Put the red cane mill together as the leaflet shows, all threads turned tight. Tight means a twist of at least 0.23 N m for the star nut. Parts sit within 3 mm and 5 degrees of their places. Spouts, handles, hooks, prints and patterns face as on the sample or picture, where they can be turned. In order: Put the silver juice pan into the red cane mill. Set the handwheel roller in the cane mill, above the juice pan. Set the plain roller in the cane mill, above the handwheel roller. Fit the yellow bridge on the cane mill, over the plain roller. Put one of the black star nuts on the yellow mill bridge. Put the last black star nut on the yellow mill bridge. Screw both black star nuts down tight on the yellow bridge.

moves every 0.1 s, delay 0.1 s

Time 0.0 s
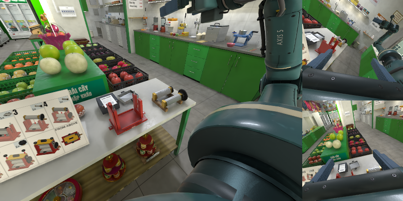C537 R519499355450524583585496553110e595541323 L416542284572514568567461437110e389585192 E458537

hold
E509500
E531500
E563501
E597501
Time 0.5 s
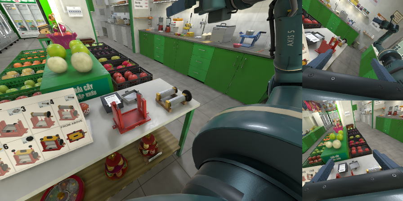C537 R527499353455524586588496547110e601541317 L419542289576514563563461433110e387585200 E462537

E624502
E642502
E646502
E638502
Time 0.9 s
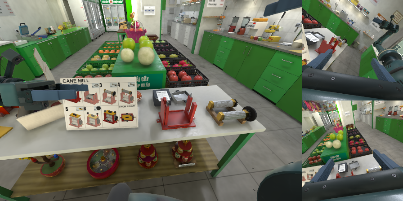C537 R592499316511524597599496490110e633541245 L467542323599514510514461409110e390584268 E496538

E617501
E585501
E549500
hold
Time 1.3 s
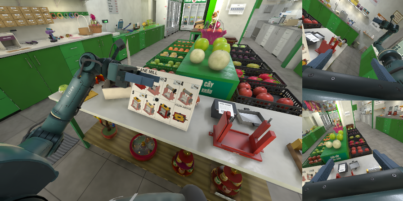C538 R619498273548524585587496452110e629541191 L507541328594514470478461411110e414584307 E519538

hold
hold
hold
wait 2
B502499499
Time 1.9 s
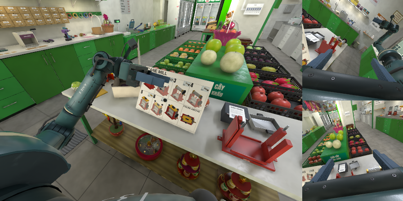C538 R621498267552524582585496448110e627541185 L511541328593514466474461412110e418584311 E522538

B511494492
B524486483
B536478474
B542474470
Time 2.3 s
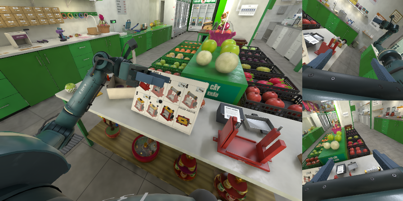C538 R621498267552524582585496447110e627541185 L511541328593514466474461412110e418584311 E522538

B540475471
B531481478
B517490488
hold
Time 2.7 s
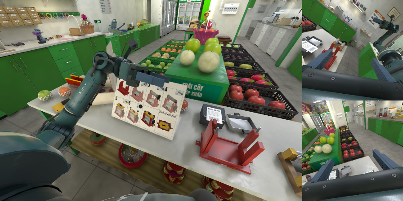C538 R621499267552524582585496448110e626541185 L511542328593514466474461412110e416584310 E522538

hold
hold
hold
hold
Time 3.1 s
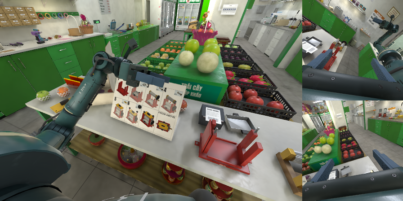C538 R621498267552524582585496448110e627541185 L511541328593514466474461412110e418584311 E522538

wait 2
E488500
E462498
E428497
E398495
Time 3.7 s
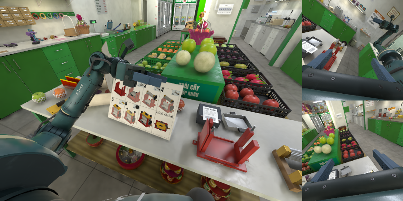C538 R619499272548524584587496451110e629541191 L507542328594514470478461411110e414584307 E519538

E384494
E390494
E416495
hold
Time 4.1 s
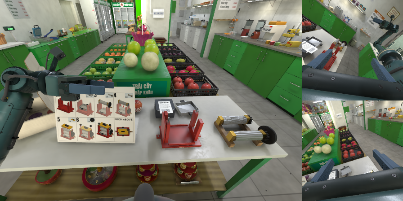C536 R589499319507524597600496493110e632541250 L463542322598514513518461410110e388585263 E494537

hold
hold
hold
hold
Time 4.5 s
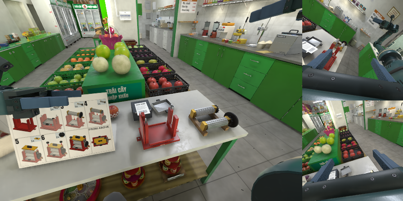C536 R572499333491524597599496511110e627542272 L448542314594514530533461414110e384585244 E484536

hold
hold
R501512508500500500460
R503525517500500500460
R504536526500500500460
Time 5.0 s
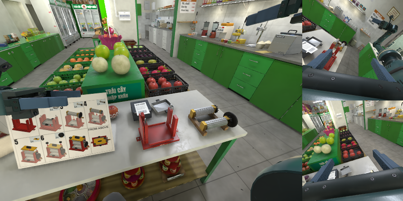C536 R572502335491524597599496511106e627544273 L448542314594514530533461414110e384585244 E484536

R504541530500500500460
R505544531500500500460
R505545531500500500467
R505545532e490537490
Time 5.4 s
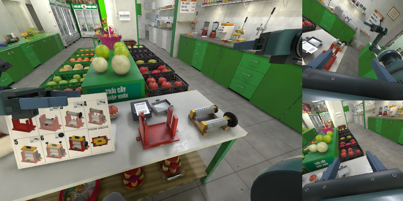C536 R574520348490524597599496511070e623562274 L448542314594514530533461414110e384585244 E484536

R505544531
R504544531499500499500
R502545531498500499500
R499546530497499499500
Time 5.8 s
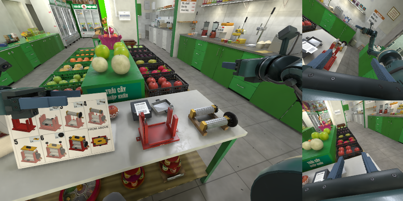C536 R576538361490525596599496511050e619575270 L448542314594514530533461414110e384585244 E484536

R495546529495498499500
R490546529491498498500e502493507
R486545528489497497500
R482545526486496496500
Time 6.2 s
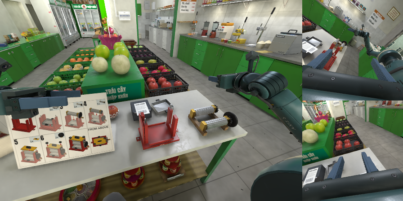C536 R573558373488534593599495514050e618578270 L448542314594514530533461414110e384585244 E484536

R478545524484496496500
R475543522482495496500
R471542520479494495500
R468539517478494495500
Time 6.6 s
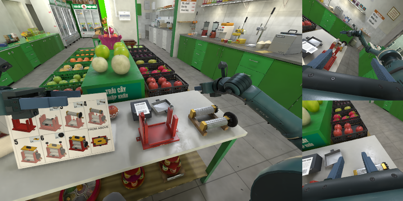C536 R563577384485556581597493523050e616573281 L448542314594514530533461414110e384585244 E484536

R466536515478493495500
R467535513478493495500
R467534513478493494500
R466535512478494494500
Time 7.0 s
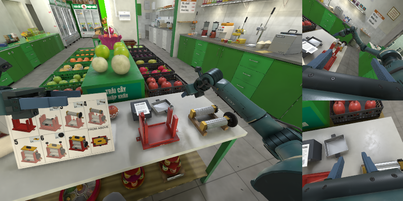C536 R547594391484583554593495536050e595576303 L448542314594514530533461414110e384585244 E484536

R466535510480494495500
R467537504484495496500
R469537499488497497500
R475530495
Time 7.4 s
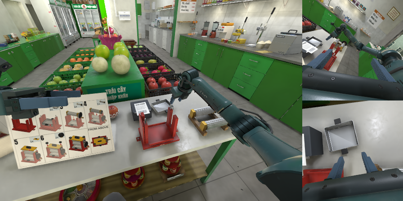C536 R533610393487594531590499543050e578576313 L448542314594514530533461414110e384585244 E484536

R483521494498500500500
R493511496500500500500
hold
hold
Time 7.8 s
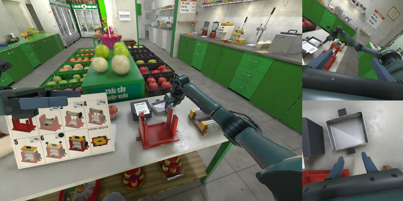C536 R528615392487595529590499543050e575578313 L448542314594514530533461414110e384585244 E484536

R500500500
R500501500
R498506500500499501500
R496512501501499502500e497508496
R495519503
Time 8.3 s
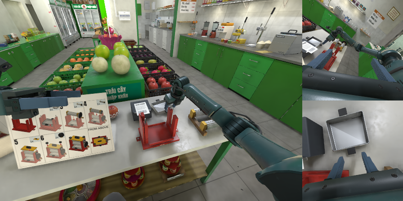C536 R528617392486595529590500544050e575578313 L448542314594514530533461414110e384585244 E484536

R496523505
R497520506
R497516505
R498512504
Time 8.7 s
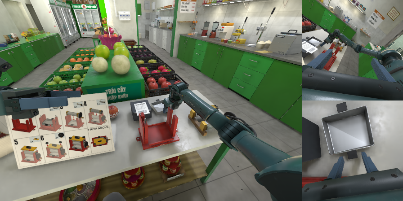C536 R526626394485594530590500544050e572581312 L448542314594514530533461414110e384585244 E484536

R498510503
R499506502
hold
hold
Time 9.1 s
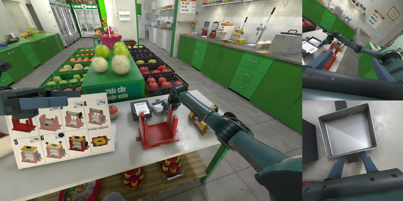C536 R525629395485594530590500544050e570582312 L448542314594514530533461414110e384585244 E484536

hold
R500500500500500500466
hold
hold
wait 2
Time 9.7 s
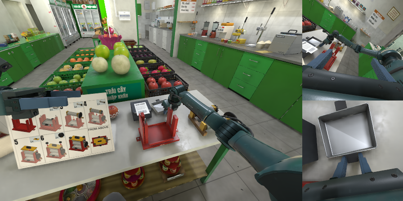C536 R526629395485594530590500544028e570582312 L448542314594514530533461414110e384585244 E484536

hold
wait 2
R500490500
R500478500
R500462501501501501500
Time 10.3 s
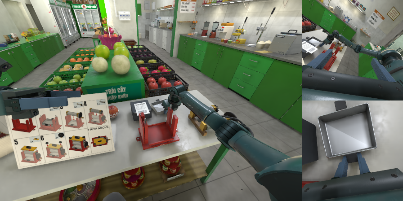C536 R526628395485594530590500544027e570581312 L448542314594514530533461414110e384585244 E484536

R500452500
R500445500500502500500
R500444498500503500500e500482509
R498444492500503501500e500485507
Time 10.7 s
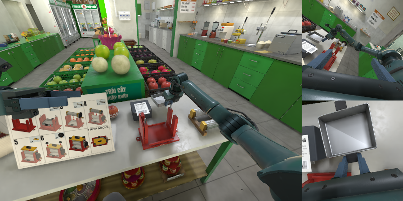C536 R526609395485594530590500543027e572575315 L448542314594514530533461414110e384585244 E484536

R497448484500503500500
R495456472500502500500
R493465461500502500500e519492497
R493475452500503500500e529488495
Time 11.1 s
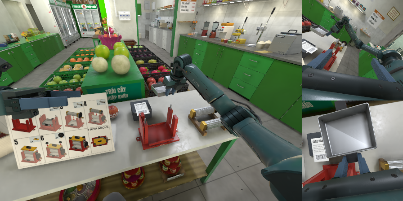C536 R525588388486594531592501539027e573570318 L448542314594514530533461414110e384585244 E484536

R493482448e532483494
R494489445500502501500e532482492
R495494444e530481491
R494498444499502500500e526480492
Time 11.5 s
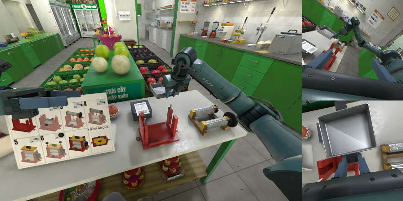C536 R522579364487594533594500535027e589562314 L448542314594514530533461414110e384585244 E484536

R491500445499502500500e519478495
R483502448499503501500e506482501
R478506455499504501500e494490506
R481511470499504500500e489498507
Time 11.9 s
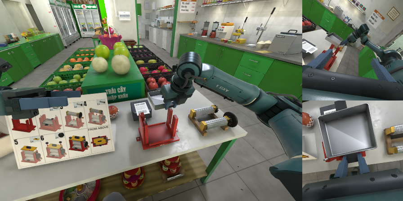C536 R518579344488594533595500532027e593555313 L448542314594514530533461414110e384585244 E484536

R488514484
R495510493
hold
hold
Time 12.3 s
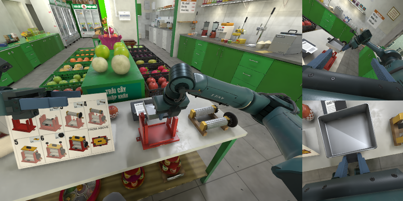C536 R513583335490594532596501529027e590556315 L448542314594514530533461414110e384585244 E484536

hold
R500504500
R501510500500500499500
R501514500
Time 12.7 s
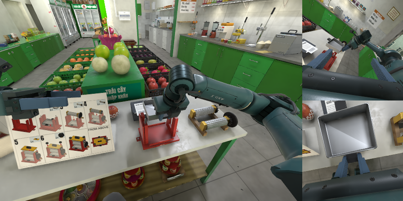C536 R513585335490594532596501529027e590556315 L448542314594514530533461414110e384585244 E484536

R500515500
R500516500
R500517500
R500522500
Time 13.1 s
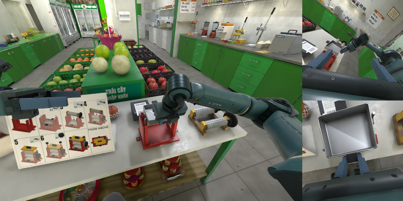C536 R513591335490594532596500529027e591559314 L448542314594514530533461414110e384585244 E484536

R500527500
R501532500
R501535500
R501537500
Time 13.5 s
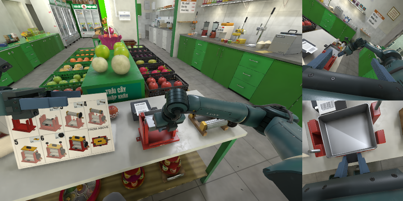C536 R513604335490594532596500529027e592564311 L448542314594514530533461414110e384585244 E484536

R500537500501500500500
R500533500
R500527500
R500515500
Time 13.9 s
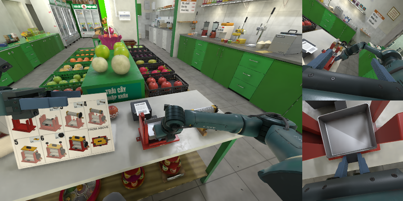C536 R513618335490594532596500529027e593570308 L448542314594514530533461414110e384585244 E484536

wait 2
R500499500
R500500500
R500503501503500501500
R499506501506500502500
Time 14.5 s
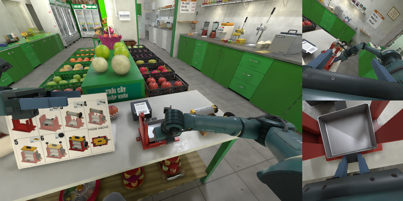C536 R513621335490594532596500529027e593571307 L448542314594514530533461414110e384585244 E484536

R500508499507500502500
R500508498506500501500
R501506498
R501504498
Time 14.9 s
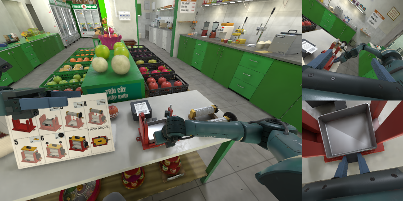C536 R513624335488591540596500529027e594573305 L448542314594514530533461414110e384585244 E484536

R501503499498500500500
R500503499494500499500
R499503500493500498500
R499502500495500498500
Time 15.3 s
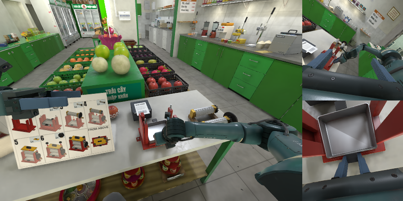C536 R513626335488592537596501529027e594574305 L448542314594514530533461414110e384585244 E484536

R500501500497500499500
hold
hold
R500501500500500500540
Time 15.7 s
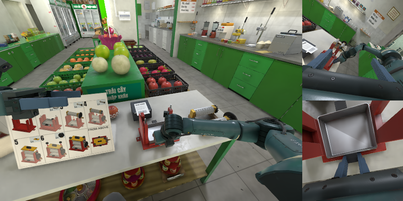C536 R513626335490594532596501529027e593573306 L448542314594514530533461414110e384585244 E484536

R500501500500500500540
R500501500500500500539
hold
hold
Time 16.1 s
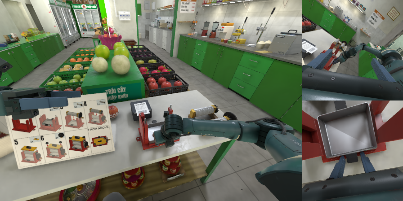C536 R513627335489594532596501529048e593574306 L448542314594514530533461414110e384585244 E484536

hold
hold
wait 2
R500499500
R500497500
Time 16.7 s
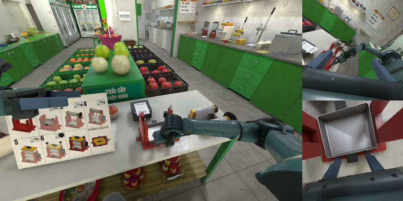C536 R513627335490594532596501529069e593574306 L448542314594514530533461414110e384585244 E484536

R501490497
R503481493e504490503
R508468490
R515460488
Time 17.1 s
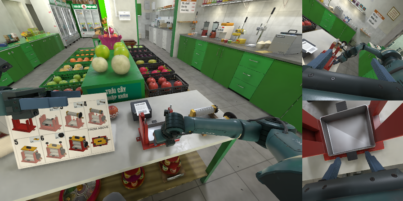C536 R513622333489594532596501529069e594571307 L448542314594514530533461414110e384585244 E484536

R527460489500501500500
R537464492500502501500
R543466494
R544467494500502501500
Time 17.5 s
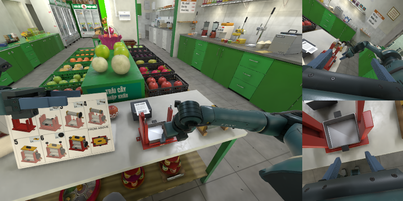C536 R526604329489594533596501528069e609559299 L448542314594514530533461414110e384585244 E484536

R546470495500505503500
R548473497500509505500
R550479501500515509500
R552485505500521512500
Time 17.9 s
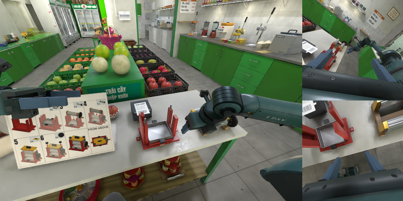C536 R543593327488593534598505521069e621548285 L448542314594514530533461414110e384585244 E484536

R553493508500527515500
R552499510501531518500e509468438
R549503512501532519500e503477450
R547504513501532519500
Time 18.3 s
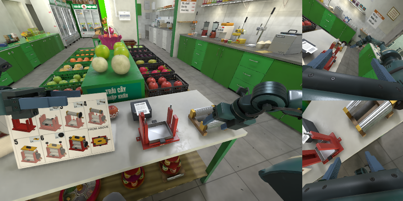C536 R565590330481590539595526485069e629531257 L448542314594514530533461414110e384585244 E484536

R544508515500532518500
R541512519500532518500
R536518525501532518500
R531524530501531518500
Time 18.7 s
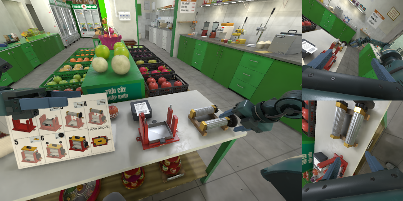C536 R583593337478584549567550445069e629527245 L448542314594514530533461414110e384585244 E484536

R523530533501527516500
R515533534500523512500
R506529527500514507500
R499522519
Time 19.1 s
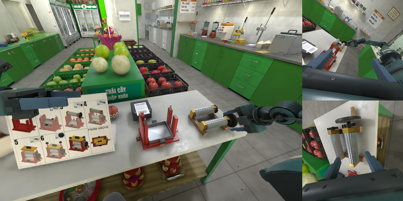C536 R594607351481579559525561425069e630533257 L448542314594514530533461414110e384585244 E484536

R498512509
hold
R499500500500500500500
hold
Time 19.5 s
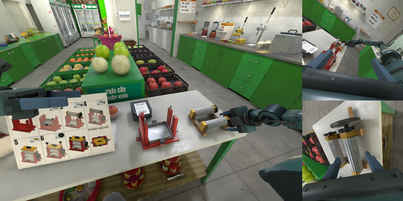C536 R593611355482578559523562425069e629535260 L448542314594514530533461414110e384585244 E484536

R499501501
R498506505
R497512510
R496518513
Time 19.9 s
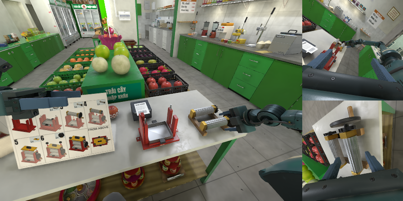C536 R593613356482578559522562425069e629536262 L448542314594514530533461414110e384585244 E484536

R494520514
R495518513500500499500
R496514511
R498511509
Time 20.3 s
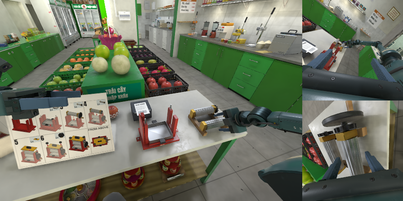C536 R591620362482579559523562425069e628541270 L448542314594514530533461414110e384585244 E484536

R498509507
hold
hold
hold
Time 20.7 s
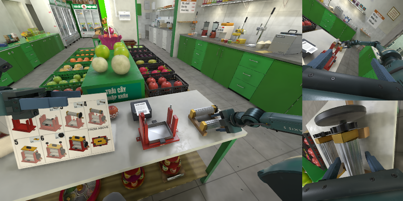C536 R590623364482579559523562425069e627543272 L448542314594514530533461414110e384585244 E484536

R500500500
hold
R500500500500500500467
hold
hold
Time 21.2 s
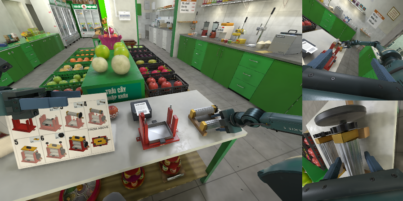C536 R590623364482579559523562425061e627543272 L448542314594514530533461414110e384585244 E484536

hold
hold
hold
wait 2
R500489500
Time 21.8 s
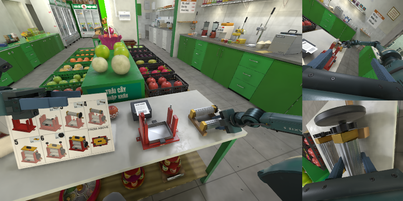C536 R590623364482579559523562425047e627543272 L448542314594514530533461414110e384585244 E484536

R498478500
R491465500
R481459497
R470459495
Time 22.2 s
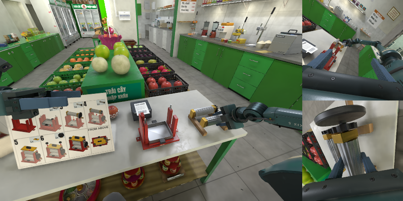C536 R588614364482579559523561424047e627541269 L448542314594514530533461414110e384585243 E484536

R461461494500500501500
R456463493
R455463493
R454466493
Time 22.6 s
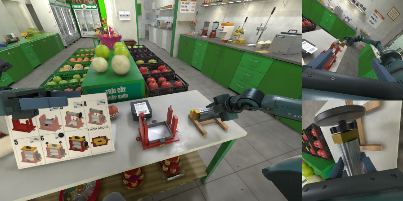C536 R572598361482579559522561424047e627540270 L448542314594514530533461414110e384585243 E484536

R453468493
R450474493
R447480492
R446490492e477510541
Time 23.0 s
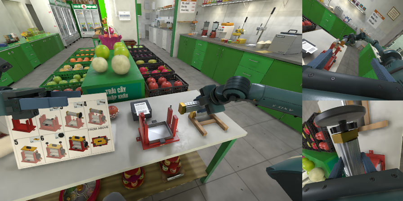C536 R552586358482579559522561424047e624544280 L448542314594514530533461414110e384585244 E484536

R445497492e473509542
R444502492e465512544
R445505491e461513542
R446506493e458512539
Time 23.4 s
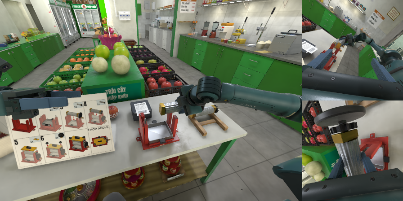C536 R528586355482579559522562424047e612549298 L448542314594514530533461414110e384585243 E484536

R451504497500499500500e459510533
R466506500e471508521
R482508502e484506510
R494506502
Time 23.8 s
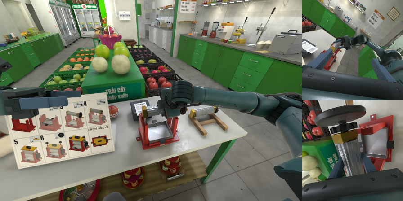C536 R511589354482579559523561424047e596553311 L448542314594514530533461414110e384585243 E484536

hold
hold
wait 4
R501498499
hold
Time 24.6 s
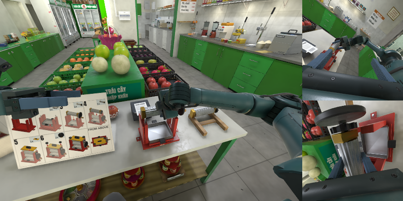C536 R510590354482579559523561424047e595554312 L448542314594514530533461414110e384585244 E484536

R500498499
hold
R500499499
R501502499
R501506499502501499500
R501512499
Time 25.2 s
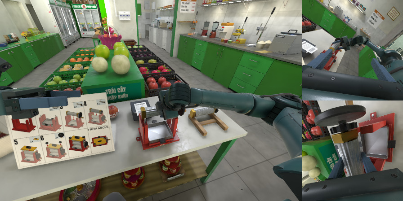C536 R510591354482579559523561424047e595554312 L448542314594514530533461414110e384585244 E484536

R500517499501500500500
R501525500
R501533499
R500535499e499512497
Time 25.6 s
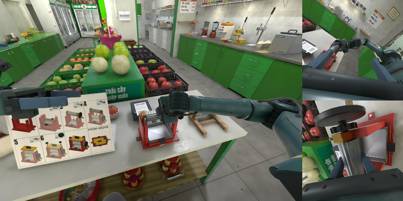C536 R511598354482578560522562425047e595558311 L448542314594514530533461414110e384585244 E484536

R500533499
R501525500
R501517499
R500511499
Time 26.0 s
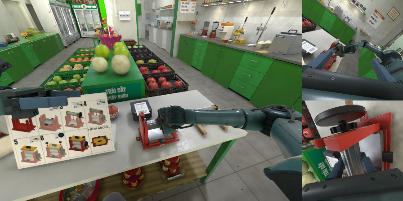C536 R511613354482578560522562425047e595564309 L448542314594514530533461414110e384585244 E484536

R500509499
R500504499
hold
R500501499
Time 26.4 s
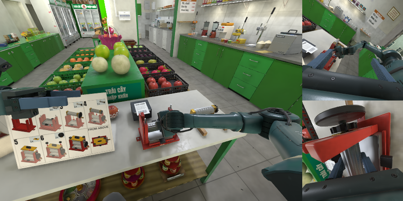C536 R511616354483578560523563425047e594565309 L448542314594514530533461414110e384585244 E484536

hold
R500499500500500500500
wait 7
R500498499500500500522
R500500500
hold
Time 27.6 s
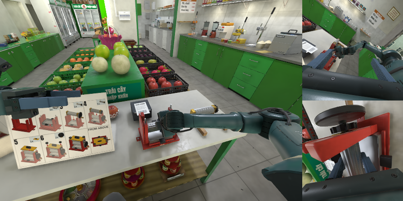C536 R511616354483578560523562425056e594565309 L448542314594514530533461414110e384585244 E484536

hold
hold
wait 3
R500501499
R501497495
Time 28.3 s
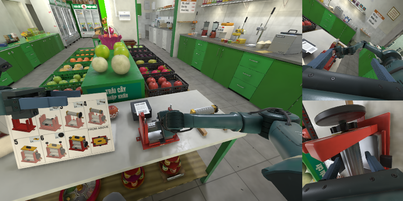C536 R511616354483578560523562425069e594565309 L448542314594514530533461414110e384585244 E484536

R503490491
R505478485
R508469478
R514462476
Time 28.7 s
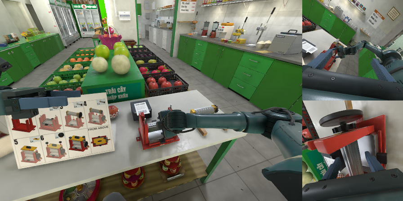C536 R512612350483578560523562425069e596564309 L448542314594514530533461414110e384585244 E484536

R520459479e523478490
R529464489499500500500e529473483
R539474501
R545487513499500500500
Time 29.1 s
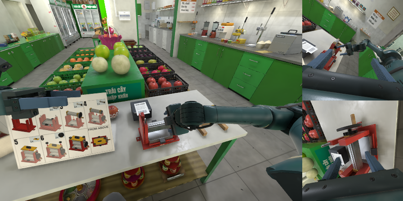C536 R520596342483578560523562425069e605556304 L448542314594514530533461414110e384585244 E484536

R546498522498500500500
R546505526
R545506527499500500500
R546506527499500500500
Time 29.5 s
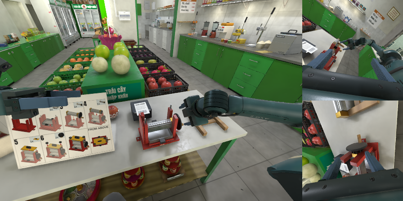C536 R539594350483580558523560424069e618548289 L448542314594514530533461414110e384585244 E484536

R546506528499500500500
R546506527498500499500
R546506526
R546507525499500500500
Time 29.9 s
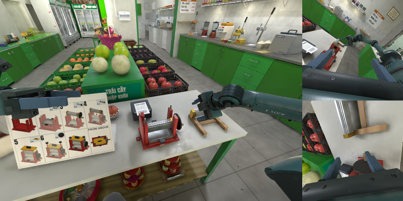C536 R558597362483581556524559422069e623545280 L448542314594514530533461414110e384585244 E484536

R547509523499500500500
R543514523499500499500
R536519524499500499500
R523522522
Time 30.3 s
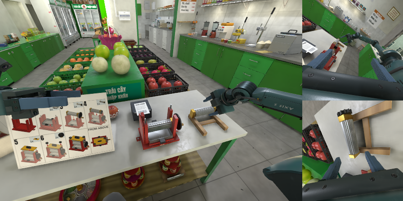C536 R577601372483582554524557421069e625544278 L448542314594514530533461414110e384585244 E484536

R509521517
R501514510
R499506503
hold
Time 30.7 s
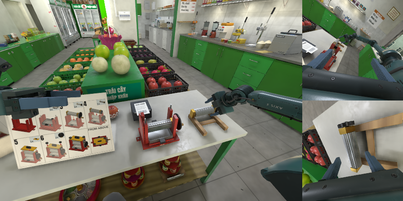C536 R583609379483583554524556421069e622547282 L448542314594514530533461414110e384585244 E484536

hold
R500501501
R499507505499501500500
R497513509
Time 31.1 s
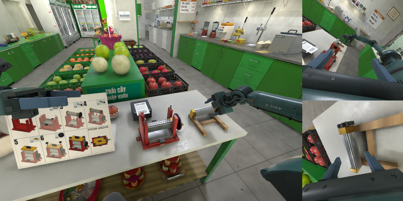C536 R583610379483583554524556421069e622547282 L448542314594514530533461414110e384585244 E484536

R496519512e491506516
R496521514500500499500
R496518513
R497516510
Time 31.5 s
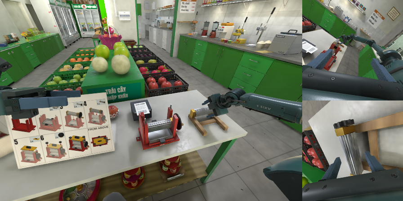C536 R582616384484583553524556420069e619550288 L448542314594514530533461414110e384585244 E484536

R498512508
R499509506
R499505503
hold
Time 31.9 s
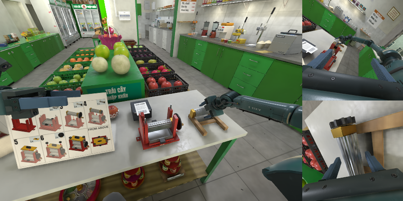C536 R581622388484583553524555420069e616553292 L448542314594514530533461414110e384585244 E484536

hold
R500500500500500500467
R500500500
hold
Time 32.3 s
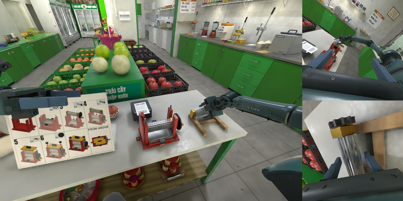C536 R581623388484583553524555420061e616553292 L448542314594514530533461414110e384585244 E484536

hold
hold
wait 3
R499490499
R497479498
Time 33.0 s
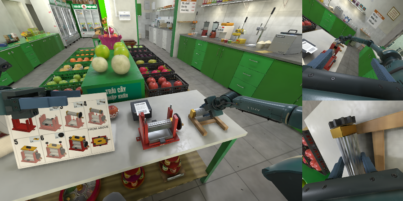C536 R580622388484583553524556420047e616553292 L448542314594514530533461414110e384585244 E484536

R487464494
R476455485
R469453480
R467453479
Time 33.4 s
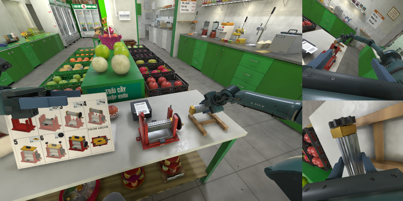C536 R575611384485584553524555420047e618550289 L448542314594514530533461414110e384585244 E484536

R466455478
R466454479500500501500
R465455479
R462458478
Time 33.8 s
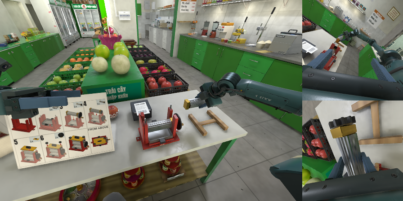C536 R562593375485584553524555420047e619546288 L448542314594514530533461414110e384585244 E484536

R457466478
R452474478e486496521
R448488479
R446498481
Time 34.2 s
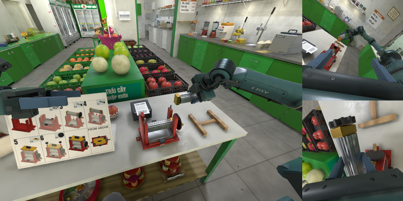C536 R545580366485584553523555420047e615545295 L448542314594514530533461414110e384585244 E484536

R446508483
R447512484
R448513482
R453513482e465508524
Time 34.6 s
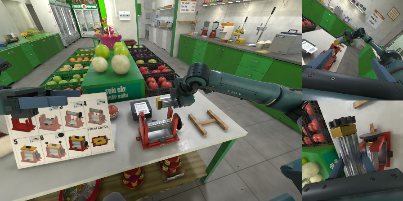C536 R520583358485583553523555420047e598549310 L448542314594514530533461414110e384585244 E484536

R467514487e474505516
R483513493
R494508497
hold
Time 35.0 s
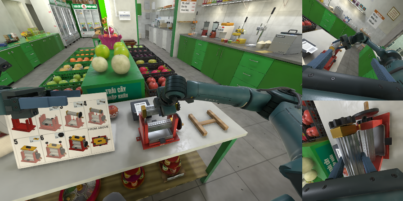C536 R508588353485583553523555420047e591551315 L448542314594514530533461414110e384585244 E484536

hold
hold
R502500499501500499500
R503503499502499499500
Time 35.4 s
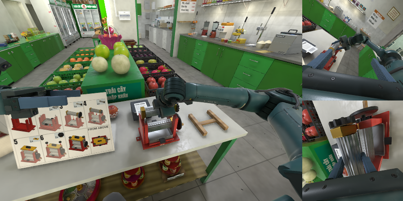C536 R508590353484583553523555420047e591551315 L448542314594514530533461414110e384585244 E484536

R502507498
R501510499
R501516499
R500521500
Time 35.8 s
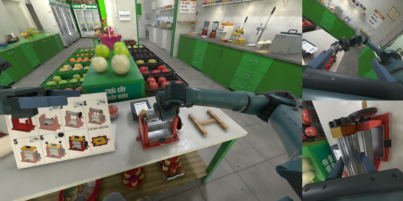C536 R509595353485583554524556421047e592554314 L448542314594514530533461414110e384585244 E484536

R500519500
R500512499
R500509499
R501508500
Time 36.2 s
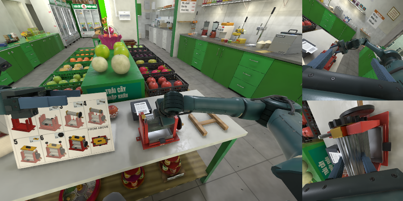C536 R509601353484583554524556421047e592557313 L448542314594514530533461414110e384585244 E484536

R501504500
hold
hold
R500501500501500498515
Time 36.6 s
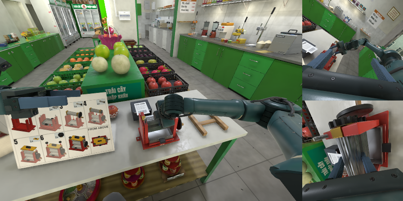C536 R509603353484583554524556421047e592558313 L448542314594514530533461414110e384585244 E484536

hold
R500502499500500499500
hold
R500500499
R500499499
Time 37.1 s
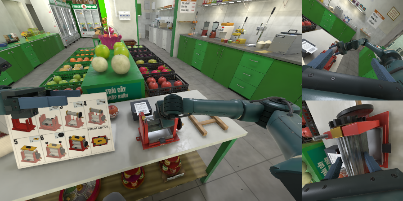C536 R509604353485583554524556421062e592558313 L448542314594514530533461414110e384585244 E484536

R501495497
R502489493
R502479487501499500500e504488500
R500469482502495499500
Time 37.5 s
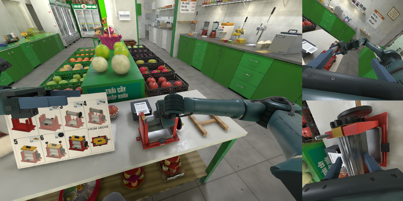C536 R509601352485583554524556421062e592557313 L448542314594514530533461414110e384585244 E484536

R493465481504488497500
R481467484507479494500
R472471485510473492500
R467476482511471492500
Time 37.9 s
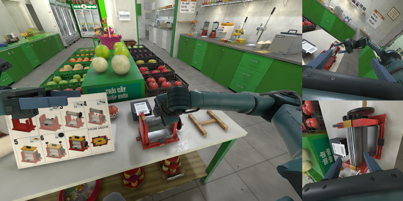C536 R506588344479580556540560430062e593551314 L448542314594514530533461414110e384585244 E484536

R464481477511470492500e482487511
R462484474511470492500
R461486471511471492500
R460487470511471493500
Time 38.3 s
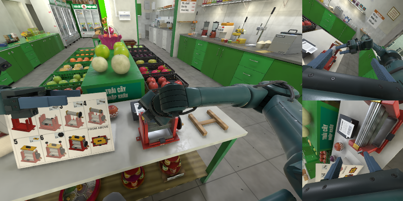C536 R491579335464574557571562465062e585546319 L448542314594514530533461414110e384585244 E484536

R462490474511471493500
R464494481510472493500e478490507
R470499489509476494500e485491505
R478502495507482496500
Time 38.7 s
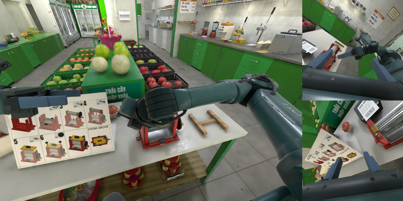C536 R475575324449570550583555507062e574543323 L448542314594514530533461414110e384585244 E484536

R487503498504489497500
hold
R499501500500499500500
hold
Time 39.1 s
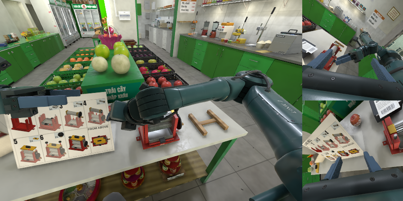C536 R469575323444570545583550526062e571541324 L448541314594514530533461414110e384585244 E484536

R500500500
hold
B500502500
B501505500
B501508501
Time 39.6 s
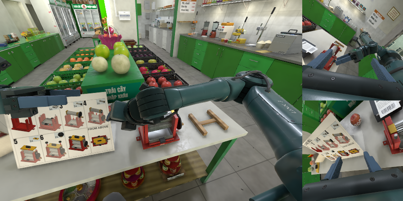C536 R469575323443569545582550526062e571541324 L448541314594514530533461414110e384585244 E484536

B501511501
B501513501
B502515501
B502518502
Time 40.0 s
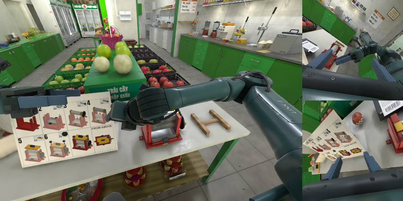C536 R469575323443569545582550526062e571541324 L448541314594514530533461414110e384585244 E484536

B502520502
B502523502
B502525502
B503527502
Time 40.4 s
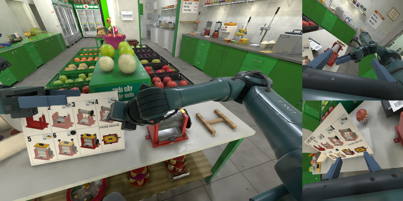C536 R469575323443569545582550526062e571541324 L448541314594514530533461414110e384585244 E484536

B503528502
B503530502
B503532502
B504534503
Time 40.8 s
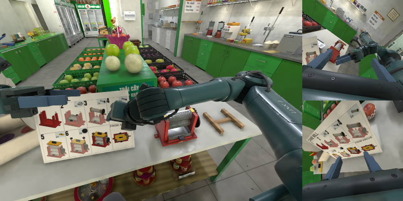C536 R469575323443569545582550526062e569541324 L448541314594514530533461414110e382585244 E484536

B504536503
B504537503
B503538503
B503539503
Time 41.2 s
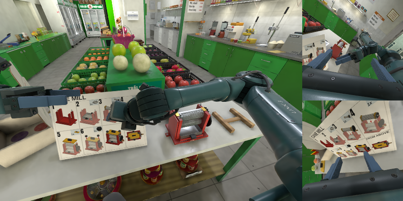C536 R469575323444569545582550526062e571541324 L448541314594514530533461414110e384585244 E484536

B504540503
B504540503
B504541504
B504541504
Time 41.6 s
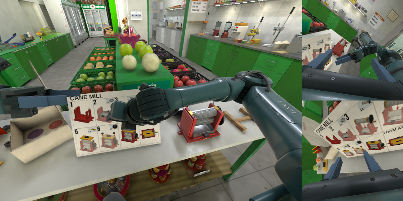C536 R469575323444569545582550526062e571541324 L448541314594514530533461414110e384585244 E484536

B505541503
B505541503
B504541503
R500500500 B504541503
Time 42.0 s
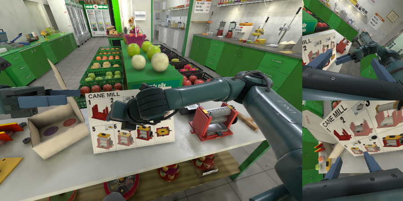C536 R469575323444569545582550526062e571541324 L448541314594514530533461414110e384585244 E484536

B504540503
B504539503
B504538503
B503538503
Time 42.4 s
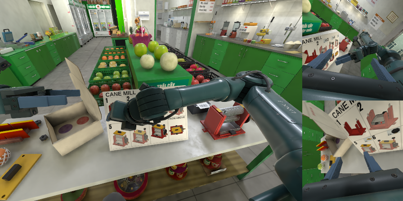C536 R469576323444569545582550526062e571541324 L448541314594514530533461414110e384585244 E484536

B503537503
B503535503
B504533503
B504532503
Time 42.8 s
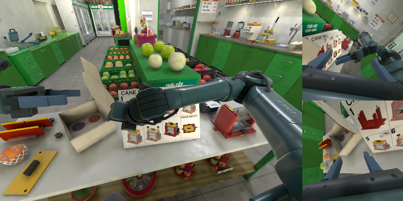C536 R469575323444569545582550526062e569541324 L448541314594514530533461414110e382585244 E484536

B503530502
B503528502
B503526502
B502524502
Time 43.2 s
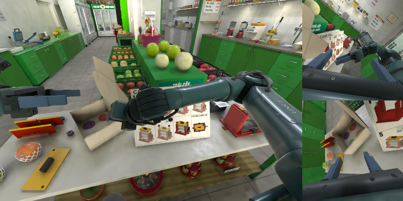C536 R469575323444569545582550526062e571541324 L448541314594514530533461414110e384585244 E484536

B502522502
B502520502
B502518502
B501515501
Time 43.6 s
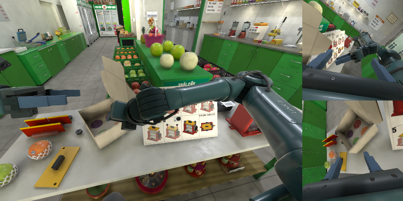C536 R469575323444569545582550526062e571541324 L448541314594514530533461414110e384585244 E484536

B501512501
B501509500
B501507500
B501504500
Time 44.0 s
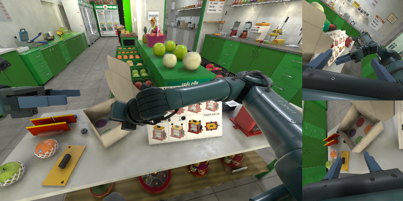C536 R469575323444569545582550526062e571541324 L448541314594514530533461414110e384585244 E484536

hold
hold
hold
hold
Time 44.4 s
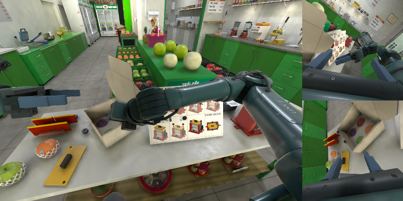C536 R469575323444569545582550526062e571541324 L448541314594514530533461414110e384585244 E484536

hold
E502506
E510521
E516534
E516533
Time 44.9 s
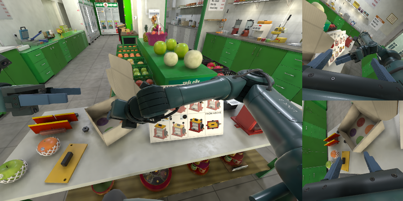C537 R470575323444569545583550525062e572541323 L449541315595514529532461414110e384584245 E485537

hold
hold
hold
hold
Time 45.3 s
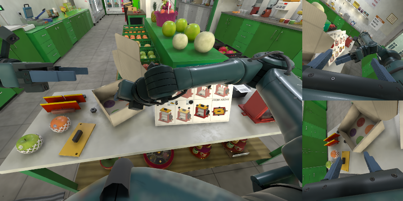C543 R475573326446569548584550521062e577538321 L453538319596514524528461412110e385582253 E488544

hold
hold
R498501499500499500516
R490504496502494498500
R479508492505487496500
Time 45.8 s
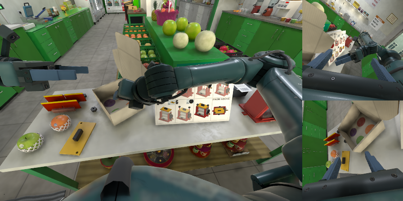C544 R474573326446569548584550522072e577538320 L454538319596514524528461412110e385582253 E488544

R466515487508479494500
R457522484510472492500e469502507
R455528482512468491500e465501505
R456532482512467491500e465500504
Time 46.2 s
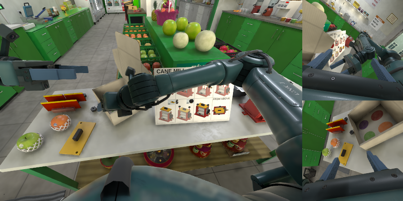C544 R460579320439570537575537555078e567539323 L454538319596514524528461412110e385581253 E488544

R458535482512467491500
R458536485512467491500
R457535493512467491500
R457533503512468491500e453491495
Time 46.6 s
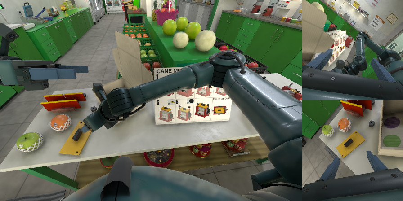C544 R442594313435574518543516589078e551540324 L454538319596514524528461412110e385581253 E488544

R457531511510473492500
R460530514508478494500
R470527510505487497500
R480521505502495499500
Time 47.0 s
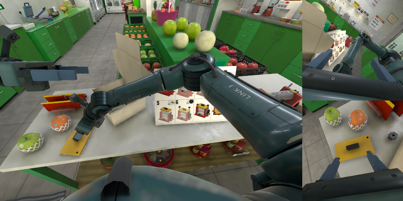C544 R424608317439579505509500600078e531540320 L454539319596514524528461412110e385582253 E488544

R490512502
hold
hold
hold
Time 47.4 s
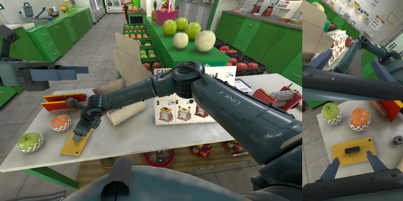C544 R421613318439579505507500600078e526545318 L454538319596514524528461412110e385582253 E488544

hold
hold
R500500501
hold
R500500501
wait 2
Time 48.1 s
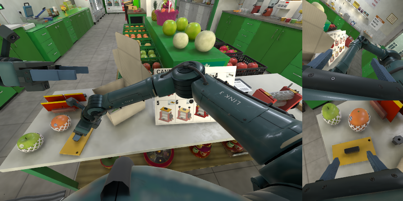C544 R421613318439579505507500600078e526545318 L454538319596514524528461412110e385582253 E488544

R496507500
R491514500
R487519500
R485520500500499500500
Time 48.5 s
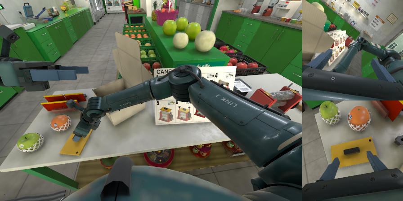C544 R417618318439579505507500600078e522549316 L454538319596514524528461412110e385582253 E488544

R487518500
R489514500
R492511501
R494509501
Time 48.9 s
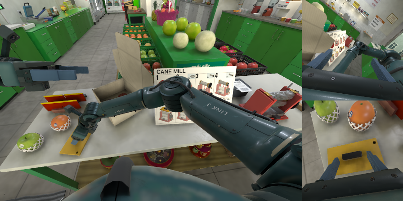C544 R412624318439579504506500600078e517554312 L454538319596514524528461412110e385582253 E488544

R497505500
hold
R500500500
hold
R500500500499500500466
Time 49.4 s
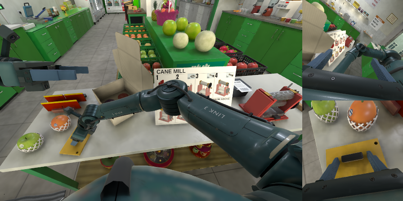C544 R412625318439579504507500600078e516555312 L454538319596514524528461412110e385582253 E488544

hold
hold
hold
hold
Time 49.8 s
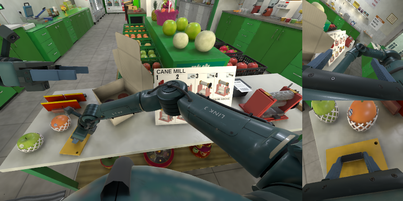C544 R412625318439579503506501600056e516556312 L454538319596514524528461412110e385582253 E488544

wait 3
E492500
E472500
E448500
E436500
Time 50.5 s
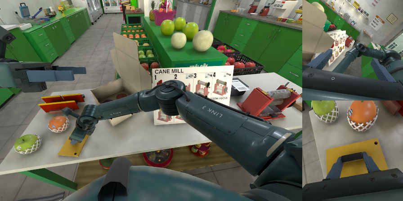C544 R409625315439579501503501600055e513556312 L451538317595514527530461413110e385582249 E486544

E446500
hold
hold
hold
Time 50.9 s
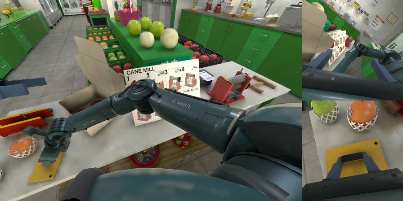C544 R392625293440579488480501598055e494556313 L432538304587514548549461422110e383582223 E473544

hold
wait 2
R500498500
R501490500
R504481498
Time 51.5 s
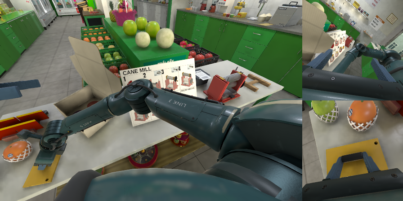C544 R391625291440579487479501598055e493556313 L431538303586514549551461423110e383582221 E472544

R519478489500502501500
R536481480500503501500
R547485478500504500500
R551486482500504500500
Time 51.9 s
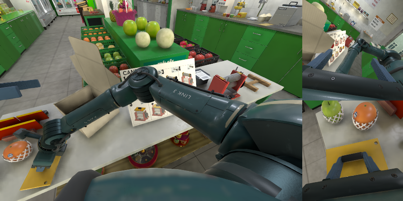C544 R399618287440579488481500598055e497547319 L431538303586514549551461423110e383582221 E472544

R553488492500505500500
R554488504499505500500
R553488516499505500500e546492524
R552488524500505500500e549489521
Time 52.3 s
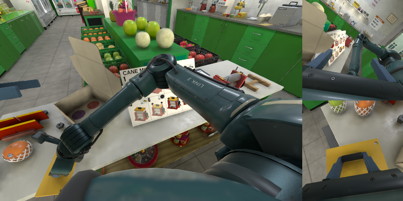C544 R423612284439579493489500599055e517542332 L431538303586514549551461423110e383582221 E472544

R550489528500505499500e552488518
R550489529500505499500e554489514
R550489528500505500500e558487510
R551489528500505500500e561487505
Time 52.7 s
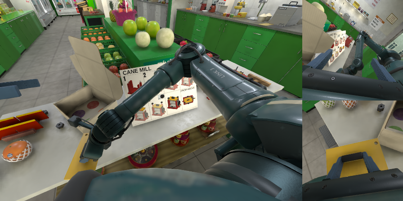C544 R442607294439579497496501600055e533538337 L431538303586514549551461423110e383582221 E472544

R551489528500505500500e563486500
R551490529500505500500e564488493
R550489529500505500500e564486487
R551490529500505499500e565487481
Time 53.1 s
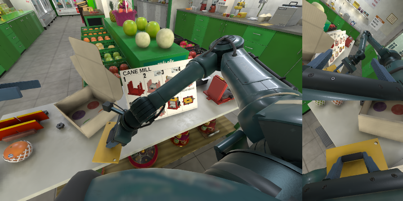C544 R463603305438579501503501600055e560533337 L431539303586514549551461423110e383582221 E472544

R551488529500505500500e566491473
R551489528500506500500e568503466
R551489528500506500500e566512459
R551489529500505500500e561517453
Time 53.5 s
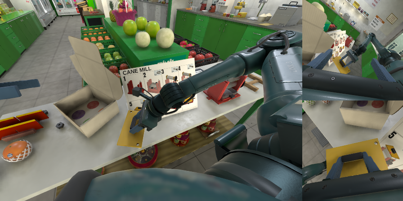C544 R484598317439579506511501599055e588530327 L431538303586514549551461423110e383581221 E472544

R552489529500506500500e554518449
R551489528500507500500
R551488529500507500500
R551488530500508500500
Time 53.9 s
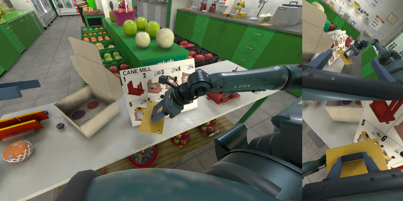C544 R505594328440579511519501598055e610537306 L431539303586514549551461423110e383582221 E472544

R551488530500509500500e520521457
R551488530500510500500
R550487530500511500500
R551487530500513500500
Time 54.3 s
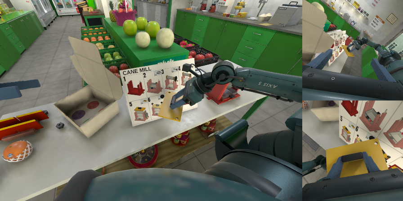C544 R525589341442579518532501595055e620545288 L431538303586514549551461423110e383582221 E472544

R551487530500514500500e505511478
R551487531500515500500e503508484
R550486531500515500500e502505489
R551485531500516499500e501504493
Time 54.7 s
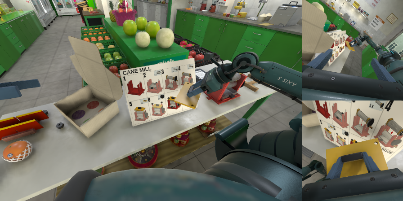C544 R546583354446579529550501587055e622549278 L431538303586514549551461423110e383582221 E472544

R551485531500517499500e500504497
R550485531500518500500
R550485531500517500500
R550485531500517500500
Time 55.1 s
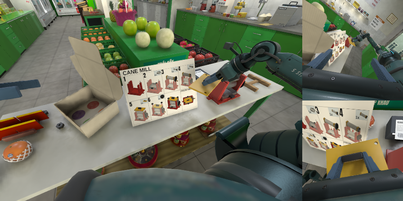C544 R567578367456580541569501572055e622550277 L431538303586514549551461423110e383582221 E472544

R550486531500517499500e498497510
R550487531501517499500
R549489531501515500500
R549493531500512500500
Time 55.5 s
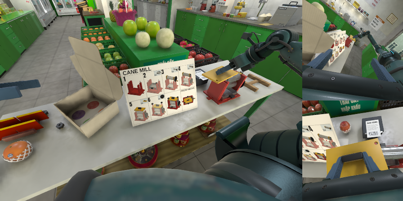C544 R591571381469580552586501551055e621547282 L431539303586514549551461423110e383582221 E472544

R549498532500507500500
R547503532501504499500
R543510529
R536515525
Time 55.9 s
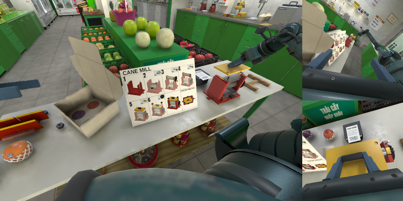C544 R609571393473580554590501543055e619543290 L431539303586514549551461423110e383582221 E472544

R523519515
R509520506
R501513501
hold
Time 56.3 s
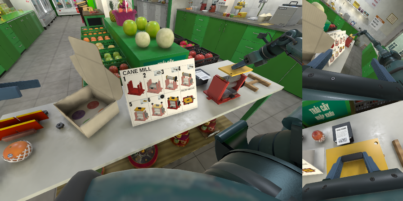C544 R619580400474580554591501542055e616540297 L431539303586514549551461423110e383582221 E472544

hold
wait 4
R499498499
hold
hold
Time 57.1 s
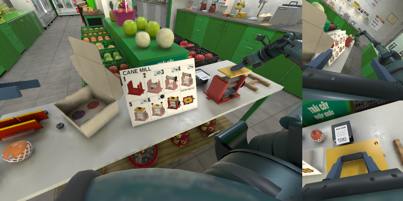C544 R619580400474580554591501542055e616540297 L431538303586514549551461423110e383582221 E472544

hold
R500500500
R501501501501500500500
R501502502
R500503501
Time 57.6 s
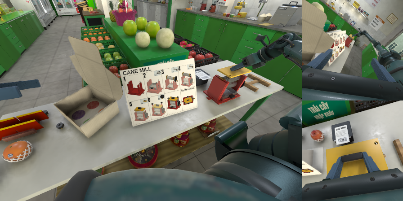C544 R619581401474579555591500542055e616540297 L431539303586514549551461423110e383582221 E472544

R500504500
R500504500
R500504500
R500504500
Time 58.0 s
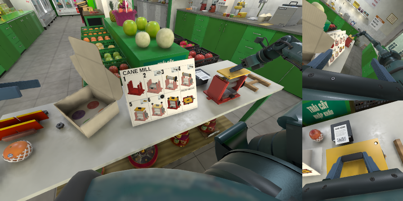C544 R619583401474579555591500542055e616540297 L431538303586514549551461423110e383582221 E472544

R500504500
R500504500
R500504499
R500504499
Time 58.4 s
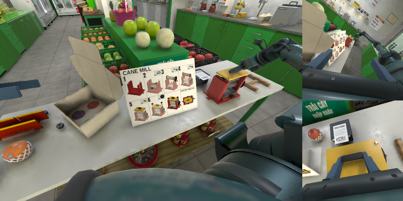C544 R619585401474579555591500542055e616540297 L431539303586514549551461423110e383582221 E472544

R500504499
R500504500
R500504500
R500504500
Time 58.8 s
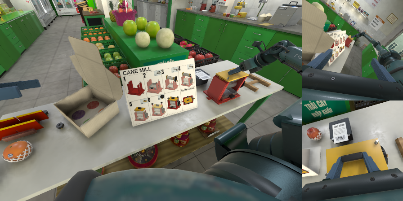C544 R619587401474579555591500542055e616540297 L431539303586514549551461423110e383582221 E472544

hold
R501502499
hold
hold
R500500500500500500500
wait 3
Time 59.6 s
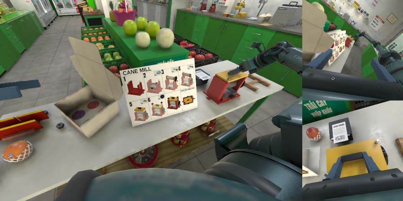C544 R619588401474579555591500543055e616540297 L431539303586514549551461423110e383582221 E472544

R500499500
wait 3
R500500500500500500514 L500500500500500500460
L500500500500500500460
L500500500500500500460
L500500500500500500460
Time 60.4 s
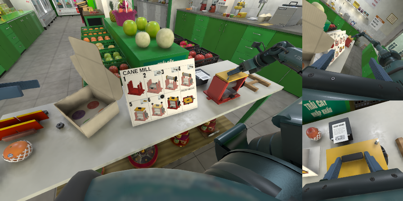C544 R619588401474579555591500543068e616540297 L431539303586514549551461423094e383582221 E472544

L500500500500500500460
hold
hold
hold
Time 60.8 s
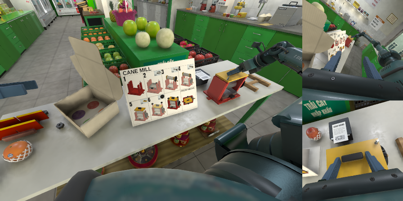C544 R619588401474579555591500543069e616540297 L431539303586514549551461423053e383582221 E472544

hold
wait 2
L499501500
R502499498 L497504502499500502500
R504493493 L491514507496500507500
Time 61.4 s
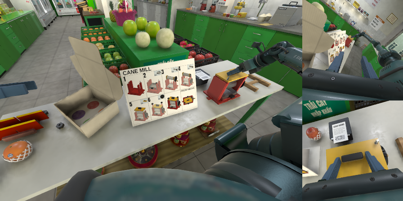C544 R619588401474579555591500543069e616540297 L431539303586515549551461423049e383582221 E472544

R504484488 L485523512493500513500
R501474480500501501500 L480532515490500517500
R496468473 L477536517489500519500
R483469469499503500500 L475538518489499520500
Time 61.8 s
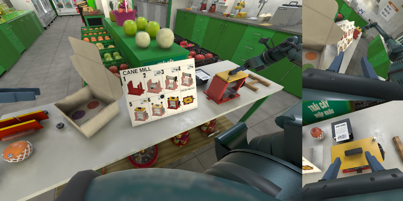C544 R620580394474579556591500542069e619541292 L424550308581536546558463427049e381577223 E472544

R470473470499504500500e509510469 L474537518489499520500
R462476470500504500500e507510473 L473537518488500520500
R460477470500504501500e505508477 L474537518488500520500
R460477470499504501500e503506482 L474537517489499520500
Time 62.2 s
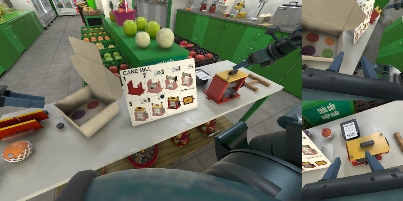C544 R608568381478579557593499536069e623545279 L413565316566565538568469433049e379569230 E472544

R460477470499504501500 L473536517489499520500
R460477470500504501500 L473536517489500520500
R460478470500504500500 L473536517489500521500
R460477470499504500500e500500501 L472535517489499521500
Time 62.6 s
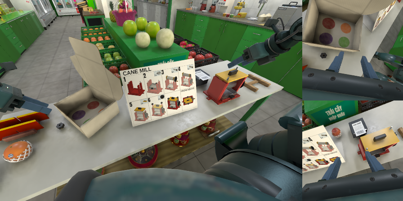C544 R592558369482579559595500530069e624547272 L401581323544586525575479437049e380564239 E472544

R460477470499503501500e499500506 L472534517489499520500
R460477470499503501500e499499510 L472534517489500520500
R460477470499504501500 L473534517489500520500
R459477470499504501500 L476537515490500518500
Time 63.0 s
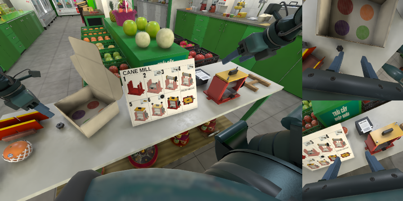C544 R576548356486579560597500524069e624547273 L389595330517598509580492440049e385559250 E472544

R459478470499503500500 L481538512493500514500
R463480472499503500500 L489534507496500508500
R469483477499503500500 L496525503
R482490487 L500513501500500501500
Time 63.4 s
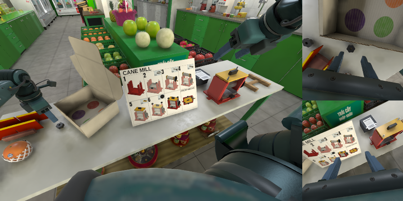C544 R561539344490578561598500517069e622542283 L382610333501600499580499440049e392558260 E472544

R493497496
hold
L500500500
hold
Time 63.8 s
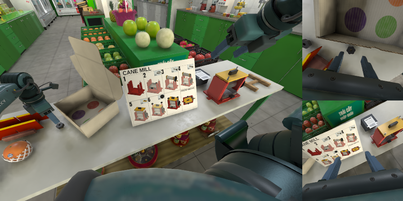C544 R558538342490579561599500517069e620540288 L382612334500600500580500440049e393559260 E472544

hold
hold
R499501500
hold
hold
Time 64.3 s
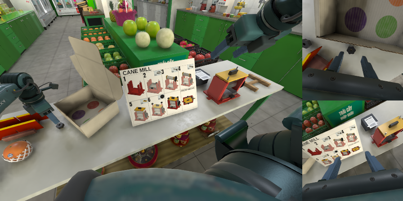C544 R557538342490579560599500517069e620540288 L382612334500600500580500440049e393559260 E472544

L500501500
L500508501
L499516501
L498522501
L497524501
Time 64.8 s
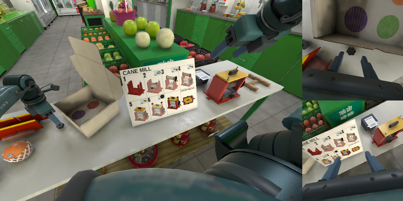C544 R557538342490579560599500517069e620540288 L382615334500600500580500440049e393560260 E472544

L498523500501501500500
L499519500
L499514500
L500511501
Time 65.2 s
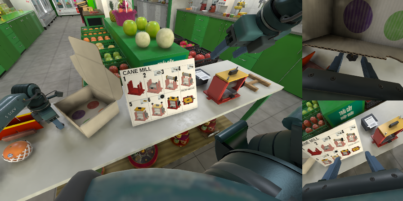C544 R557538342490579560599500517069e620540288 L381625334500600500580500440049e396564261 E472544

L500506500
hold
hold
hold
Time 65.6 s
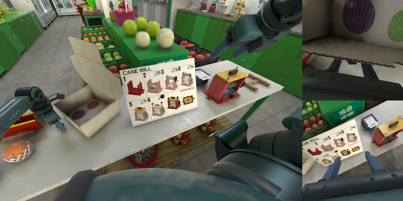C544 R557538342490579560599500517069e620540288 L381627334500600500580500440049e396564261 E472544

L500500500500500500472
hold
hold
hold
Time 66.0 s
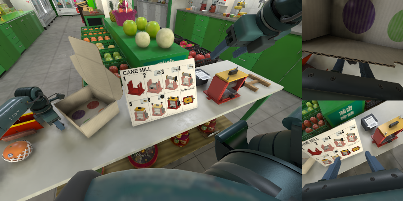C544 R557538342490579560599500517069e620540288 L381627334500600500580500440033e396564261 E472544

hold
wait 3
L500490500
L501479497500499500500
L502468485502496500500
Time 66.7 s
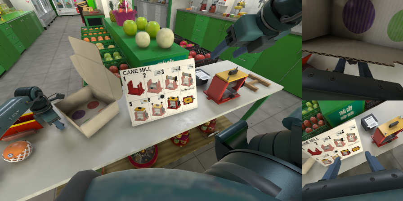C544 R557538342490579560599500517069e620540288 L381626334500600500580500440031e396564261 E472544

L504464472503492499500e469502462
L510462465506485497500e469506455
L516463467509478496500
R501500500 L522468472511472495500
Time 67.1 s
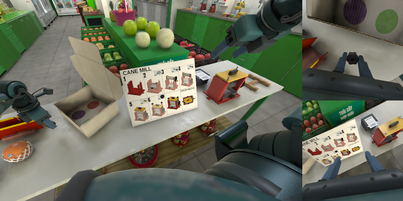C544 R557538342490579560599500517069e620540288 L383612325501600506586503450031e385564247 E472544

L525473478512469494500
L526477482513468494500
L525478484513467494500
L525478484513467494500
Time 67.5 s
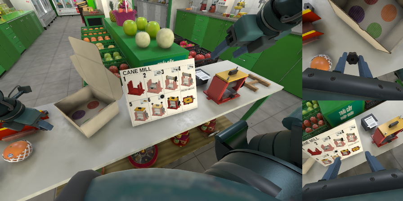C544 R557538342490579560599500517069e620540288 L393599315501597525600502491031e378567231 E472544

L524478484513467495500
L524478484513467495500
L523478484513468495500
L520480486512472495500
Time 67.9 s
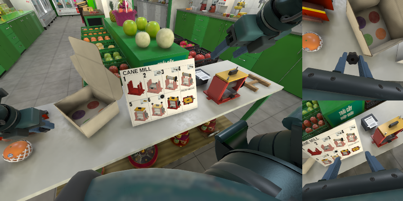C544 R557538342490579560599500517069e620540288 L403590308491590542593492537031e377569224 E472544

L516485489510478496500
L509491493505487498500
L503497498501495499500
hold
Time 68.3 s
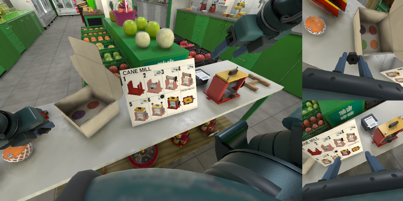C544 R557538342490579560599500517069e620540288 L410583303481585550576480562031e378572225 E472544

hold
B500500501
B501503508
B503507522
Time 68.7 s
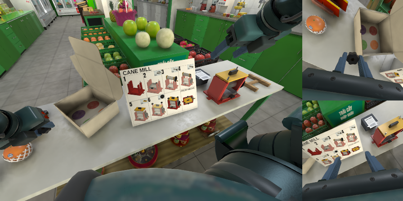C544 R557538342490579560599500517069e619540289 L410583303481585549575480563031e378572225 E472544

B505512538
B506517551
B507521562
B508523570
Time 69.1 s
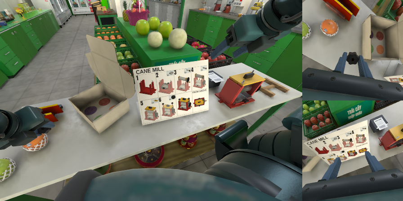C544 R557538342490579560599500517069e620540288 L410583303481585549575480563031e378571225 E472544

B509524574
B509524573
B508523568
B507520561
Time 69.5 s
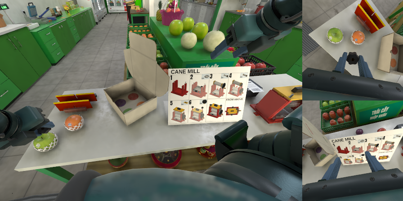C544 R557538342490579560599500517069e620540288 L410583303481585549575480563031e378571225 E472544

B505516550
B504511536
B502506520
B502503510
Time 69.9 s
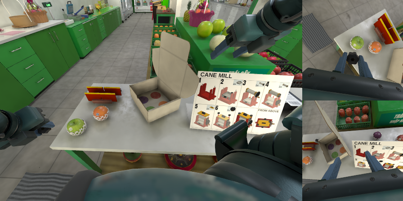C544 R557538342490579560599500517069e620540288 L410583303481585550575480563031e379572225 E472544

B503503513
B507506526
B511509543
B515513556
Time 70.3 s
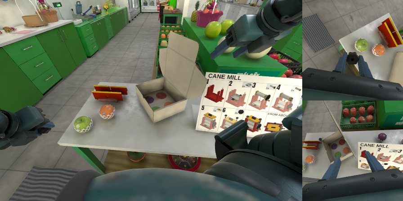C544 R557538342490579560599500517069e620540288 L410583303481585549575480563031e378572225 E472544

B517515566
B518517572
B519517574
B519517572
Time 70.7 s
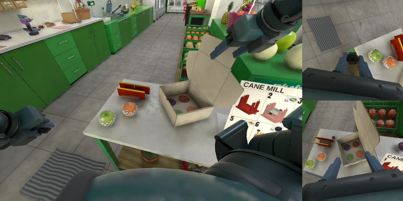C544 R557538342490579560599500517069e620540288 L410583303481585549575480563031e378571225 E472544

B517516567
B514514559
B511510547
B508507533
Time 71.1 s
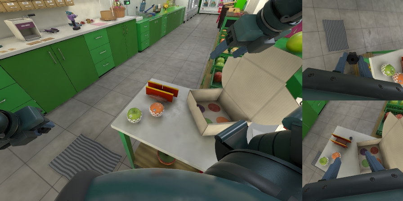C544 R557538342490579560599500517069e620540288 L410583303481585549575480563031e379572225 E472544

B505503517
hold
hold
hold
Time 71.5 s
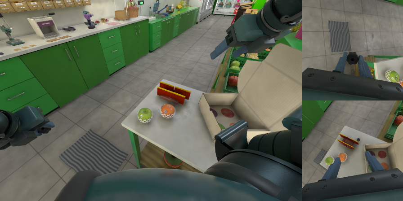C544 R557538342490579560599500517069e620540288 L410583303481585549575480563031e379572225 E472544

hold
hold
hold
R500501502500501500480
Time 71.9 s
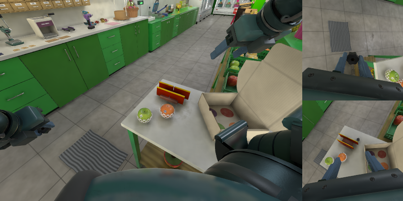C544 R557538342490579560599500517069e620540288 L410583303481585549575480563031e378572225 E472544

R499507511497505501500
R497515522494510502500
R496522533491515504500
R495526540490518505500
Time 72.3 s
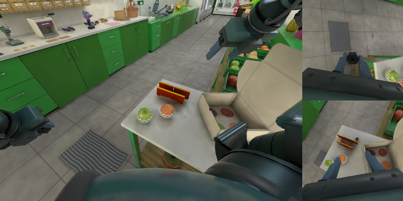C544 R557542348494582557600503507069e619538291 L410583303481585549575480563031e378572225 E472544

R495528543490520505500
R495528543490520504500
R494528543489520505500
R494529542489520505500
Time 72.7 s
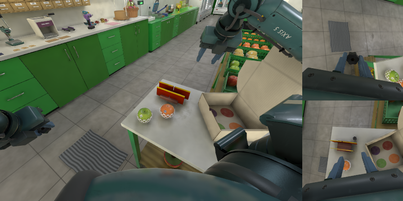C544 R554554366502590543597509478049e613535303 L410583303481585549575480563031e378572225 E472544

R496533538488521505500
R499537534488522505500
R502543527488523506500
R505547521488523506500e484505514
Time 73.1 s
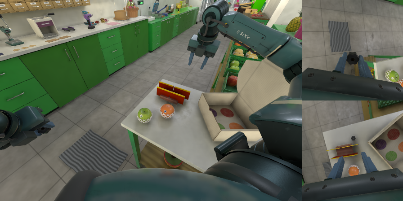C544 R553568381505597525585509448049e603536315 L410583303481585549575480563031e378572225 E472544

R507548519489521505500e486506513
R509547520490519505500e485508513
R510546522492515504500
R511544523494512503500
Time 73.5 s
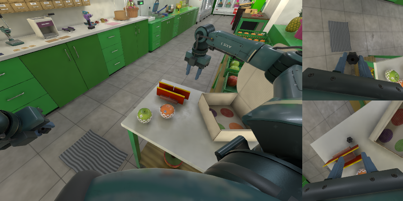C544 R556589389503600507565504424049e596539321 L410583303481585549575480563031e378572225 E472544

R509544520495510502500
R508544516497507502500
R504536510498504501500
R502525504
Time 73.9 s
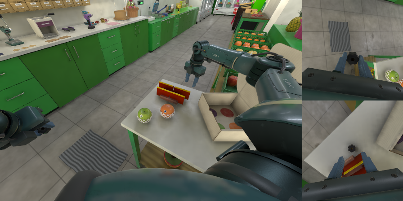C544 R560607397500600500555500416049e588544327 L410583303481585549575480563031e378572225 E472544

R500513501
hold
hold
hold
hold
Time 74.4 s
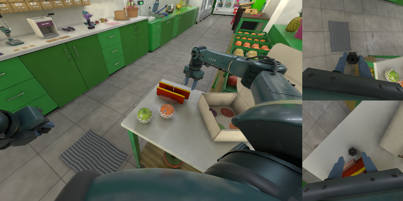C544 R560612398500600500554500416049e586547328 L410583303481585549575480563031e378572225 E472544

hold
R501499499
hold
hold
hold
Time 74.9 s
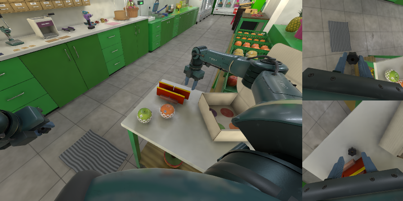C544 R560612397500600500554500416049e586547327 L410583303481585549575480563031e378572225 E472544

R498507500
R496514500
R496521500
R497524500
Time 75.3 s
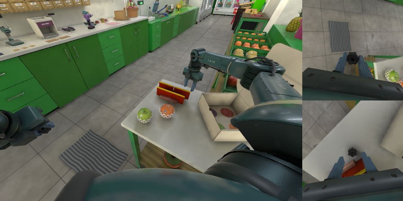C544 R559616397500600500554500416049e585548328 L410583303481585549575480563031e378572225 E472544

R499523499
R500519500
R500515500501500500500
R500512500
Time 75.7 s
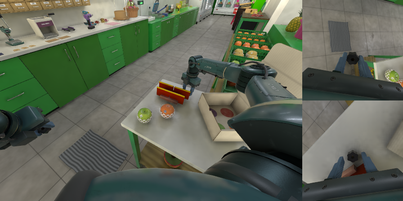C544 R559625397500600500554500416049e583552328 L410583303481585549575480563031e378572225 E472544

R500506500
hold
R500500500
hold
R500500500500500500472
hold
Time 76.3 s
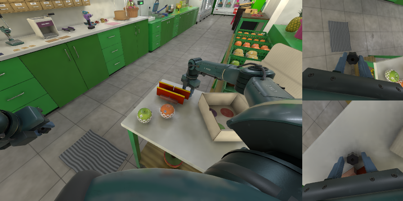C544 R559627397500600500554500416049e583553328 L410583303481585549575480563031e378572225 E472544

hold
hold
hold
hold
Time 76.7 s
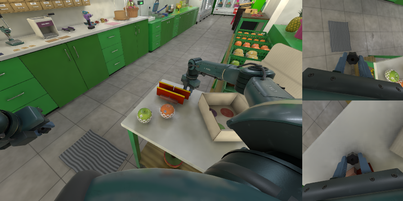C544 R558627397500600500554500416031e583553328 L410583303481585549575480563031e378572225 E472544

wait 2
R500491500
R500480500500499500500
R500466501501495499500
R501456501502490498500
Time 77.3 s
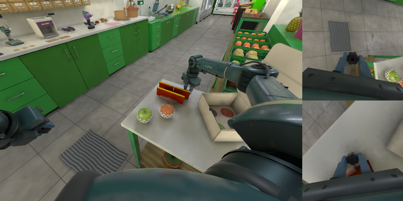C544 R558622397500600501555500417031e584551328 L410583303481585549575480563031e378572225 E472544

R500450500503486497500
R497450497503483497500
R485458489505477496500
R471468482506471495500
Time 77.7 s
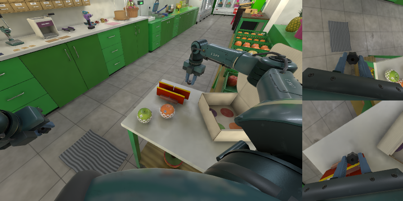C544 R558601397504600506572502431031e589544326 L410583303481585549575480563031e378572225 E472544

R463477476507467494500e510490494
R459482474507467494500e507490496
R458484472507467494500e503495497
R457484473507467494500e500498500
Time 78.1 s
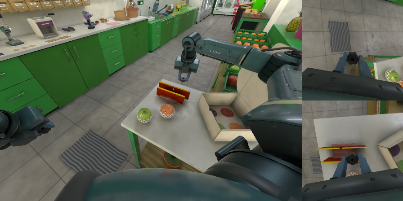C544 R540590385507597521597498477031e593539323 L410583303481585549575480563031e378571225 E472544

R457484473507466494500e497496503
R458485473507466494500
R459485474507467494500
R459485475508466495500
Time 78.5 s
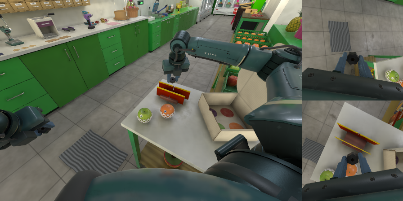C544 R524585375502595533598491520031e592538324 L410583303481585549575480563031e378572225 E472544

R460485476508466495500
R462486476507467494500
R462486476507467494500
R462486475507467494500e485491508
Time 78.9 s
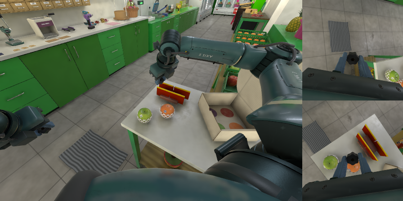C544 R508578364492590542575478562031e587537327 L410583303481585549575480563031e378572225 E472544

R462486475508466494500
R462487475508466494500
R462487476507467495500
R463486476507468495500
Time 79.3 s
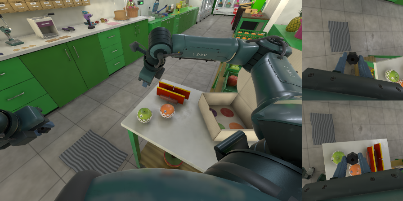C544 R492573354478587545535464587031e580534331 L410583303481585549575480563031e378571225 E472544

R469488479506472495500
R476491483505478496500
R486495490503487498500
hold
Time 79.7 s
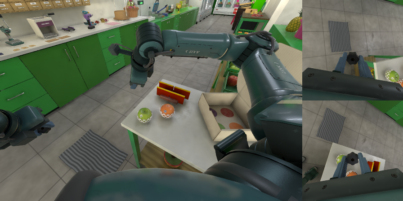C544 R480568345467585541498455589031e572531334 L410583303481585549575480563031e378571225 E472544

hold
hold
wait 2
R500501501
hold
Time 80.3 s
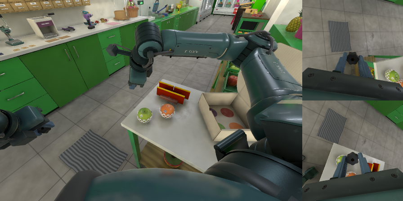C544 R480568345467585541497455589031e572531334 L410583303481585549575480563031e378571225 E472544

hold
hold
B497499497
B487496488
B473492476
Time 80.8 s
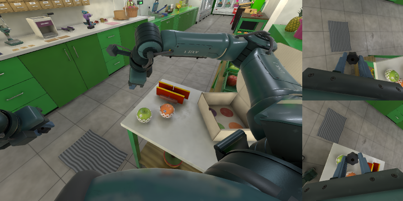C544 R480569345467585541497456590031e572531334 L410583303481585549575480563031e379571225 E472544

B459489464
R503498499500500501500 B448486455
R501499499 B442485449
B441485447
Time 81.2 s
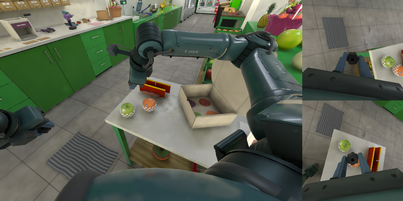C544 R480568346467585541498456590031e568531337 L410583303481585549575480563031e376571225 E472544

B443486449
B449487454
B459489463
B472492474
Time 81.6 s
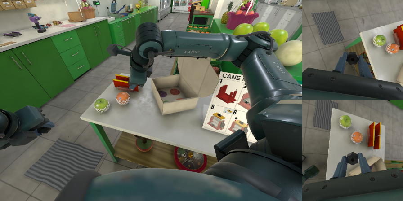C543 R479568345466585541498456590031e568531337 L410583303481585549575480563031e376571226 E472544

B486496487
B495497494
B495493492
B489486483
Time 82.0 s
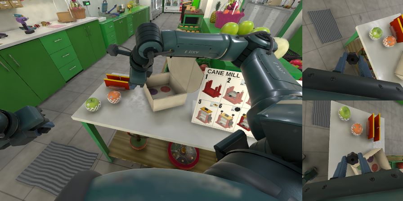C544 R480568345467585541497456590031e572531334 L410583303481585549575480563031e378571225 E472544

B482479474
B477473468
B474470463
B471467459
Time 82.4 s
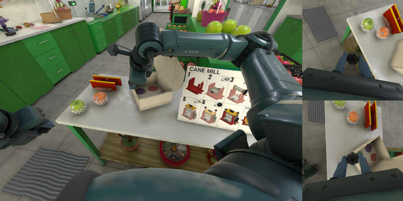C544 R480568345467585541498456590031e568531335 L410583303481585549575480563031e376571224 E472544

B470466458
B470466458
B472469460
B476472465
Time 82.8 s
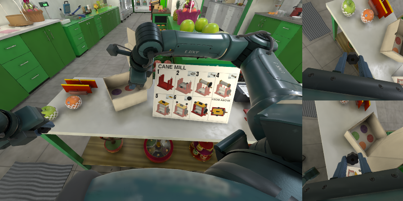C544 R480568345467585541498456590031e568531336 L410583303481585549575480563031e376571224 E472544

B480476471
B484481477
B490488484
B496495493
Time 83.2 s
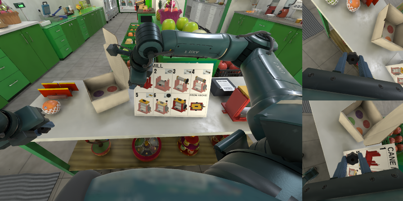C544 R479568345466585541498456590031e571531334 L410583303481585549575481563031e378571226 E472544

B499497496
B498493494
B497486487
B495480481
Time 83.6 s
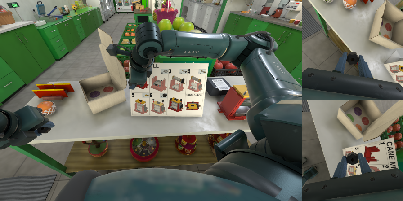C544 R480568345467585541497456590031e571531334 L410583303481585549575480563031e378571225 E472544

B494474476
B492470472
B492467469
B491465467
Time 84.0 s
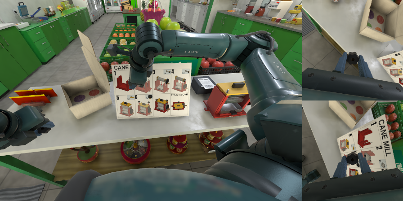C544 R480568345467585541498456590031e569531334 L410583303481585549575480563031e377571223 E472544

B491464466
B490464465
B491466466
B492468469
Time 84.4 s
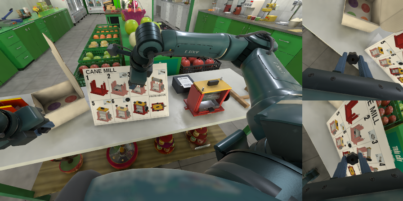C544 R480568345467585541498456590031e569531334 L410583303481585549575480563031e376571223 E472544

B493471473
B494475476
B495480480
B496486486
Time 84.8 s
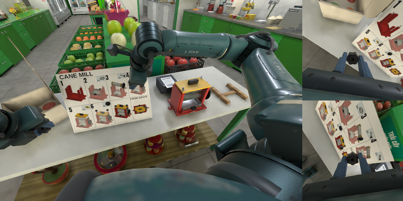C544 R479568345467585541498456590031e572531334 L410583303481585549575480563031e378571225 E472544

B498492492
B500496497
B501495496
B501491491
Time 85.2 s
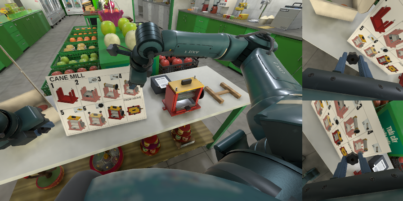C544 R480568345467585541497456590031e572531334 L410583303481585549575480563031e378571225 E472544

B502484485
B503478480
B503473476
B504469473
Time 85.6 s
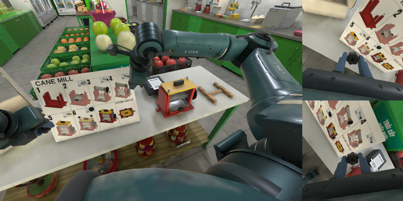C544 R480568345467585541498456590031e570531334 L410583303481585549575480563031e377571223 E472544

B504466470
B504464467
B504463466
B504463466
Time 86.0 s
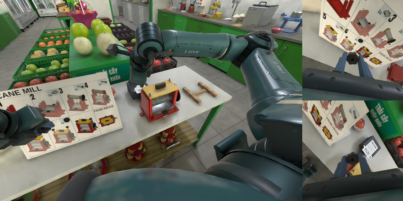C544 R480568345467585541498456590031e569531334 L410583303481585549575480563031e377571223 E472544

B504465468
B504466469
B504469472
B503473475
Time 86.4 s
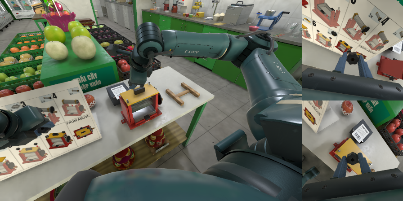C544 R480568345467585541498456590031e569531334 L410583303481585549575480563031e377571223 E472544

B502478479
B502483484
B502489490
hold
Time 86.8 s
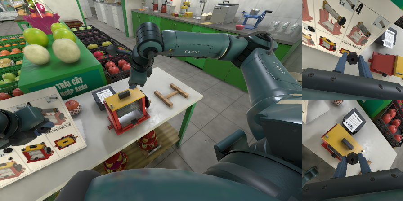C544 R479568345467585541498456590031e571531334 L410583303481585549575480563031e378571225 E472544

hold
hold
hold
hold
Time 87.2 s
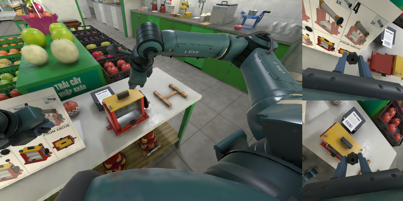C544 R480568345467585541497456590031e572531334 L410583303481585549575480563031e378571226 E472544

hold
hold
R499502503498496497500 L509498505498493497500e502493517
R497504507496492494500 L519495510496485494500e505486535
R495506511494488491500 L529493516495477491500e511479551
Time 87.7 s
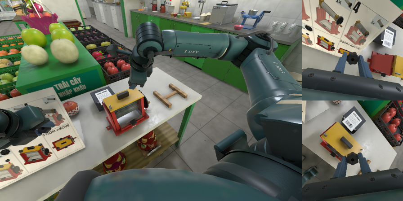C544 R479568346467586540495456590031e572531334 L411583304481586548573480566031e379571228 E472544

R494507514492485488500 L535492519493472489500e517474557
R495507516491482486500 L538491521493470489500e522470557
R496507516491481486500 L539490521493469488500e525467551
R497508517491480486500 L540492521493468488500e527468544
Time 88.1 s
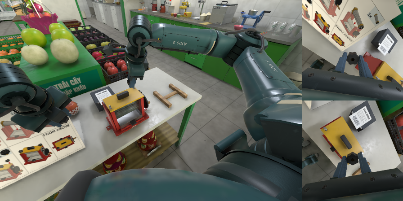C544 R477571351476594524470470590031e565531336 L425580312478592532540479589031e385560250 E472544

R498507518491480485500 L540492522493468488500e530469539
R501511522492482486500 L541494524493469488500e531469534
R502513525493484487500 L541496526493469487500e531468529
R502515520495489491500 L538500527494469488500e529470523
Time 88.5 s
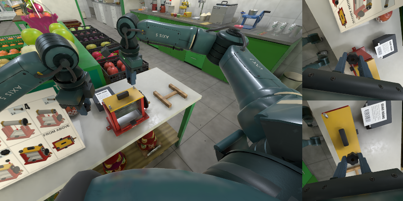C544 R476575359493600506441491580031e553530338 L442577321485598512492486599031e398547268 E472544

R501515511498494496500e491503500 L532504526495471489500e527476518
R501510504e499504500 L519511519497480492500e516487511
L508515511499490495500e507500505
R500500500500500500500e501501500 L501512504500496498500e501504500
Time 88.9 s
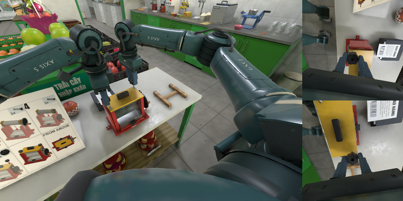C544 R477581365501600501432500574031e547532338 L455578331497600500454498589031e409536275 E472544

L500505501500499499500
hold
hold
L499500500
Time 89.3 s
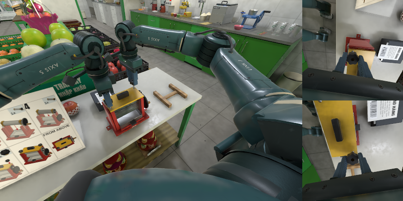C544 R477581365501600501432500574031e547532338 L456581332499600500451500587031e409538276 E472544

hold
hold
R499500499 L499500500
hold
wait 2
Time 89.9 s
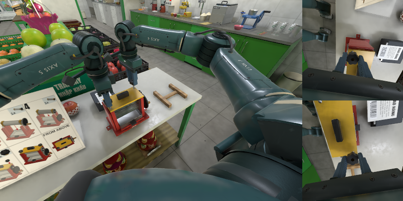C544 R477581365501600501432500574031e547532338 L456581332499600500451499587031e409538276 E472544

hold
R500501501 L500502500
R500502502499500499500 L501504500500500499500
R500504502 L501505500
R500505500 L500505500
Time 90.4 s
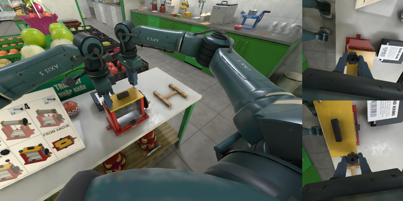C544 R477581365501600500432501574031e546532338 L456582332500600500451500587031e409538276 E472544

R500505500 L499505500
R500505500 L500505500
R500506500 L500505500
R500506500 L500505500
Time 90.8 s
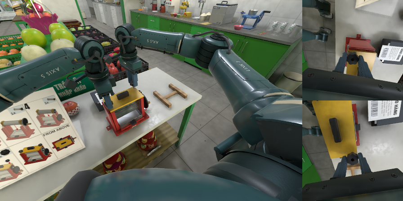C544 R477583365502600500432501574031e546533338 L456584332500600500451500587031e409539275 E472544

R500505500 L500505500
R500505500 L500505500
R500505500 L500505500
R500505500 L500504500
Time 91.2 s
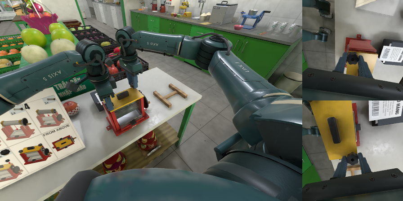C544 R477586365502600500432501574031e546534338 L456587332500600500451500587031e409540275 E472544

L500503500
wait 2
R500502500500502500500 L500504500500502500500
R500502500500505500500 L500504500500506500500
R500502500500513500500 L500504500500515500500
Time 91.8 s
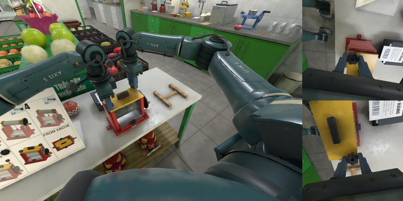C544 R477586365501600500433501574031e547535339 L456587332500600500452500587031e409541275 E472544

R500502500500523500500 L500504500500526500500
R500502500500534500500 L500504500500539500500
R500502500500543500500 L500504500500549500500
R500502500500547500500 L500503500500553500500
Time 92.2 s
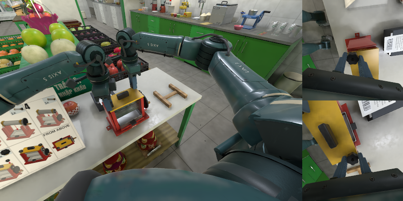C544 R477586365501600500459501591031e547535339 L456587332500600500485500599031e409540275 E472544

R500502500501547499500 L500503500500554500500
R500502500501547499500 L500503500500554500500
R500502500501547499500 L500503500500554500500
R500502500501547499500 L500503500499554500500
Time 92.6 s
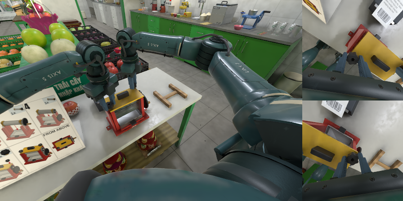C544 R477586365501600499525500597031e547535338 L456587332500600500558500582031e408540275 E472544

R500502500501547499500 L500503500499554500500
R500502500501547499500 L500503500499554500500
R500502500501547498500 L500503500499555500500
R500502500500547498500 L500503500499554500500
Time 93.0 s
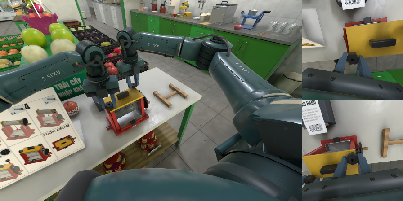C544 R477586366500600499580500560031e547535338 L456587332500600500598500518031e408539275 E472544

R500502500500548498500e497497500 L500503500499554500500
R500501500500547498500 L500503500499554500500
R500501500500547498500 L500503500499554501500
R499501500500547498500 L500503500499554501500
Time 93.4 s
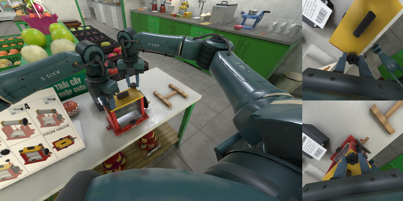C544 R477586366500600500600500496031e547534339 L456587332500600501583500444031e408539275 E472544

R499501500500547498500 L500503500499554501500
R499501500500547498500 L500503500499555501500
R499501500499547498500 L500503500499555501500
R499501500499546499500 L500503500499554501500
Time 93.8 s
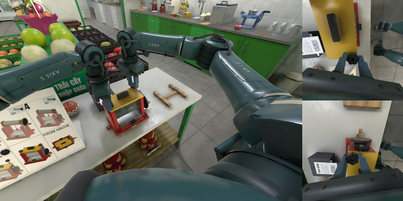C544 R477587366500600500575500434031e547534338 L455587332501600501520500402031e408538275 E472544

R499501500499546499500 L500503500499554501500
R499501500499547499500 L500503500500554501500
R499501500499544499500 L500503500500550501500
R499501500499528499500e496495500 L500503500500532501500
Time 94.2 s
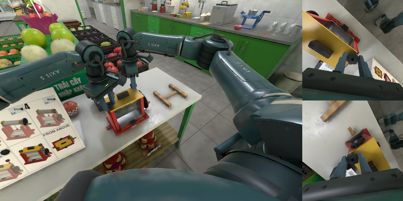C544 R477587366501600501517500401031e547534338 L455587332501600500446501416031e408538275 E472544

L500503500500513501500
hold
hold
R500500500500500500500
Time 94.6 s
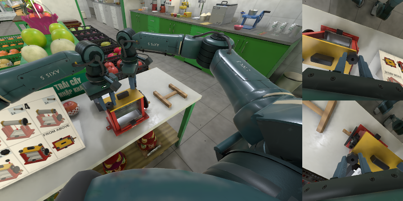C544 R477587365501600501492501400031e547533338 L456587332501600500424501435031e408538275 E472544

hold
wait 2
R499501500500498500510 L500501500500498501510
R499501500499494500508 L500500500500495501509
R499501500499485499500 L500499500500485501500
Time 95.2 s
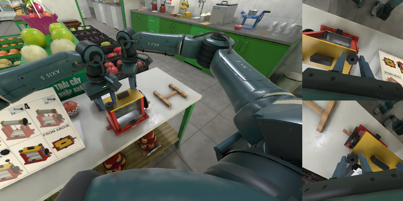C544 R477587365501600500496500400040e547533338 L456587332500600500426500432040e408538275 E472544

R500500500499474500500 L500499500500473501500
R500500499500463500500 L500500500500461500500
R500500500500455500500 L500500500501453500500
R500500500500450500500 L499500500501449500500
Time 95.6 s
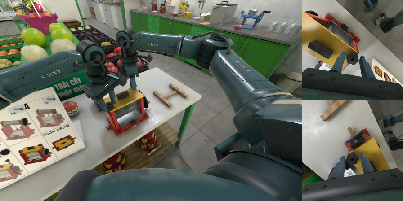C544 R477587365501600500536499407039e547533338 L456587332500600500461500408040e408537275 E472544

R500500500499449500500 L499500500500447500500
R500500500499450500500 L500500500500447500500
R500500500500450501500 L501500500500447500500
R500500500500449501500 L500500500501448500500
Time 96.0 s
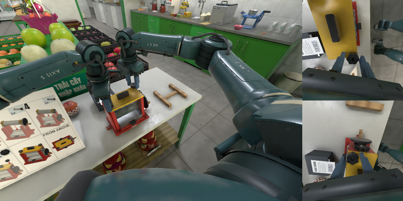C544 R477587365502600499589498455039e546534338 L456587332500600500536500407040e408537275 E472544

R500501500500449500500 L500500500501448500500
R500501500500450500500 L500500500500447500500
R500500500499450500500 L500500500500447500500
R500499501499449500500 L500500500500447500500
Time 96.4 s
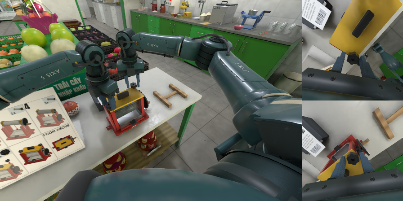C544 R477587365502600500594499535039e547535338 L456587332500600500594500466040e408538275 E472544

R499500500500449500500 L500500500500447500500
R500500500500450501500 L500500500500447500500
R500500500499449501500 L500500500500447500500
R500500500499449500500e499498500 L500500500500448500500
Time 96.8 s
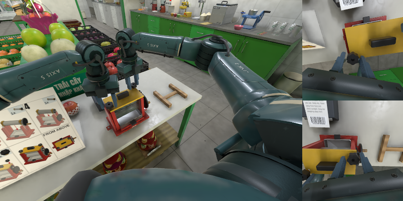C544 R477587365501600500554500584039e547535338 L456587332500600500595500532040e408538275 E472544

R500501500500450500500 L500501500500448500500e500502500
R500500500500450500500 L500501500501447501500
R501500500499449500500 L500500500500447501500
R500499500499449500500 L500499500500447500500
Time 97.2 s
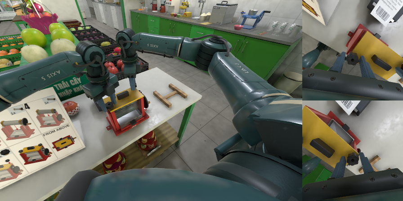C544 R477587365502600500483500599039e547535338 L456587332500600500546500589040e408538275 E472544

R500501500500450501500 L500500500500447500500
R500501500500450501500 L500500500500448500500
R500500500500453500500 L500500500501451500500
R500500500500470500500 L500500500501468500500
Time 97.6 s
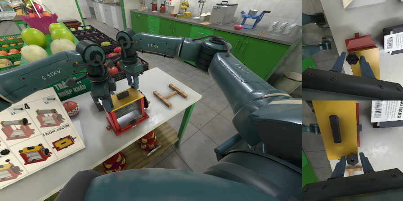C544 R477587365501600500417501556039e547536338 L456587332500600500464500593040e408538275 E472544

R500500500500488500500 L500500500500488500500
hold
hold
hold
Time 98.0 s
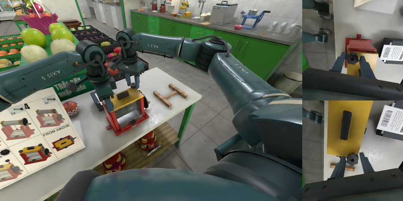C544 R477587365501600500412501547039e547536338 L456587332500600500454500589040e408539275 E472544

hold
hold
L501500500
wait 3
R500500500500502500482 L500500500500502500481
R500500500500505500500e499495500 L500500500500505500500
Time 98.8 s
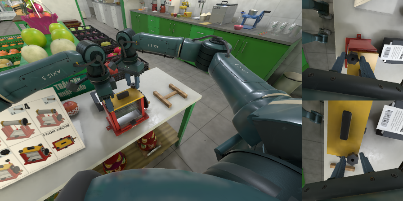C544 R477587365501600500412501547039e547536338 L456587332500600500455500589040e408539275 E472544

R500500500500514500500e500497500 L500500500500515500500
R499500500500523500500 L500500500500527500500
R499500500500534500500 L500500500500539500500
R499500500500542500500 L500500500500548500500
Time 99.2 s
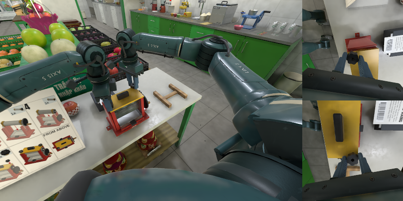C544 R477587365501600500426501568031e547535338 L456587332500600500481500598032e408539275 E472544

R500500500500546500500 L500500500499553500500
R500500500500547499500 L500500500499554500500
R500500500500547499500 L500500500499554500500
R500500500500547499500 L500500500499553500500
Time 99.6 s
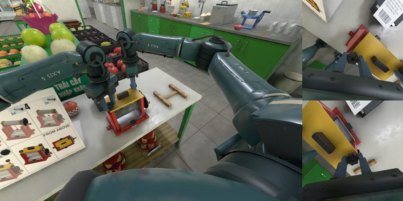C544 R477587365501600500492501600031e547536338 L456587332500600501562500578032e408538275 E472544

R500500500500547499500 L500500501499553500500
R500500499500547499500 L500500501499554501500
R500500499500547499500e498494500 L500500501499554501500
R500500499500547499500 L500500501499554501500
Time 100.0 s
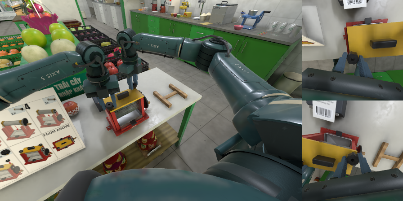C544 R477587365501600500550500587031e547536338 L456587332500600500598500522032e408538275 E472544

R499500499500546499500 L500500501500553501500
R499500499500547499500 L500500501500554501500
R499499499500547499500 L501500501500554501500
R499499499500547499500 L501500501500554501500
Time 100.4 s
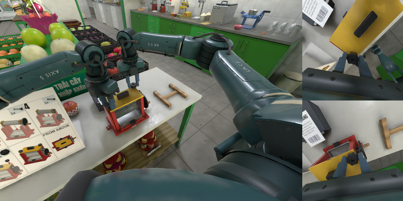C544 R477587365500600500594500535031e547534338 L455587332500600500585500447032e408538275 E472544

R499499499500546499500 L501500501500554501500
R499499499500546498500 L501500501500554501500
R499499499500547498500 L501499501500553501500
R499499499500547498500 L501499500500554501500
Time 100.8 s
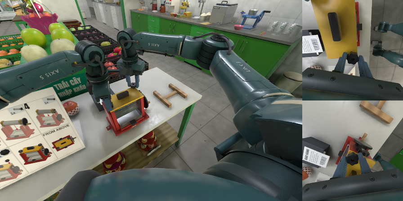C544 R477587365500600500595500469031e547534338 L455587332500600500523500403032e408537275 E472544

R499499499500547498500 L501499500500554501500
R499499499500547498500 L501499500500554501500
R499499499500547499500 L501499500500554500500
R499499499500547499500 L501499500500554500500
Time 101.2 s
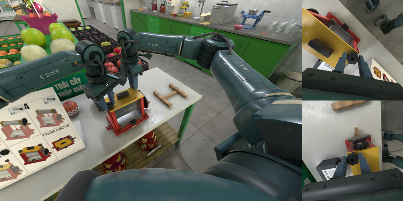C544 R477587365500600500546500411031e548534338 L455587332500600500440500420032e408537275 E472544

R499499499499546499500 L501499500500553501500
R499499499499543499500 L501499499500550500500
R499499499499528499500 L501499499500532500500
hold
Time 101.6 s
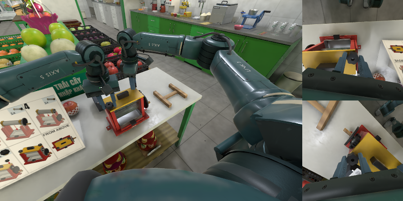C544 R477587365500600500493500400031e548534338 L456587332500600500404500471032e408537275 E472544

L501499499500502500500
hold
R499499500499499499510 L501499499500500500510
R499499500499498499508 L500500499500498500508
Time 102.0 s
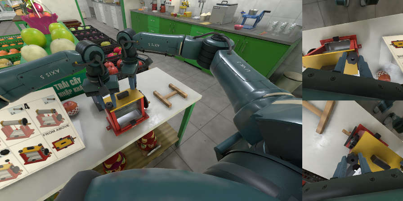C544 R477587365501600500489500401036e547534338 L456587332500600500403500476036e408537275 E472544

R499500499499495499500 L499501499500494501500
R500501500499486500500 L499502500500484501500
R500501500499476500500 L500501500500473500500
R501500500500465500500 L500500500500461500500
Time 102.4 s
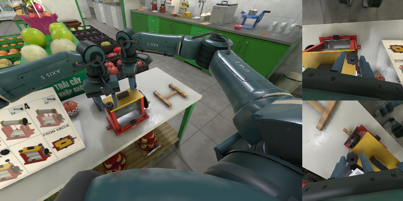C544 R477587365501600499508499400039e547534338 L456587332500600500411500455040e408537275 E472544

R500500500500457500500 L500500500500452500500
R500500500500454500500 L500500500500447500500
R500500500500453500500 L500500500501446500500
R500500500500452500500 L500500500501446500500
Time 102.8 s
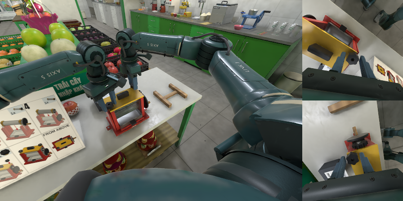C544 R477587365502600500560499420039e547534338 L456587332500600500455500411040e408537275 E472544

R500500500499452500500 L500500500500447500500
R500500500499453500500 L500500500500447500500
R500500500499453501500e500496500 L500500500500447500500
R500500500500453501500 L500500500501446500500
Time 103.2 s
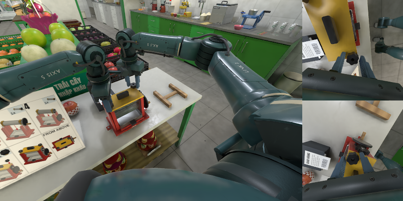C544 R477587365502600499597498477039e546535338 L456587332500600500530500405040e408537275 E472544

R500500500500453500500 L500499500501446500500
R500500500500453500500 L500499500500446500500
R500500500500452500500 L500500500500446500500e500504501
R500500500499452500500 L500500500500447500500
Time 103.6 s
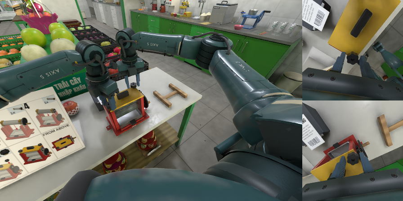C544 R477587365502600500590499544039e547534338 L456586332500600500589500454040e408537275 E472544

R500500500499453500500 L500501500500447500500
R500500500499453501500 L500500500500447500500
R500500500500453501500 L500500500500446501500
R500500500500453500500 L500500500500446501500
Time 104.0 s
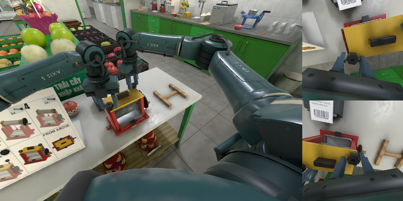C544 R477587365501600499541500591039e547534338 L456587332500600500596500529040e408538275 E472544

R500500500500453500500 L500500500501446500500
R500500500499452500500 L500500500501446500500
R500500500499452500500 L500500500500447500500
R500500500499453501500 L500500500500447500500
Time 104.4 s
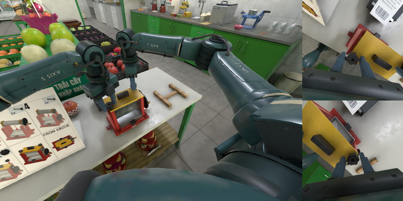C544 R477587365502600500473501596039e547535338 L456587332500600500547500588040e408538275 E472544

R500500500500453501500 L500500500500447500500
R500500500500453500500 L500500500500446500500
R500500500500456500500 L500500500500450500500
R500500500500471500500 L500500500500468500500
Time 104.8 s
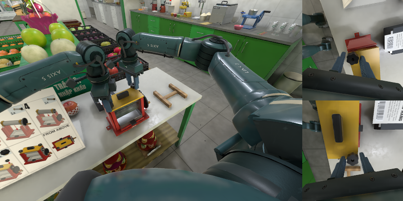C544 R477587365501600500419501558039e547535338 L456587332500600500472500596040e408539275 E472544

L500500500500487500500
hold
hold
R500500500500502500482 L500500500500503500482
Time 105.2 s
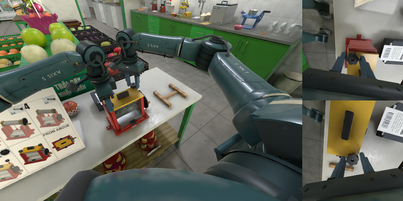C544 R477587365501600500410501543039e547535338 L456587332500600500454500589040e408539275 E472544

R500500500500506500500 L500500500500506500500
R500500500500516500500 L500500500500514500500
R500500500500527500500 L500500500500524500500
R500500500500540500500 L500500500500536500500
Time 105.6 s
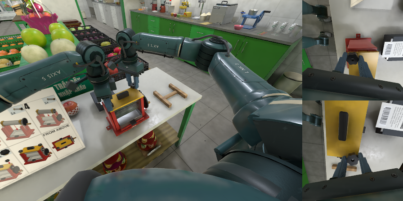C544 R477587365501600500418501557032e547535338 L456587332500600500467500595031e408539275 E472544

R500500500500550500500 L500500500500545500500
R500500500500555500500e500497500 L500500500500549500500
R500500500500556499500 L500500500500551500500
R500500500500556499500 L500500500500551500500
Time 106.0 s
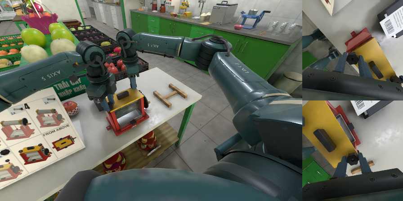C544 R477587365501600500476501597032e547535338 L456587332500600500531500595031e408539275 E472544

R500500500501556499500 L500500500499551500500
R500500499501556499500 L500500500499550500500
R500500499501556499500 L500500500499550500500
R500500499500556499500 L500500500499551500500
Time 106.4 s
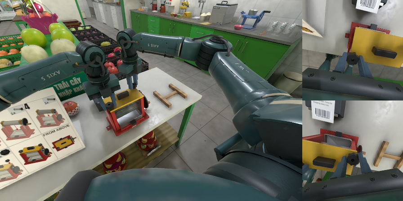C544 R477587365501600500554500584032e547535338 L456587332500600500587500549031e408538275 E472544

R500500499500556499500 L500500500499551500500
R500500499500556498500 L500500500499550500500
R500500499500557498500e499495499 L500500500499550500500
R500500499500556498500 L500499500500551501500
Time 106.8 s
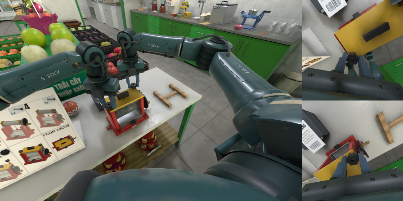C544 R477587366500600500598500518032e547535338 L456587332500600500598500479031e408538275 E472544

R499500499500556498500 L500499500500551501500
R499500499500556498500 L500499500499550501500
R499500499500556498500 L500499500499551501500
R499500499500556498500 L500499500500551501500
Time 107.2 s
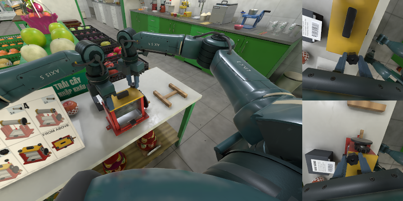C544 R477586366500600500580500440032e547533338 L456587332500600500558500419031e408537275 E472544

R499499499499556499500 L500499500500551501500
R499499499499556499500 L500499500499550501500
R498499499499552499500 L500499500499547501500
R498499499499533499500 L500499500500530501500
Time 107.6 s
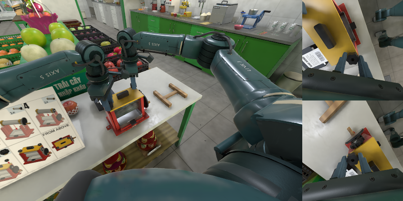C544 R477587365501600501512500401032e548533338 L456587332500600500489500401031e408537275 E472544

R498499499499513499500 L500499500500512501500
hold
hold
R498500500499497499510 L500499500500498501510
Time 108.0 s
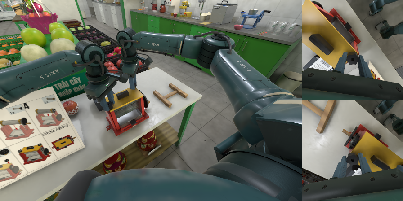C544 R477587365501600501491501400032e547533338 L456587332500600500470500405031e408537275 E472544

R498500500499494499508 L500499500500495501508
R499500500499484499500 L499500500500487501500
R501501500499473500500 L499501500500477500500
R501500499499460500500 L500501500500466500500
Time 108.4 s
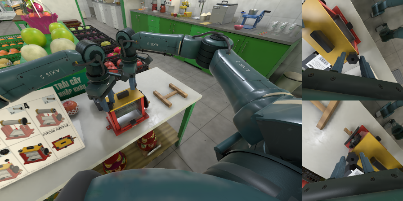C544 R477587365501600500507500400040e547533338 L456586332500600500483500401039e408537275 E472544

R500500500499450500500 L500500500500458500500
R499500500500445500500 L500500500500454500500
R500500500500444500500 L499500500500454500500
R500500500500444500500 L500500500500454500500
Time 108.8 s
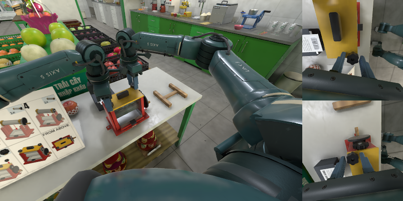C544 R477587365502600500571499430040e547534338 L456586332500600500542500409039e408537275 E472544

R500500500499444501500e501498500 L500500500500453500500
R500500500499444501500 L500500500500453500500
R500500500500444500500 L500500500501453500500
R500501500500444500500 L500501500501453500500
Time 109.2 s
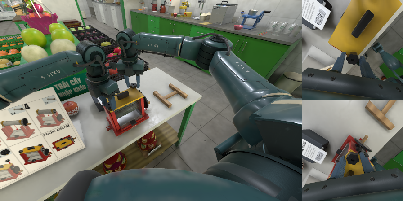C544 R477587365501600499600499504040e547534338 L456587332500600500590500456039e408537275 E472544

R500500500500444500500 L500500500500454500500e500503501
R500499500499444500500 L500500500500454500500
R500500500499444500500 L500500500500454500500
R500500500499444501500 L500500500500453500500
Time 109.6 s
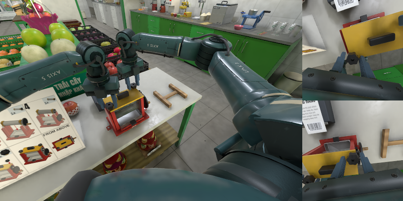C544 R477587365502600500566499575040e546535338 L456587332500600500598500522039e408538275 E472544

R500500500500444501500 L500500500500453500500
R500500500500444501500 L500500500500453500500
R500500500499445500500 L500500500500454500500
R500500500499445500500 L500500500500454500500
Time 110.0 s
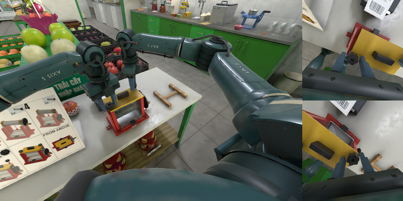C544 R477587365501600500491500600040e547535338 L456587332500600500562500579039e408538275 E472544

R500500500500444500500 L500500500500453500500
R500500500500444500500 L500500500500453500500
R500500500499444500500 L500500500500454501500
R500500500499444500500e499498500 L500500500500454501500
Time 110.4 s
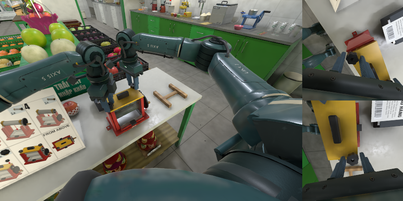C544 R477587365501600500422501562040e547536338 L456587332500600500499500600039e408539275 E472544

R500500500500448500500 L500500500500456500500
R500500500500467500500 L500500500500472500500
R500500500500487500500 L499500500500489500500
L500500500
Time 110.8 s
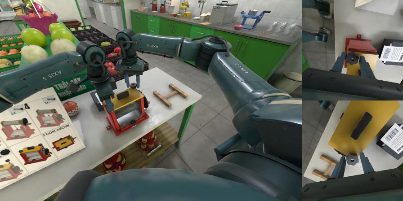C544 R477587365502600500400502507040e547535338 L456587332500600500451500587039e408539275 E472544

hold
R500500500500501500482 L500500500500501500482
R500500500500502500500 L500500500500502500500
R500500500500505500500 L500500500500505500500
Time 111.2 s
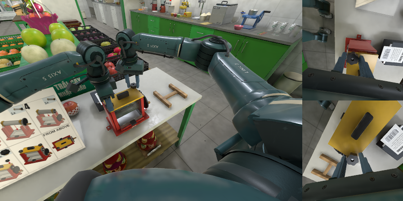C544 R477587365502600500400502507033e546535338 L456587332500600500451500587033e408539275 E472544

R500500500500515500500 L500500500500514500500
R500500500500527500500 L500500500500525500500
R500500500500540500500 L500500500500538500500
R500500500500550500500 L500500500500547500500
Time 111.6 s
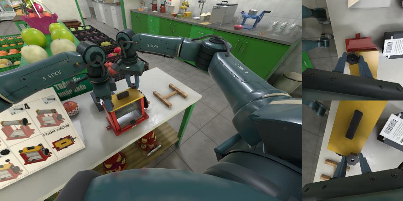C544 R477587365502600500406502535032e547535338 L456587332500600500476500597032e408539275 E472544

R500500500501555500500 L500500500500551500500
R500500500501556500500 L500500500500552500500
R500500500501556500500 L500500500499552500500
R500500500501556499500e499497500 L500500500499552500500
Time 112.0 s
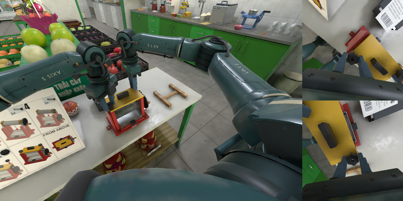C544 R477587365501600499459501591032e547536338 L456587332500600500547500588032e408538275 E472544

R500500500501556499500 L500500500499552500500
R500500500501556499500 L500500500499552500500
R500500500501556499500 L500499500499552500500
R500500499501556498500 L500499500499552500500
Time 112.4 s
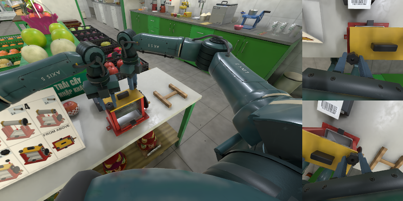C544 R477588365500600499538501593032e547535338 L456587332500600501595500532032e408538275 E472544

R500500499501556498500 L500499500499552500500
R500500499501556498500 L500499500499552501500
R500500499500556498500 L500499500499552501500
R500500499500556498500e496494500 L500499500499552501500
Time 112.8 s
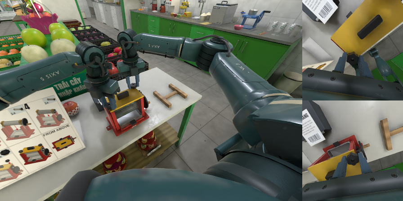C544 R477588365500600500593501536032e548536338 L456587332501600501591500458032e407538275 E472544

R500500499500555498500 L500499500499552501500
R500500499500555498500 L500499500499552501500
R500499499499556498500 L500499500499553501500
R499499499499556498500 L500499500499552501500
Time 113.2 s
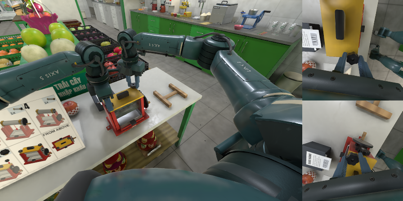C544 R477587365500600501586501448032e548534338 L456587332501600500528500404032e408538275 E472544

R499499499499556498500 L500499500500552501500
R499499499499556498500 L500499500500552501500
R499499499499556498500 L500499500500553501500
R499499499499552499500 L500499500500549501500
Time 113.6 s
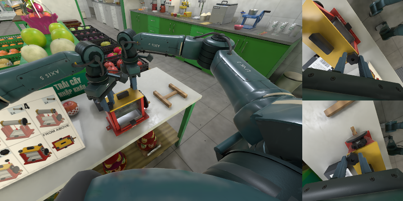C544 R477587365500600501531501405032e548534338 L456587332501600500463500407032e408537275 E472544

R499499499498533499500 L500499500500531501500
R499499499498513499500
L500499500500502501500
hold
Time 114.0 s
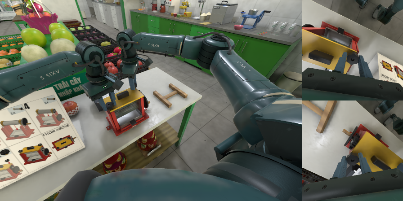C544 R477587365501600501491501400032e547533338 L456587332501600500432500427032e408537275 E472544

hold
R500500500500500500500
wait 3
R499500500499497500510 L500499500500498501510
R499500499498493500508 L500500500500495501508
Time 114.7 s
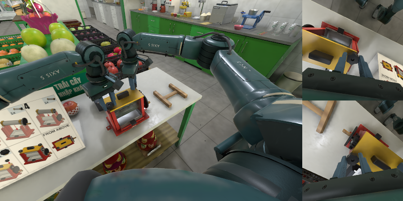C544 R477587365501600501491501400032e548533338 L456587332501600500432500427032e408537275 E472544

R499500499498484499500 L500500499500485501500
R500500500499473499500 L499501499500475501500
R500500500500460500500 L499500500500463501500
R500500500500450501500 L500500500500453501500
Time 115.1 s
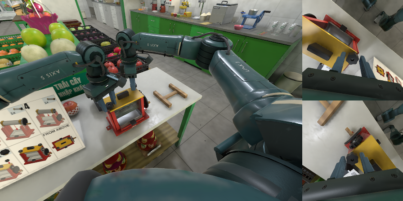C544 R477587365502600500521499402040e547534338 L456587332500600500454500411040e408537275 E472544

R500500500499446500500 L500500500501448500500
R500500500499444500500 L500500500501447500500
R500500500500444500500 L500500500500448500500
R500500500500444501500 L500500500500448500500
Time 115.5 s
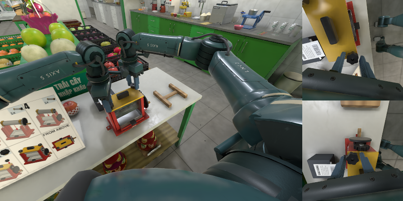C544 R477587365502600499584498446040e547534338 L456587332500600500526500404040e408537275 E472544

R500500500500444501500 L500500500500448500500
R500500500499444500500 L500500500501447500500
R500500500499444500500 L500500500501447500500
R500500500500444500500 L500500500500448500500
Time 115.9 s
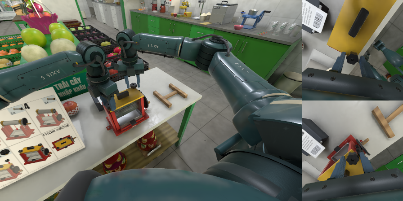C544 R477587365502600499597499524040e547535338 L456587332500600500586500449040e408537275 E472544

R500500500500444501500 L500500500500448500500
R500500500499444500500 L500500500500447500500
R500500500499444500500e499498500 L500500500500447500500
R500500500500444500500 L500500500500448500500
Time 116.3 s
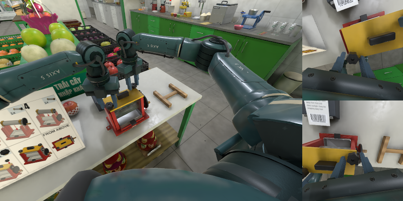C544 R477587365502600499549500587040e547536338 L456587332500600500598500522040e408537275 E472544

R501500500500444501500 L500500500501448500500
R501501500499444500500 L500501500501448501500
R500500500499444500500 L500500500500447500500
R499500500500444500500 L500500500500448500500
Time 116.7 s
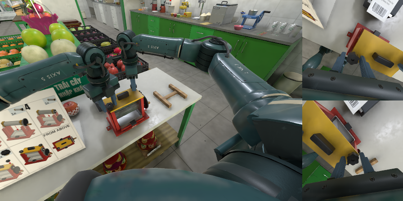C544 R477588365502600500471501596040e547536338 L456588332500600500556500583040e408538275 E472544

R500499500500444501500 L500500500500447500500
R500500500499444500500 L500500500500447500500
R500500500499444500500 L500500500500448500500e500504500
R500500500499448500500 L500500500500451500500
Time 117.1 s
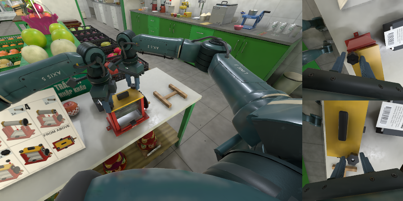C544 R477588365502600500410502544040e547536338 L456588332500600500483500598040e408538275 E472544

R500499500500467500500e500498500 L500500500500468500500
R500499501500487500500
R500500500
L500500500
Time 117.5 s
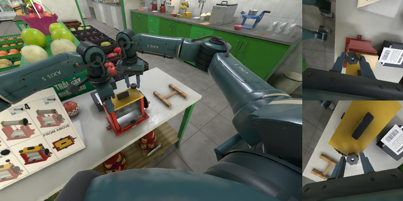C544 R477588365502600500400502506040e547536338 L456588332500600500448500585040e408538275 E472544

hold
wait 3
R501500500
hold
hold
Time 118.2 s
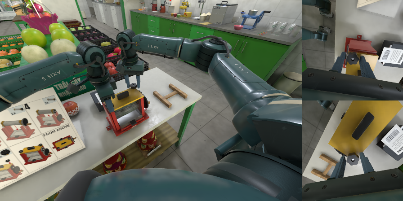C544 R477588365502600500400502506040e547536338 L456588332500600500448500585040e408538275 E472544

hold
R500500500500502500482 L500499500500502500482
R500500500500505500500 L500499500500505500500
R500500500500515500500 L500500500500514500500
R501500500500527500500 L500500500500525500500
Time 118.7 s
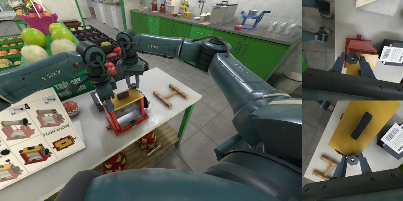C544 R477588365501600500401501512032e547536338 L456587332500600500453500588040e408538275 E472544

R501500500500541500500 L500500500500537500500
R501500500501550500500 L500500500500546500500
R501500500501555499500 L501500499500550500500
R501500500501556499500 L501500499500552500500
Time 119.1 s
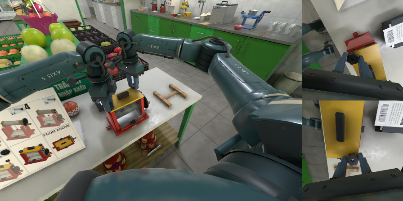C544 R477588365501600499425501567032e547536338 L456587332500600500508500600032e408538275 E472544

R501500500501556499500e499495500 L501500499499552500500
R502500500501556499500 L501500499499552500500
R502500500501557499500 L501500499499552500500
R502500500501556498500 L501500499499552500500
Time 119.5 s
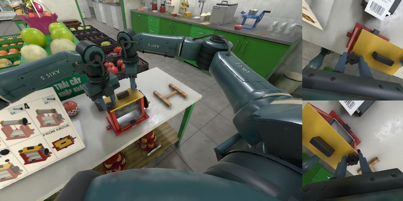C544 R477587365500600499497501600032e547535338 L456587332500600501574500568032e408537275 E472544

R502500499501556498500 L500500499499553500500
R502500499500556498500 L500500499499552500500
R502500499500556498500 L500500499499552501500
R502500499500556498500 L500500499499552501500
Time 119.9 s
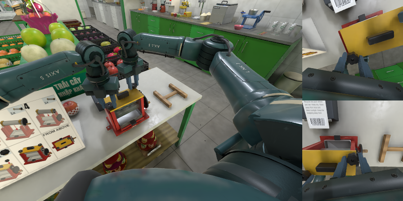C544 R477587365500600500571500571032e548535338 L456587332500600501600500499032e408537275 E472544

R501500499500556498500 L500500499499552501500
R501499498500556498500 L500500499499552501500
R501499498499556498500 L500500499499552501500
R501499498499556498500 L500500499499552501500
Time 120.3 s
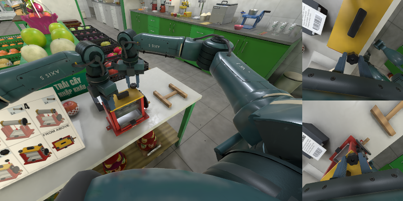C544 R477587365500600501600500497032e548535338 L456587332501600501572500430032e408537275 E472544

R501499498499556498500 L500500499499552501500
R500499498499556498500 L500500499500552501500
R500499498499556499500 L500500499500552501500
R500499499499555499500e496495500 L500499499500551501500
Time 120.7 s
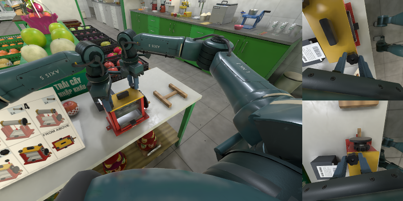C544 R477588365500600501566501425032e548535338 L456587332501600500504500400032e408537275 E472544

R500499499499555499500 L500499499500552501500
R500499499499553499500 L500499500500549501500
R500499499499534499500 L500499500500531501500
L500499500500512501500
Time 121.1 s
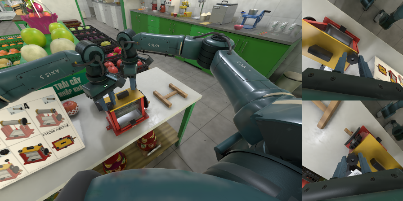C544 R477587365501600501497501400032e548533338 L456587332501600500439500421032e408537275 E472544

R500499499499502500500
hold
hold
R499499499498498500510 L500500500500498501510
R499499500498494500508 L500500500500494501508
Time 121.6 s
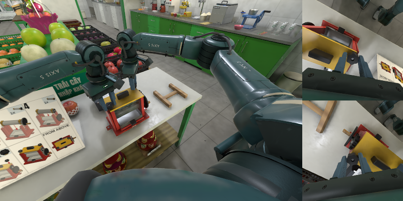C544 R477587365501600501492501400032e548533338 L456587332501600500435500424032e408537275 E472544

R500500500499485499500 L500500500500485501500
R500501500500474500500 L499500500500475501500
R500501500500461500500 L499500500500464500500
R501500500499452500500 L500500500500456500500
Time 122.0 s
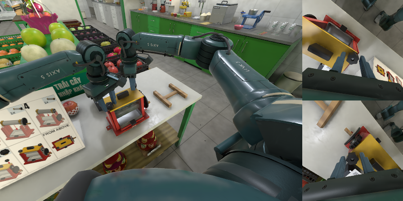C544 R477587365501600500514500401040e547534338 L456587332500600500452500412040e408537275 E472544

R500500500499449500500 L500501500501452500500
R500500500500448500500 L500501500501452500500
R500500500500448500500 L500500500500452500500
R500500500500448500500 L500500500500451500500
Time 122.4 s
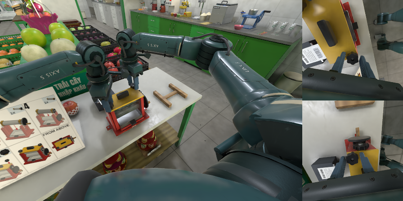C544 R477587365502600500576499435040e547534338 L456587332500600501517500401040e408537275 E472544

R500500501499448501500 L500500500500451500500
R500500500499448501500 L500500500500451500500
R500500500499447500500 L500500500500451500500
R500500500500447500500 L500500500500451500500
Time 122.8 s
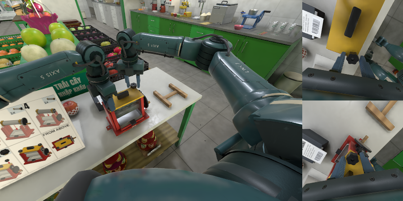C544 R477587365501600499600499504040e547535338 L456587332500600500577500436040e408537275 E472544

R500500500500448500500 L500500500500451500500
R500500500500448501500e501496500 L500500500500451500500
R500500500499447500500 L500500500500451501500
R500500500499448500500 L500499500500452501500
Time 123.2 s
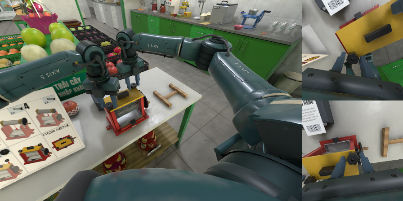C544 R477587365501600500569499572040e547535338 L456587332500600500600500502040e408537275 E472544

R500500500500448500500 L500499500501452500500
R500500500500448501500 L500500500501451500500
R500500500499447501500 L500500500500451500500
R500500500499447500500 L500501500500451500500
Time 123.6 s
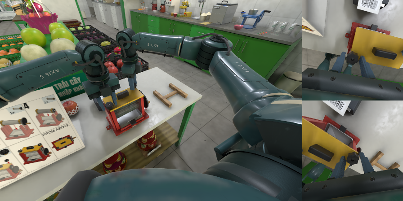C544 R477587365501600500501500600040e547534338 L456586332500600500575500567040e408537275 E472544

R500500500500448500500 L500500500500451500500
R500500500500448500500 L500500499500451500500
R500500500499448500500 L500500500500452500500e500504501
R500500500499451500500 L500500500500455500500
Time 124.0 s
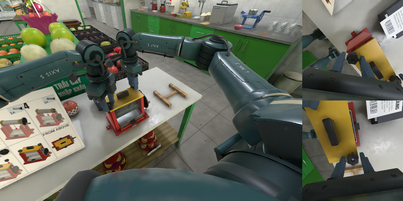C544 R477587365502600500425501566040e547535338 L456587332500600500504500600040e408537275 E472544

R500500500500469500500 L500500500500471500500
R500500500500488500500
R500500500 L500500500500498500500
hold
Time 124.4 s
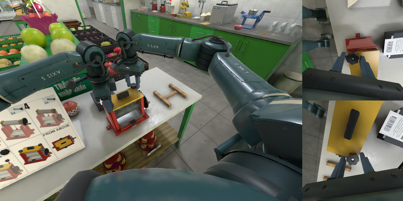C544 R477587365502600500406502533040e547536338 L456587332500600500470500595040e408538275 E472544

hold
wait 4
L500501500
hold
hold
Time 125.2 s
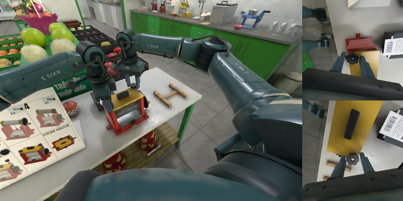C544 R477588365502600500406502534040e547536338 L456587332500600500470500595040e408538275 E472544

hold
R500500500500502500482 L500500500500502500482
R500500500500505500500 L500500500500506500500
R500500500500515500500 L500500500500515500500
R500500500500526500500 L500499500500526500500
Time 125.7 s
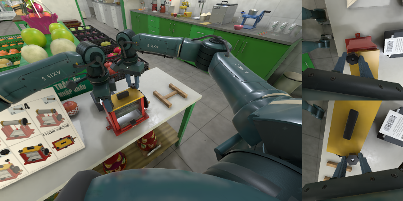C544 R477588365502600500407502537032e547536338 L456587332500600500473500596033e408538275 E472544

R500500500500537500500 L500499500500539500500
R500500500501545500500 L500499499500548500500
R500500500501549500500 L500499499500552500500
R501500500501551499500 L500499499500552500500
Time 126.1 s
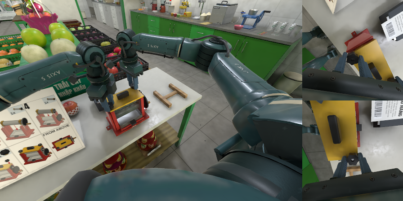C544 R477588365501600499443501582031e547536338 L456587332500600500534500594032e408538275 E472544

R501500500501551499500 L500499499500552500500
R501500500501550499500 L500499499499553500500
R501500500501550499500 L500499499499553500500
R501500500501550499500e500496500 L500499499499553500500
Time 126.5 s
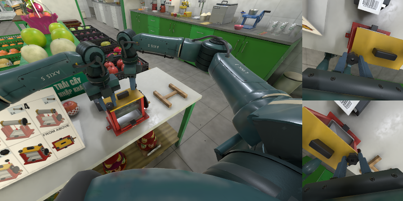C544 R477588365501600499504501600031e547536338 L456587332500600500585500553032e408538275 E472544

R501500500501551498500 L500499499499552500500
R501500499501551498500 L500499499499552501500
R501499499501551498500 L500499499499553501500
R501499499500550498500 L500499499499553501500
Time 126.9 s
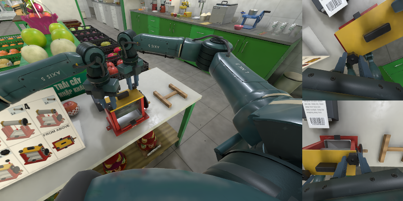C544 R477588365500600499570501572031e548535338 L456588332500600500598500480032e408538275 E472544

R500499499500550498500 L500499499499552501500
R500499499500550498500 L500499499499552501500
R500499499500550498500 L500499499499553501500
R500499499500547498500 L500499499499550501500
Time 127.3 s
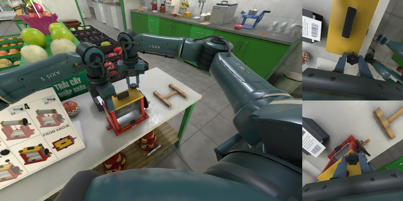C544 R477588365499600500600501507031e548536338 L456588332501600500557500418032e408538275 E472544

R500499499499531498500 L500499499500532501500
R500499499499513498500 L500499499500513501500
hold
hold
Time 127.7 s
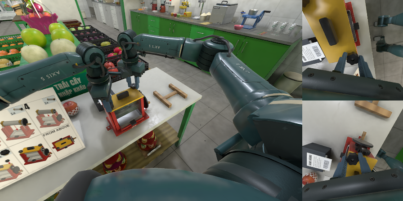C544 R477588365499600501593501464031e548536338 L456588332500600500514500401032e408538275 E472544

hold
hold
L500498499
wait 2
R500499499499503498500 L500498499500503500500
R500499499499506498500 L500498499500506500500
R500499499499517498500 L500498499500516500500
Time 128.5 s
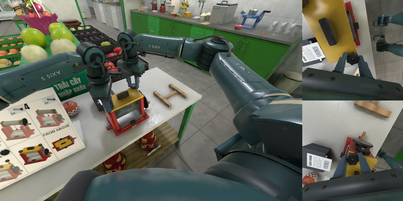C544 R477588365500600501592501462031e548536338 L456588332500600500512500401032e408537275 E472544

R500499499499526498500 L500498499500526500500
R500499499499526498500 L500498499500526500500
R500499499499521498500e495497500 L500498499500521500500
R500499499499513498500 L500498499500513500500
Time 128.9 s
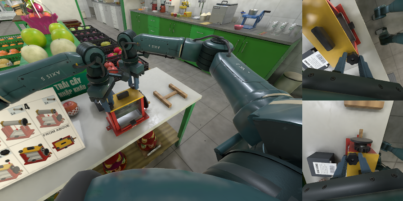C544 R477588365500600501579501439031e548536338 L456588332500600500486500401032e408537275 E472544

hold
hold
hold
hold
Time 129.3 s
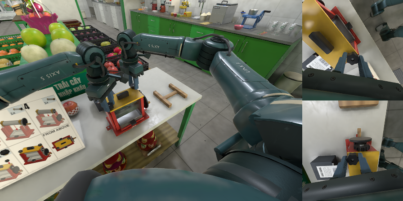C544 R477588365501600501573500432031e548535338 L456588332500600500476500403032e408537275 E472544

hold
L500497499
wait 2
L500497499500503500500
L500497499500507500500
L500497499500517500500
L500497499500528500500
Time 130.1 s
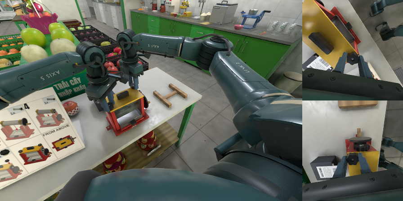C544 R477588365501600501573500432031e547535338 L456588332500600500473500404032e408537275 E472544

L500497499499535500500
L500497499499538500500
L500497499500540500500
L500497499500538500500
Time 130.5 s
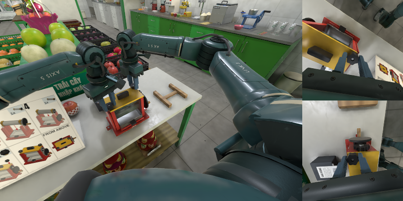C544 R477588365501600500573499431031e547535338 L456588332500600500436500423032e408537275 E472544

L500497498500526500500
hold
hold
hold
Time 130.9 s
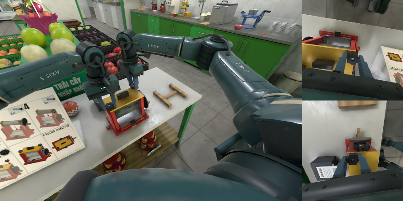C544 R477588365501600500573499431031e547535338 L456588332500600500415500448031e408537274 E472544

R500499499499503500500
R500499499499507500500
R500499499500518500500
R500499499500527500500
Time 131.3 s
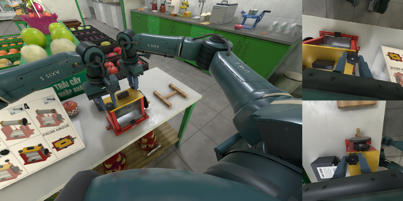C544 R477588365501600500570499428031e547535338 L456588332500600500414500449031e408537274 E472544

R500499499500525500500
R500499499500518500500
R499499499500511500500
hold
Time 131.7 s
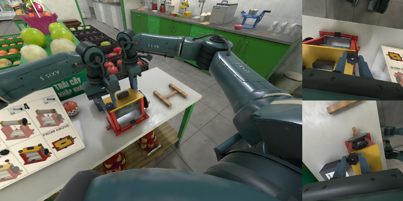C544 R477588365501600500549499413031e547535338 L456588332500600500414500449031e408537274 E472544

hold
R500499499500500500500
hold
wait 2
R500499499500500500517 L500497499499502501517
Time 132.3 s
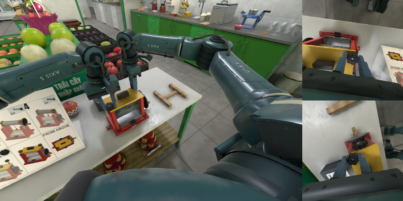C544 R477588365501600500548499412031e547535338 L456588332500600501414501450031e408537274 E472544

hold
hold
hold
hold
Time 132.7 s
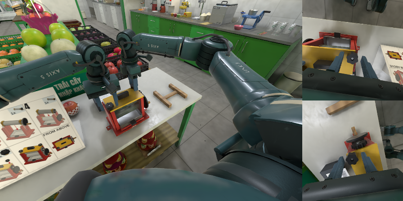C544 R477588365501600500548499412048e547535338 L456587332499600500413499451048e408537275 E472544

R500499500500501500500
R500498500500503500500 L500499500
R499491500500503500500 L500491500
R500482500 L500482499501500499500
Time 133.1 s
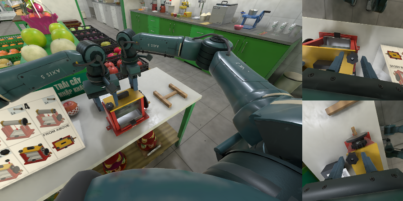C544 R477587365501600500546499411048e547535338 L456586332499600500413499451048e408537275 E472544

R507474493502500503500 L497475489504500499500
R517472484505500506500 L493472477507500498500
R527476475508500509500 L490476465511500497500
R533483469510500510500 L489483456514500496500
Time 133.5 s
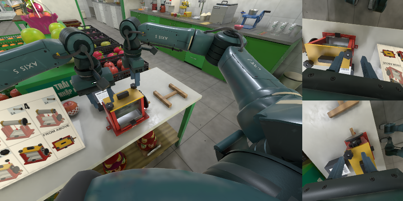C544 R482577361495600505545507411048e554531338 L454576326502600507413505451048e402532271 E472544

R537488466511500512500 L487488451516500496500
R537490465511500512500 L487489451516500495500
R533491469509500511500 L489491457514500496500
R526492475507500508500 L491493465511500497500
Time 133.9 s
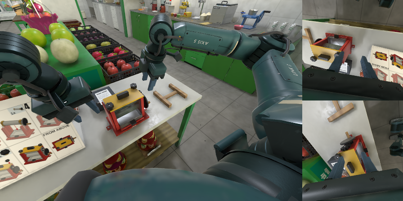C544 R497571347479595521542529414048e580531331 L449570306508595530414521454048e384532254 E472544

R516496485504500505500 L495496479506500498500
R506499495502500502500 L498499492
R501501500
hold
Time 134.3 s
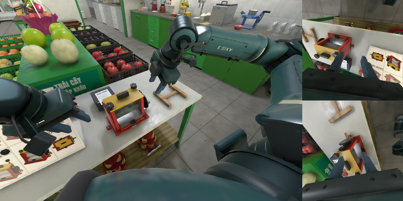C544 R502570342472592527540536416048e592533324 L447569298510592538414527457048e377533243 E472544

hold
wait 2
L500501501
hold
hold
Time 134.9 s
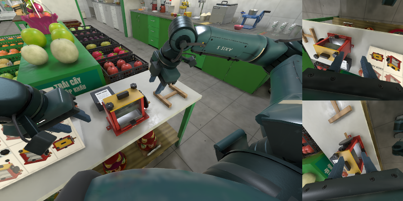C544 R502570342473592526540536416048e592533324 L447569299510592538414527456048e377534243 E472544

hold
hold
hold
hold
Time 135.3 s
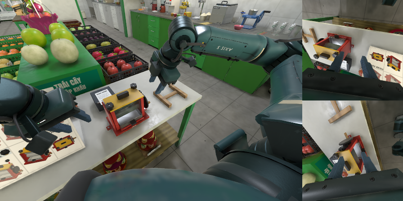C544 R502570342473593526540536416048e592533324 L447569299510592538414527456048e377534243 E472544

hold
hold
hold
hold
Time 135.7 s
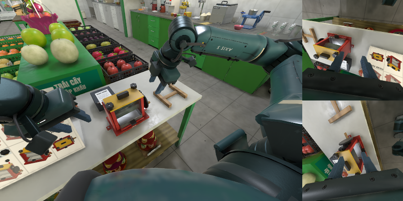C544 R502570342473593526540536416048e592533324 L447569299510592538414527456048e377534243 E472544

done
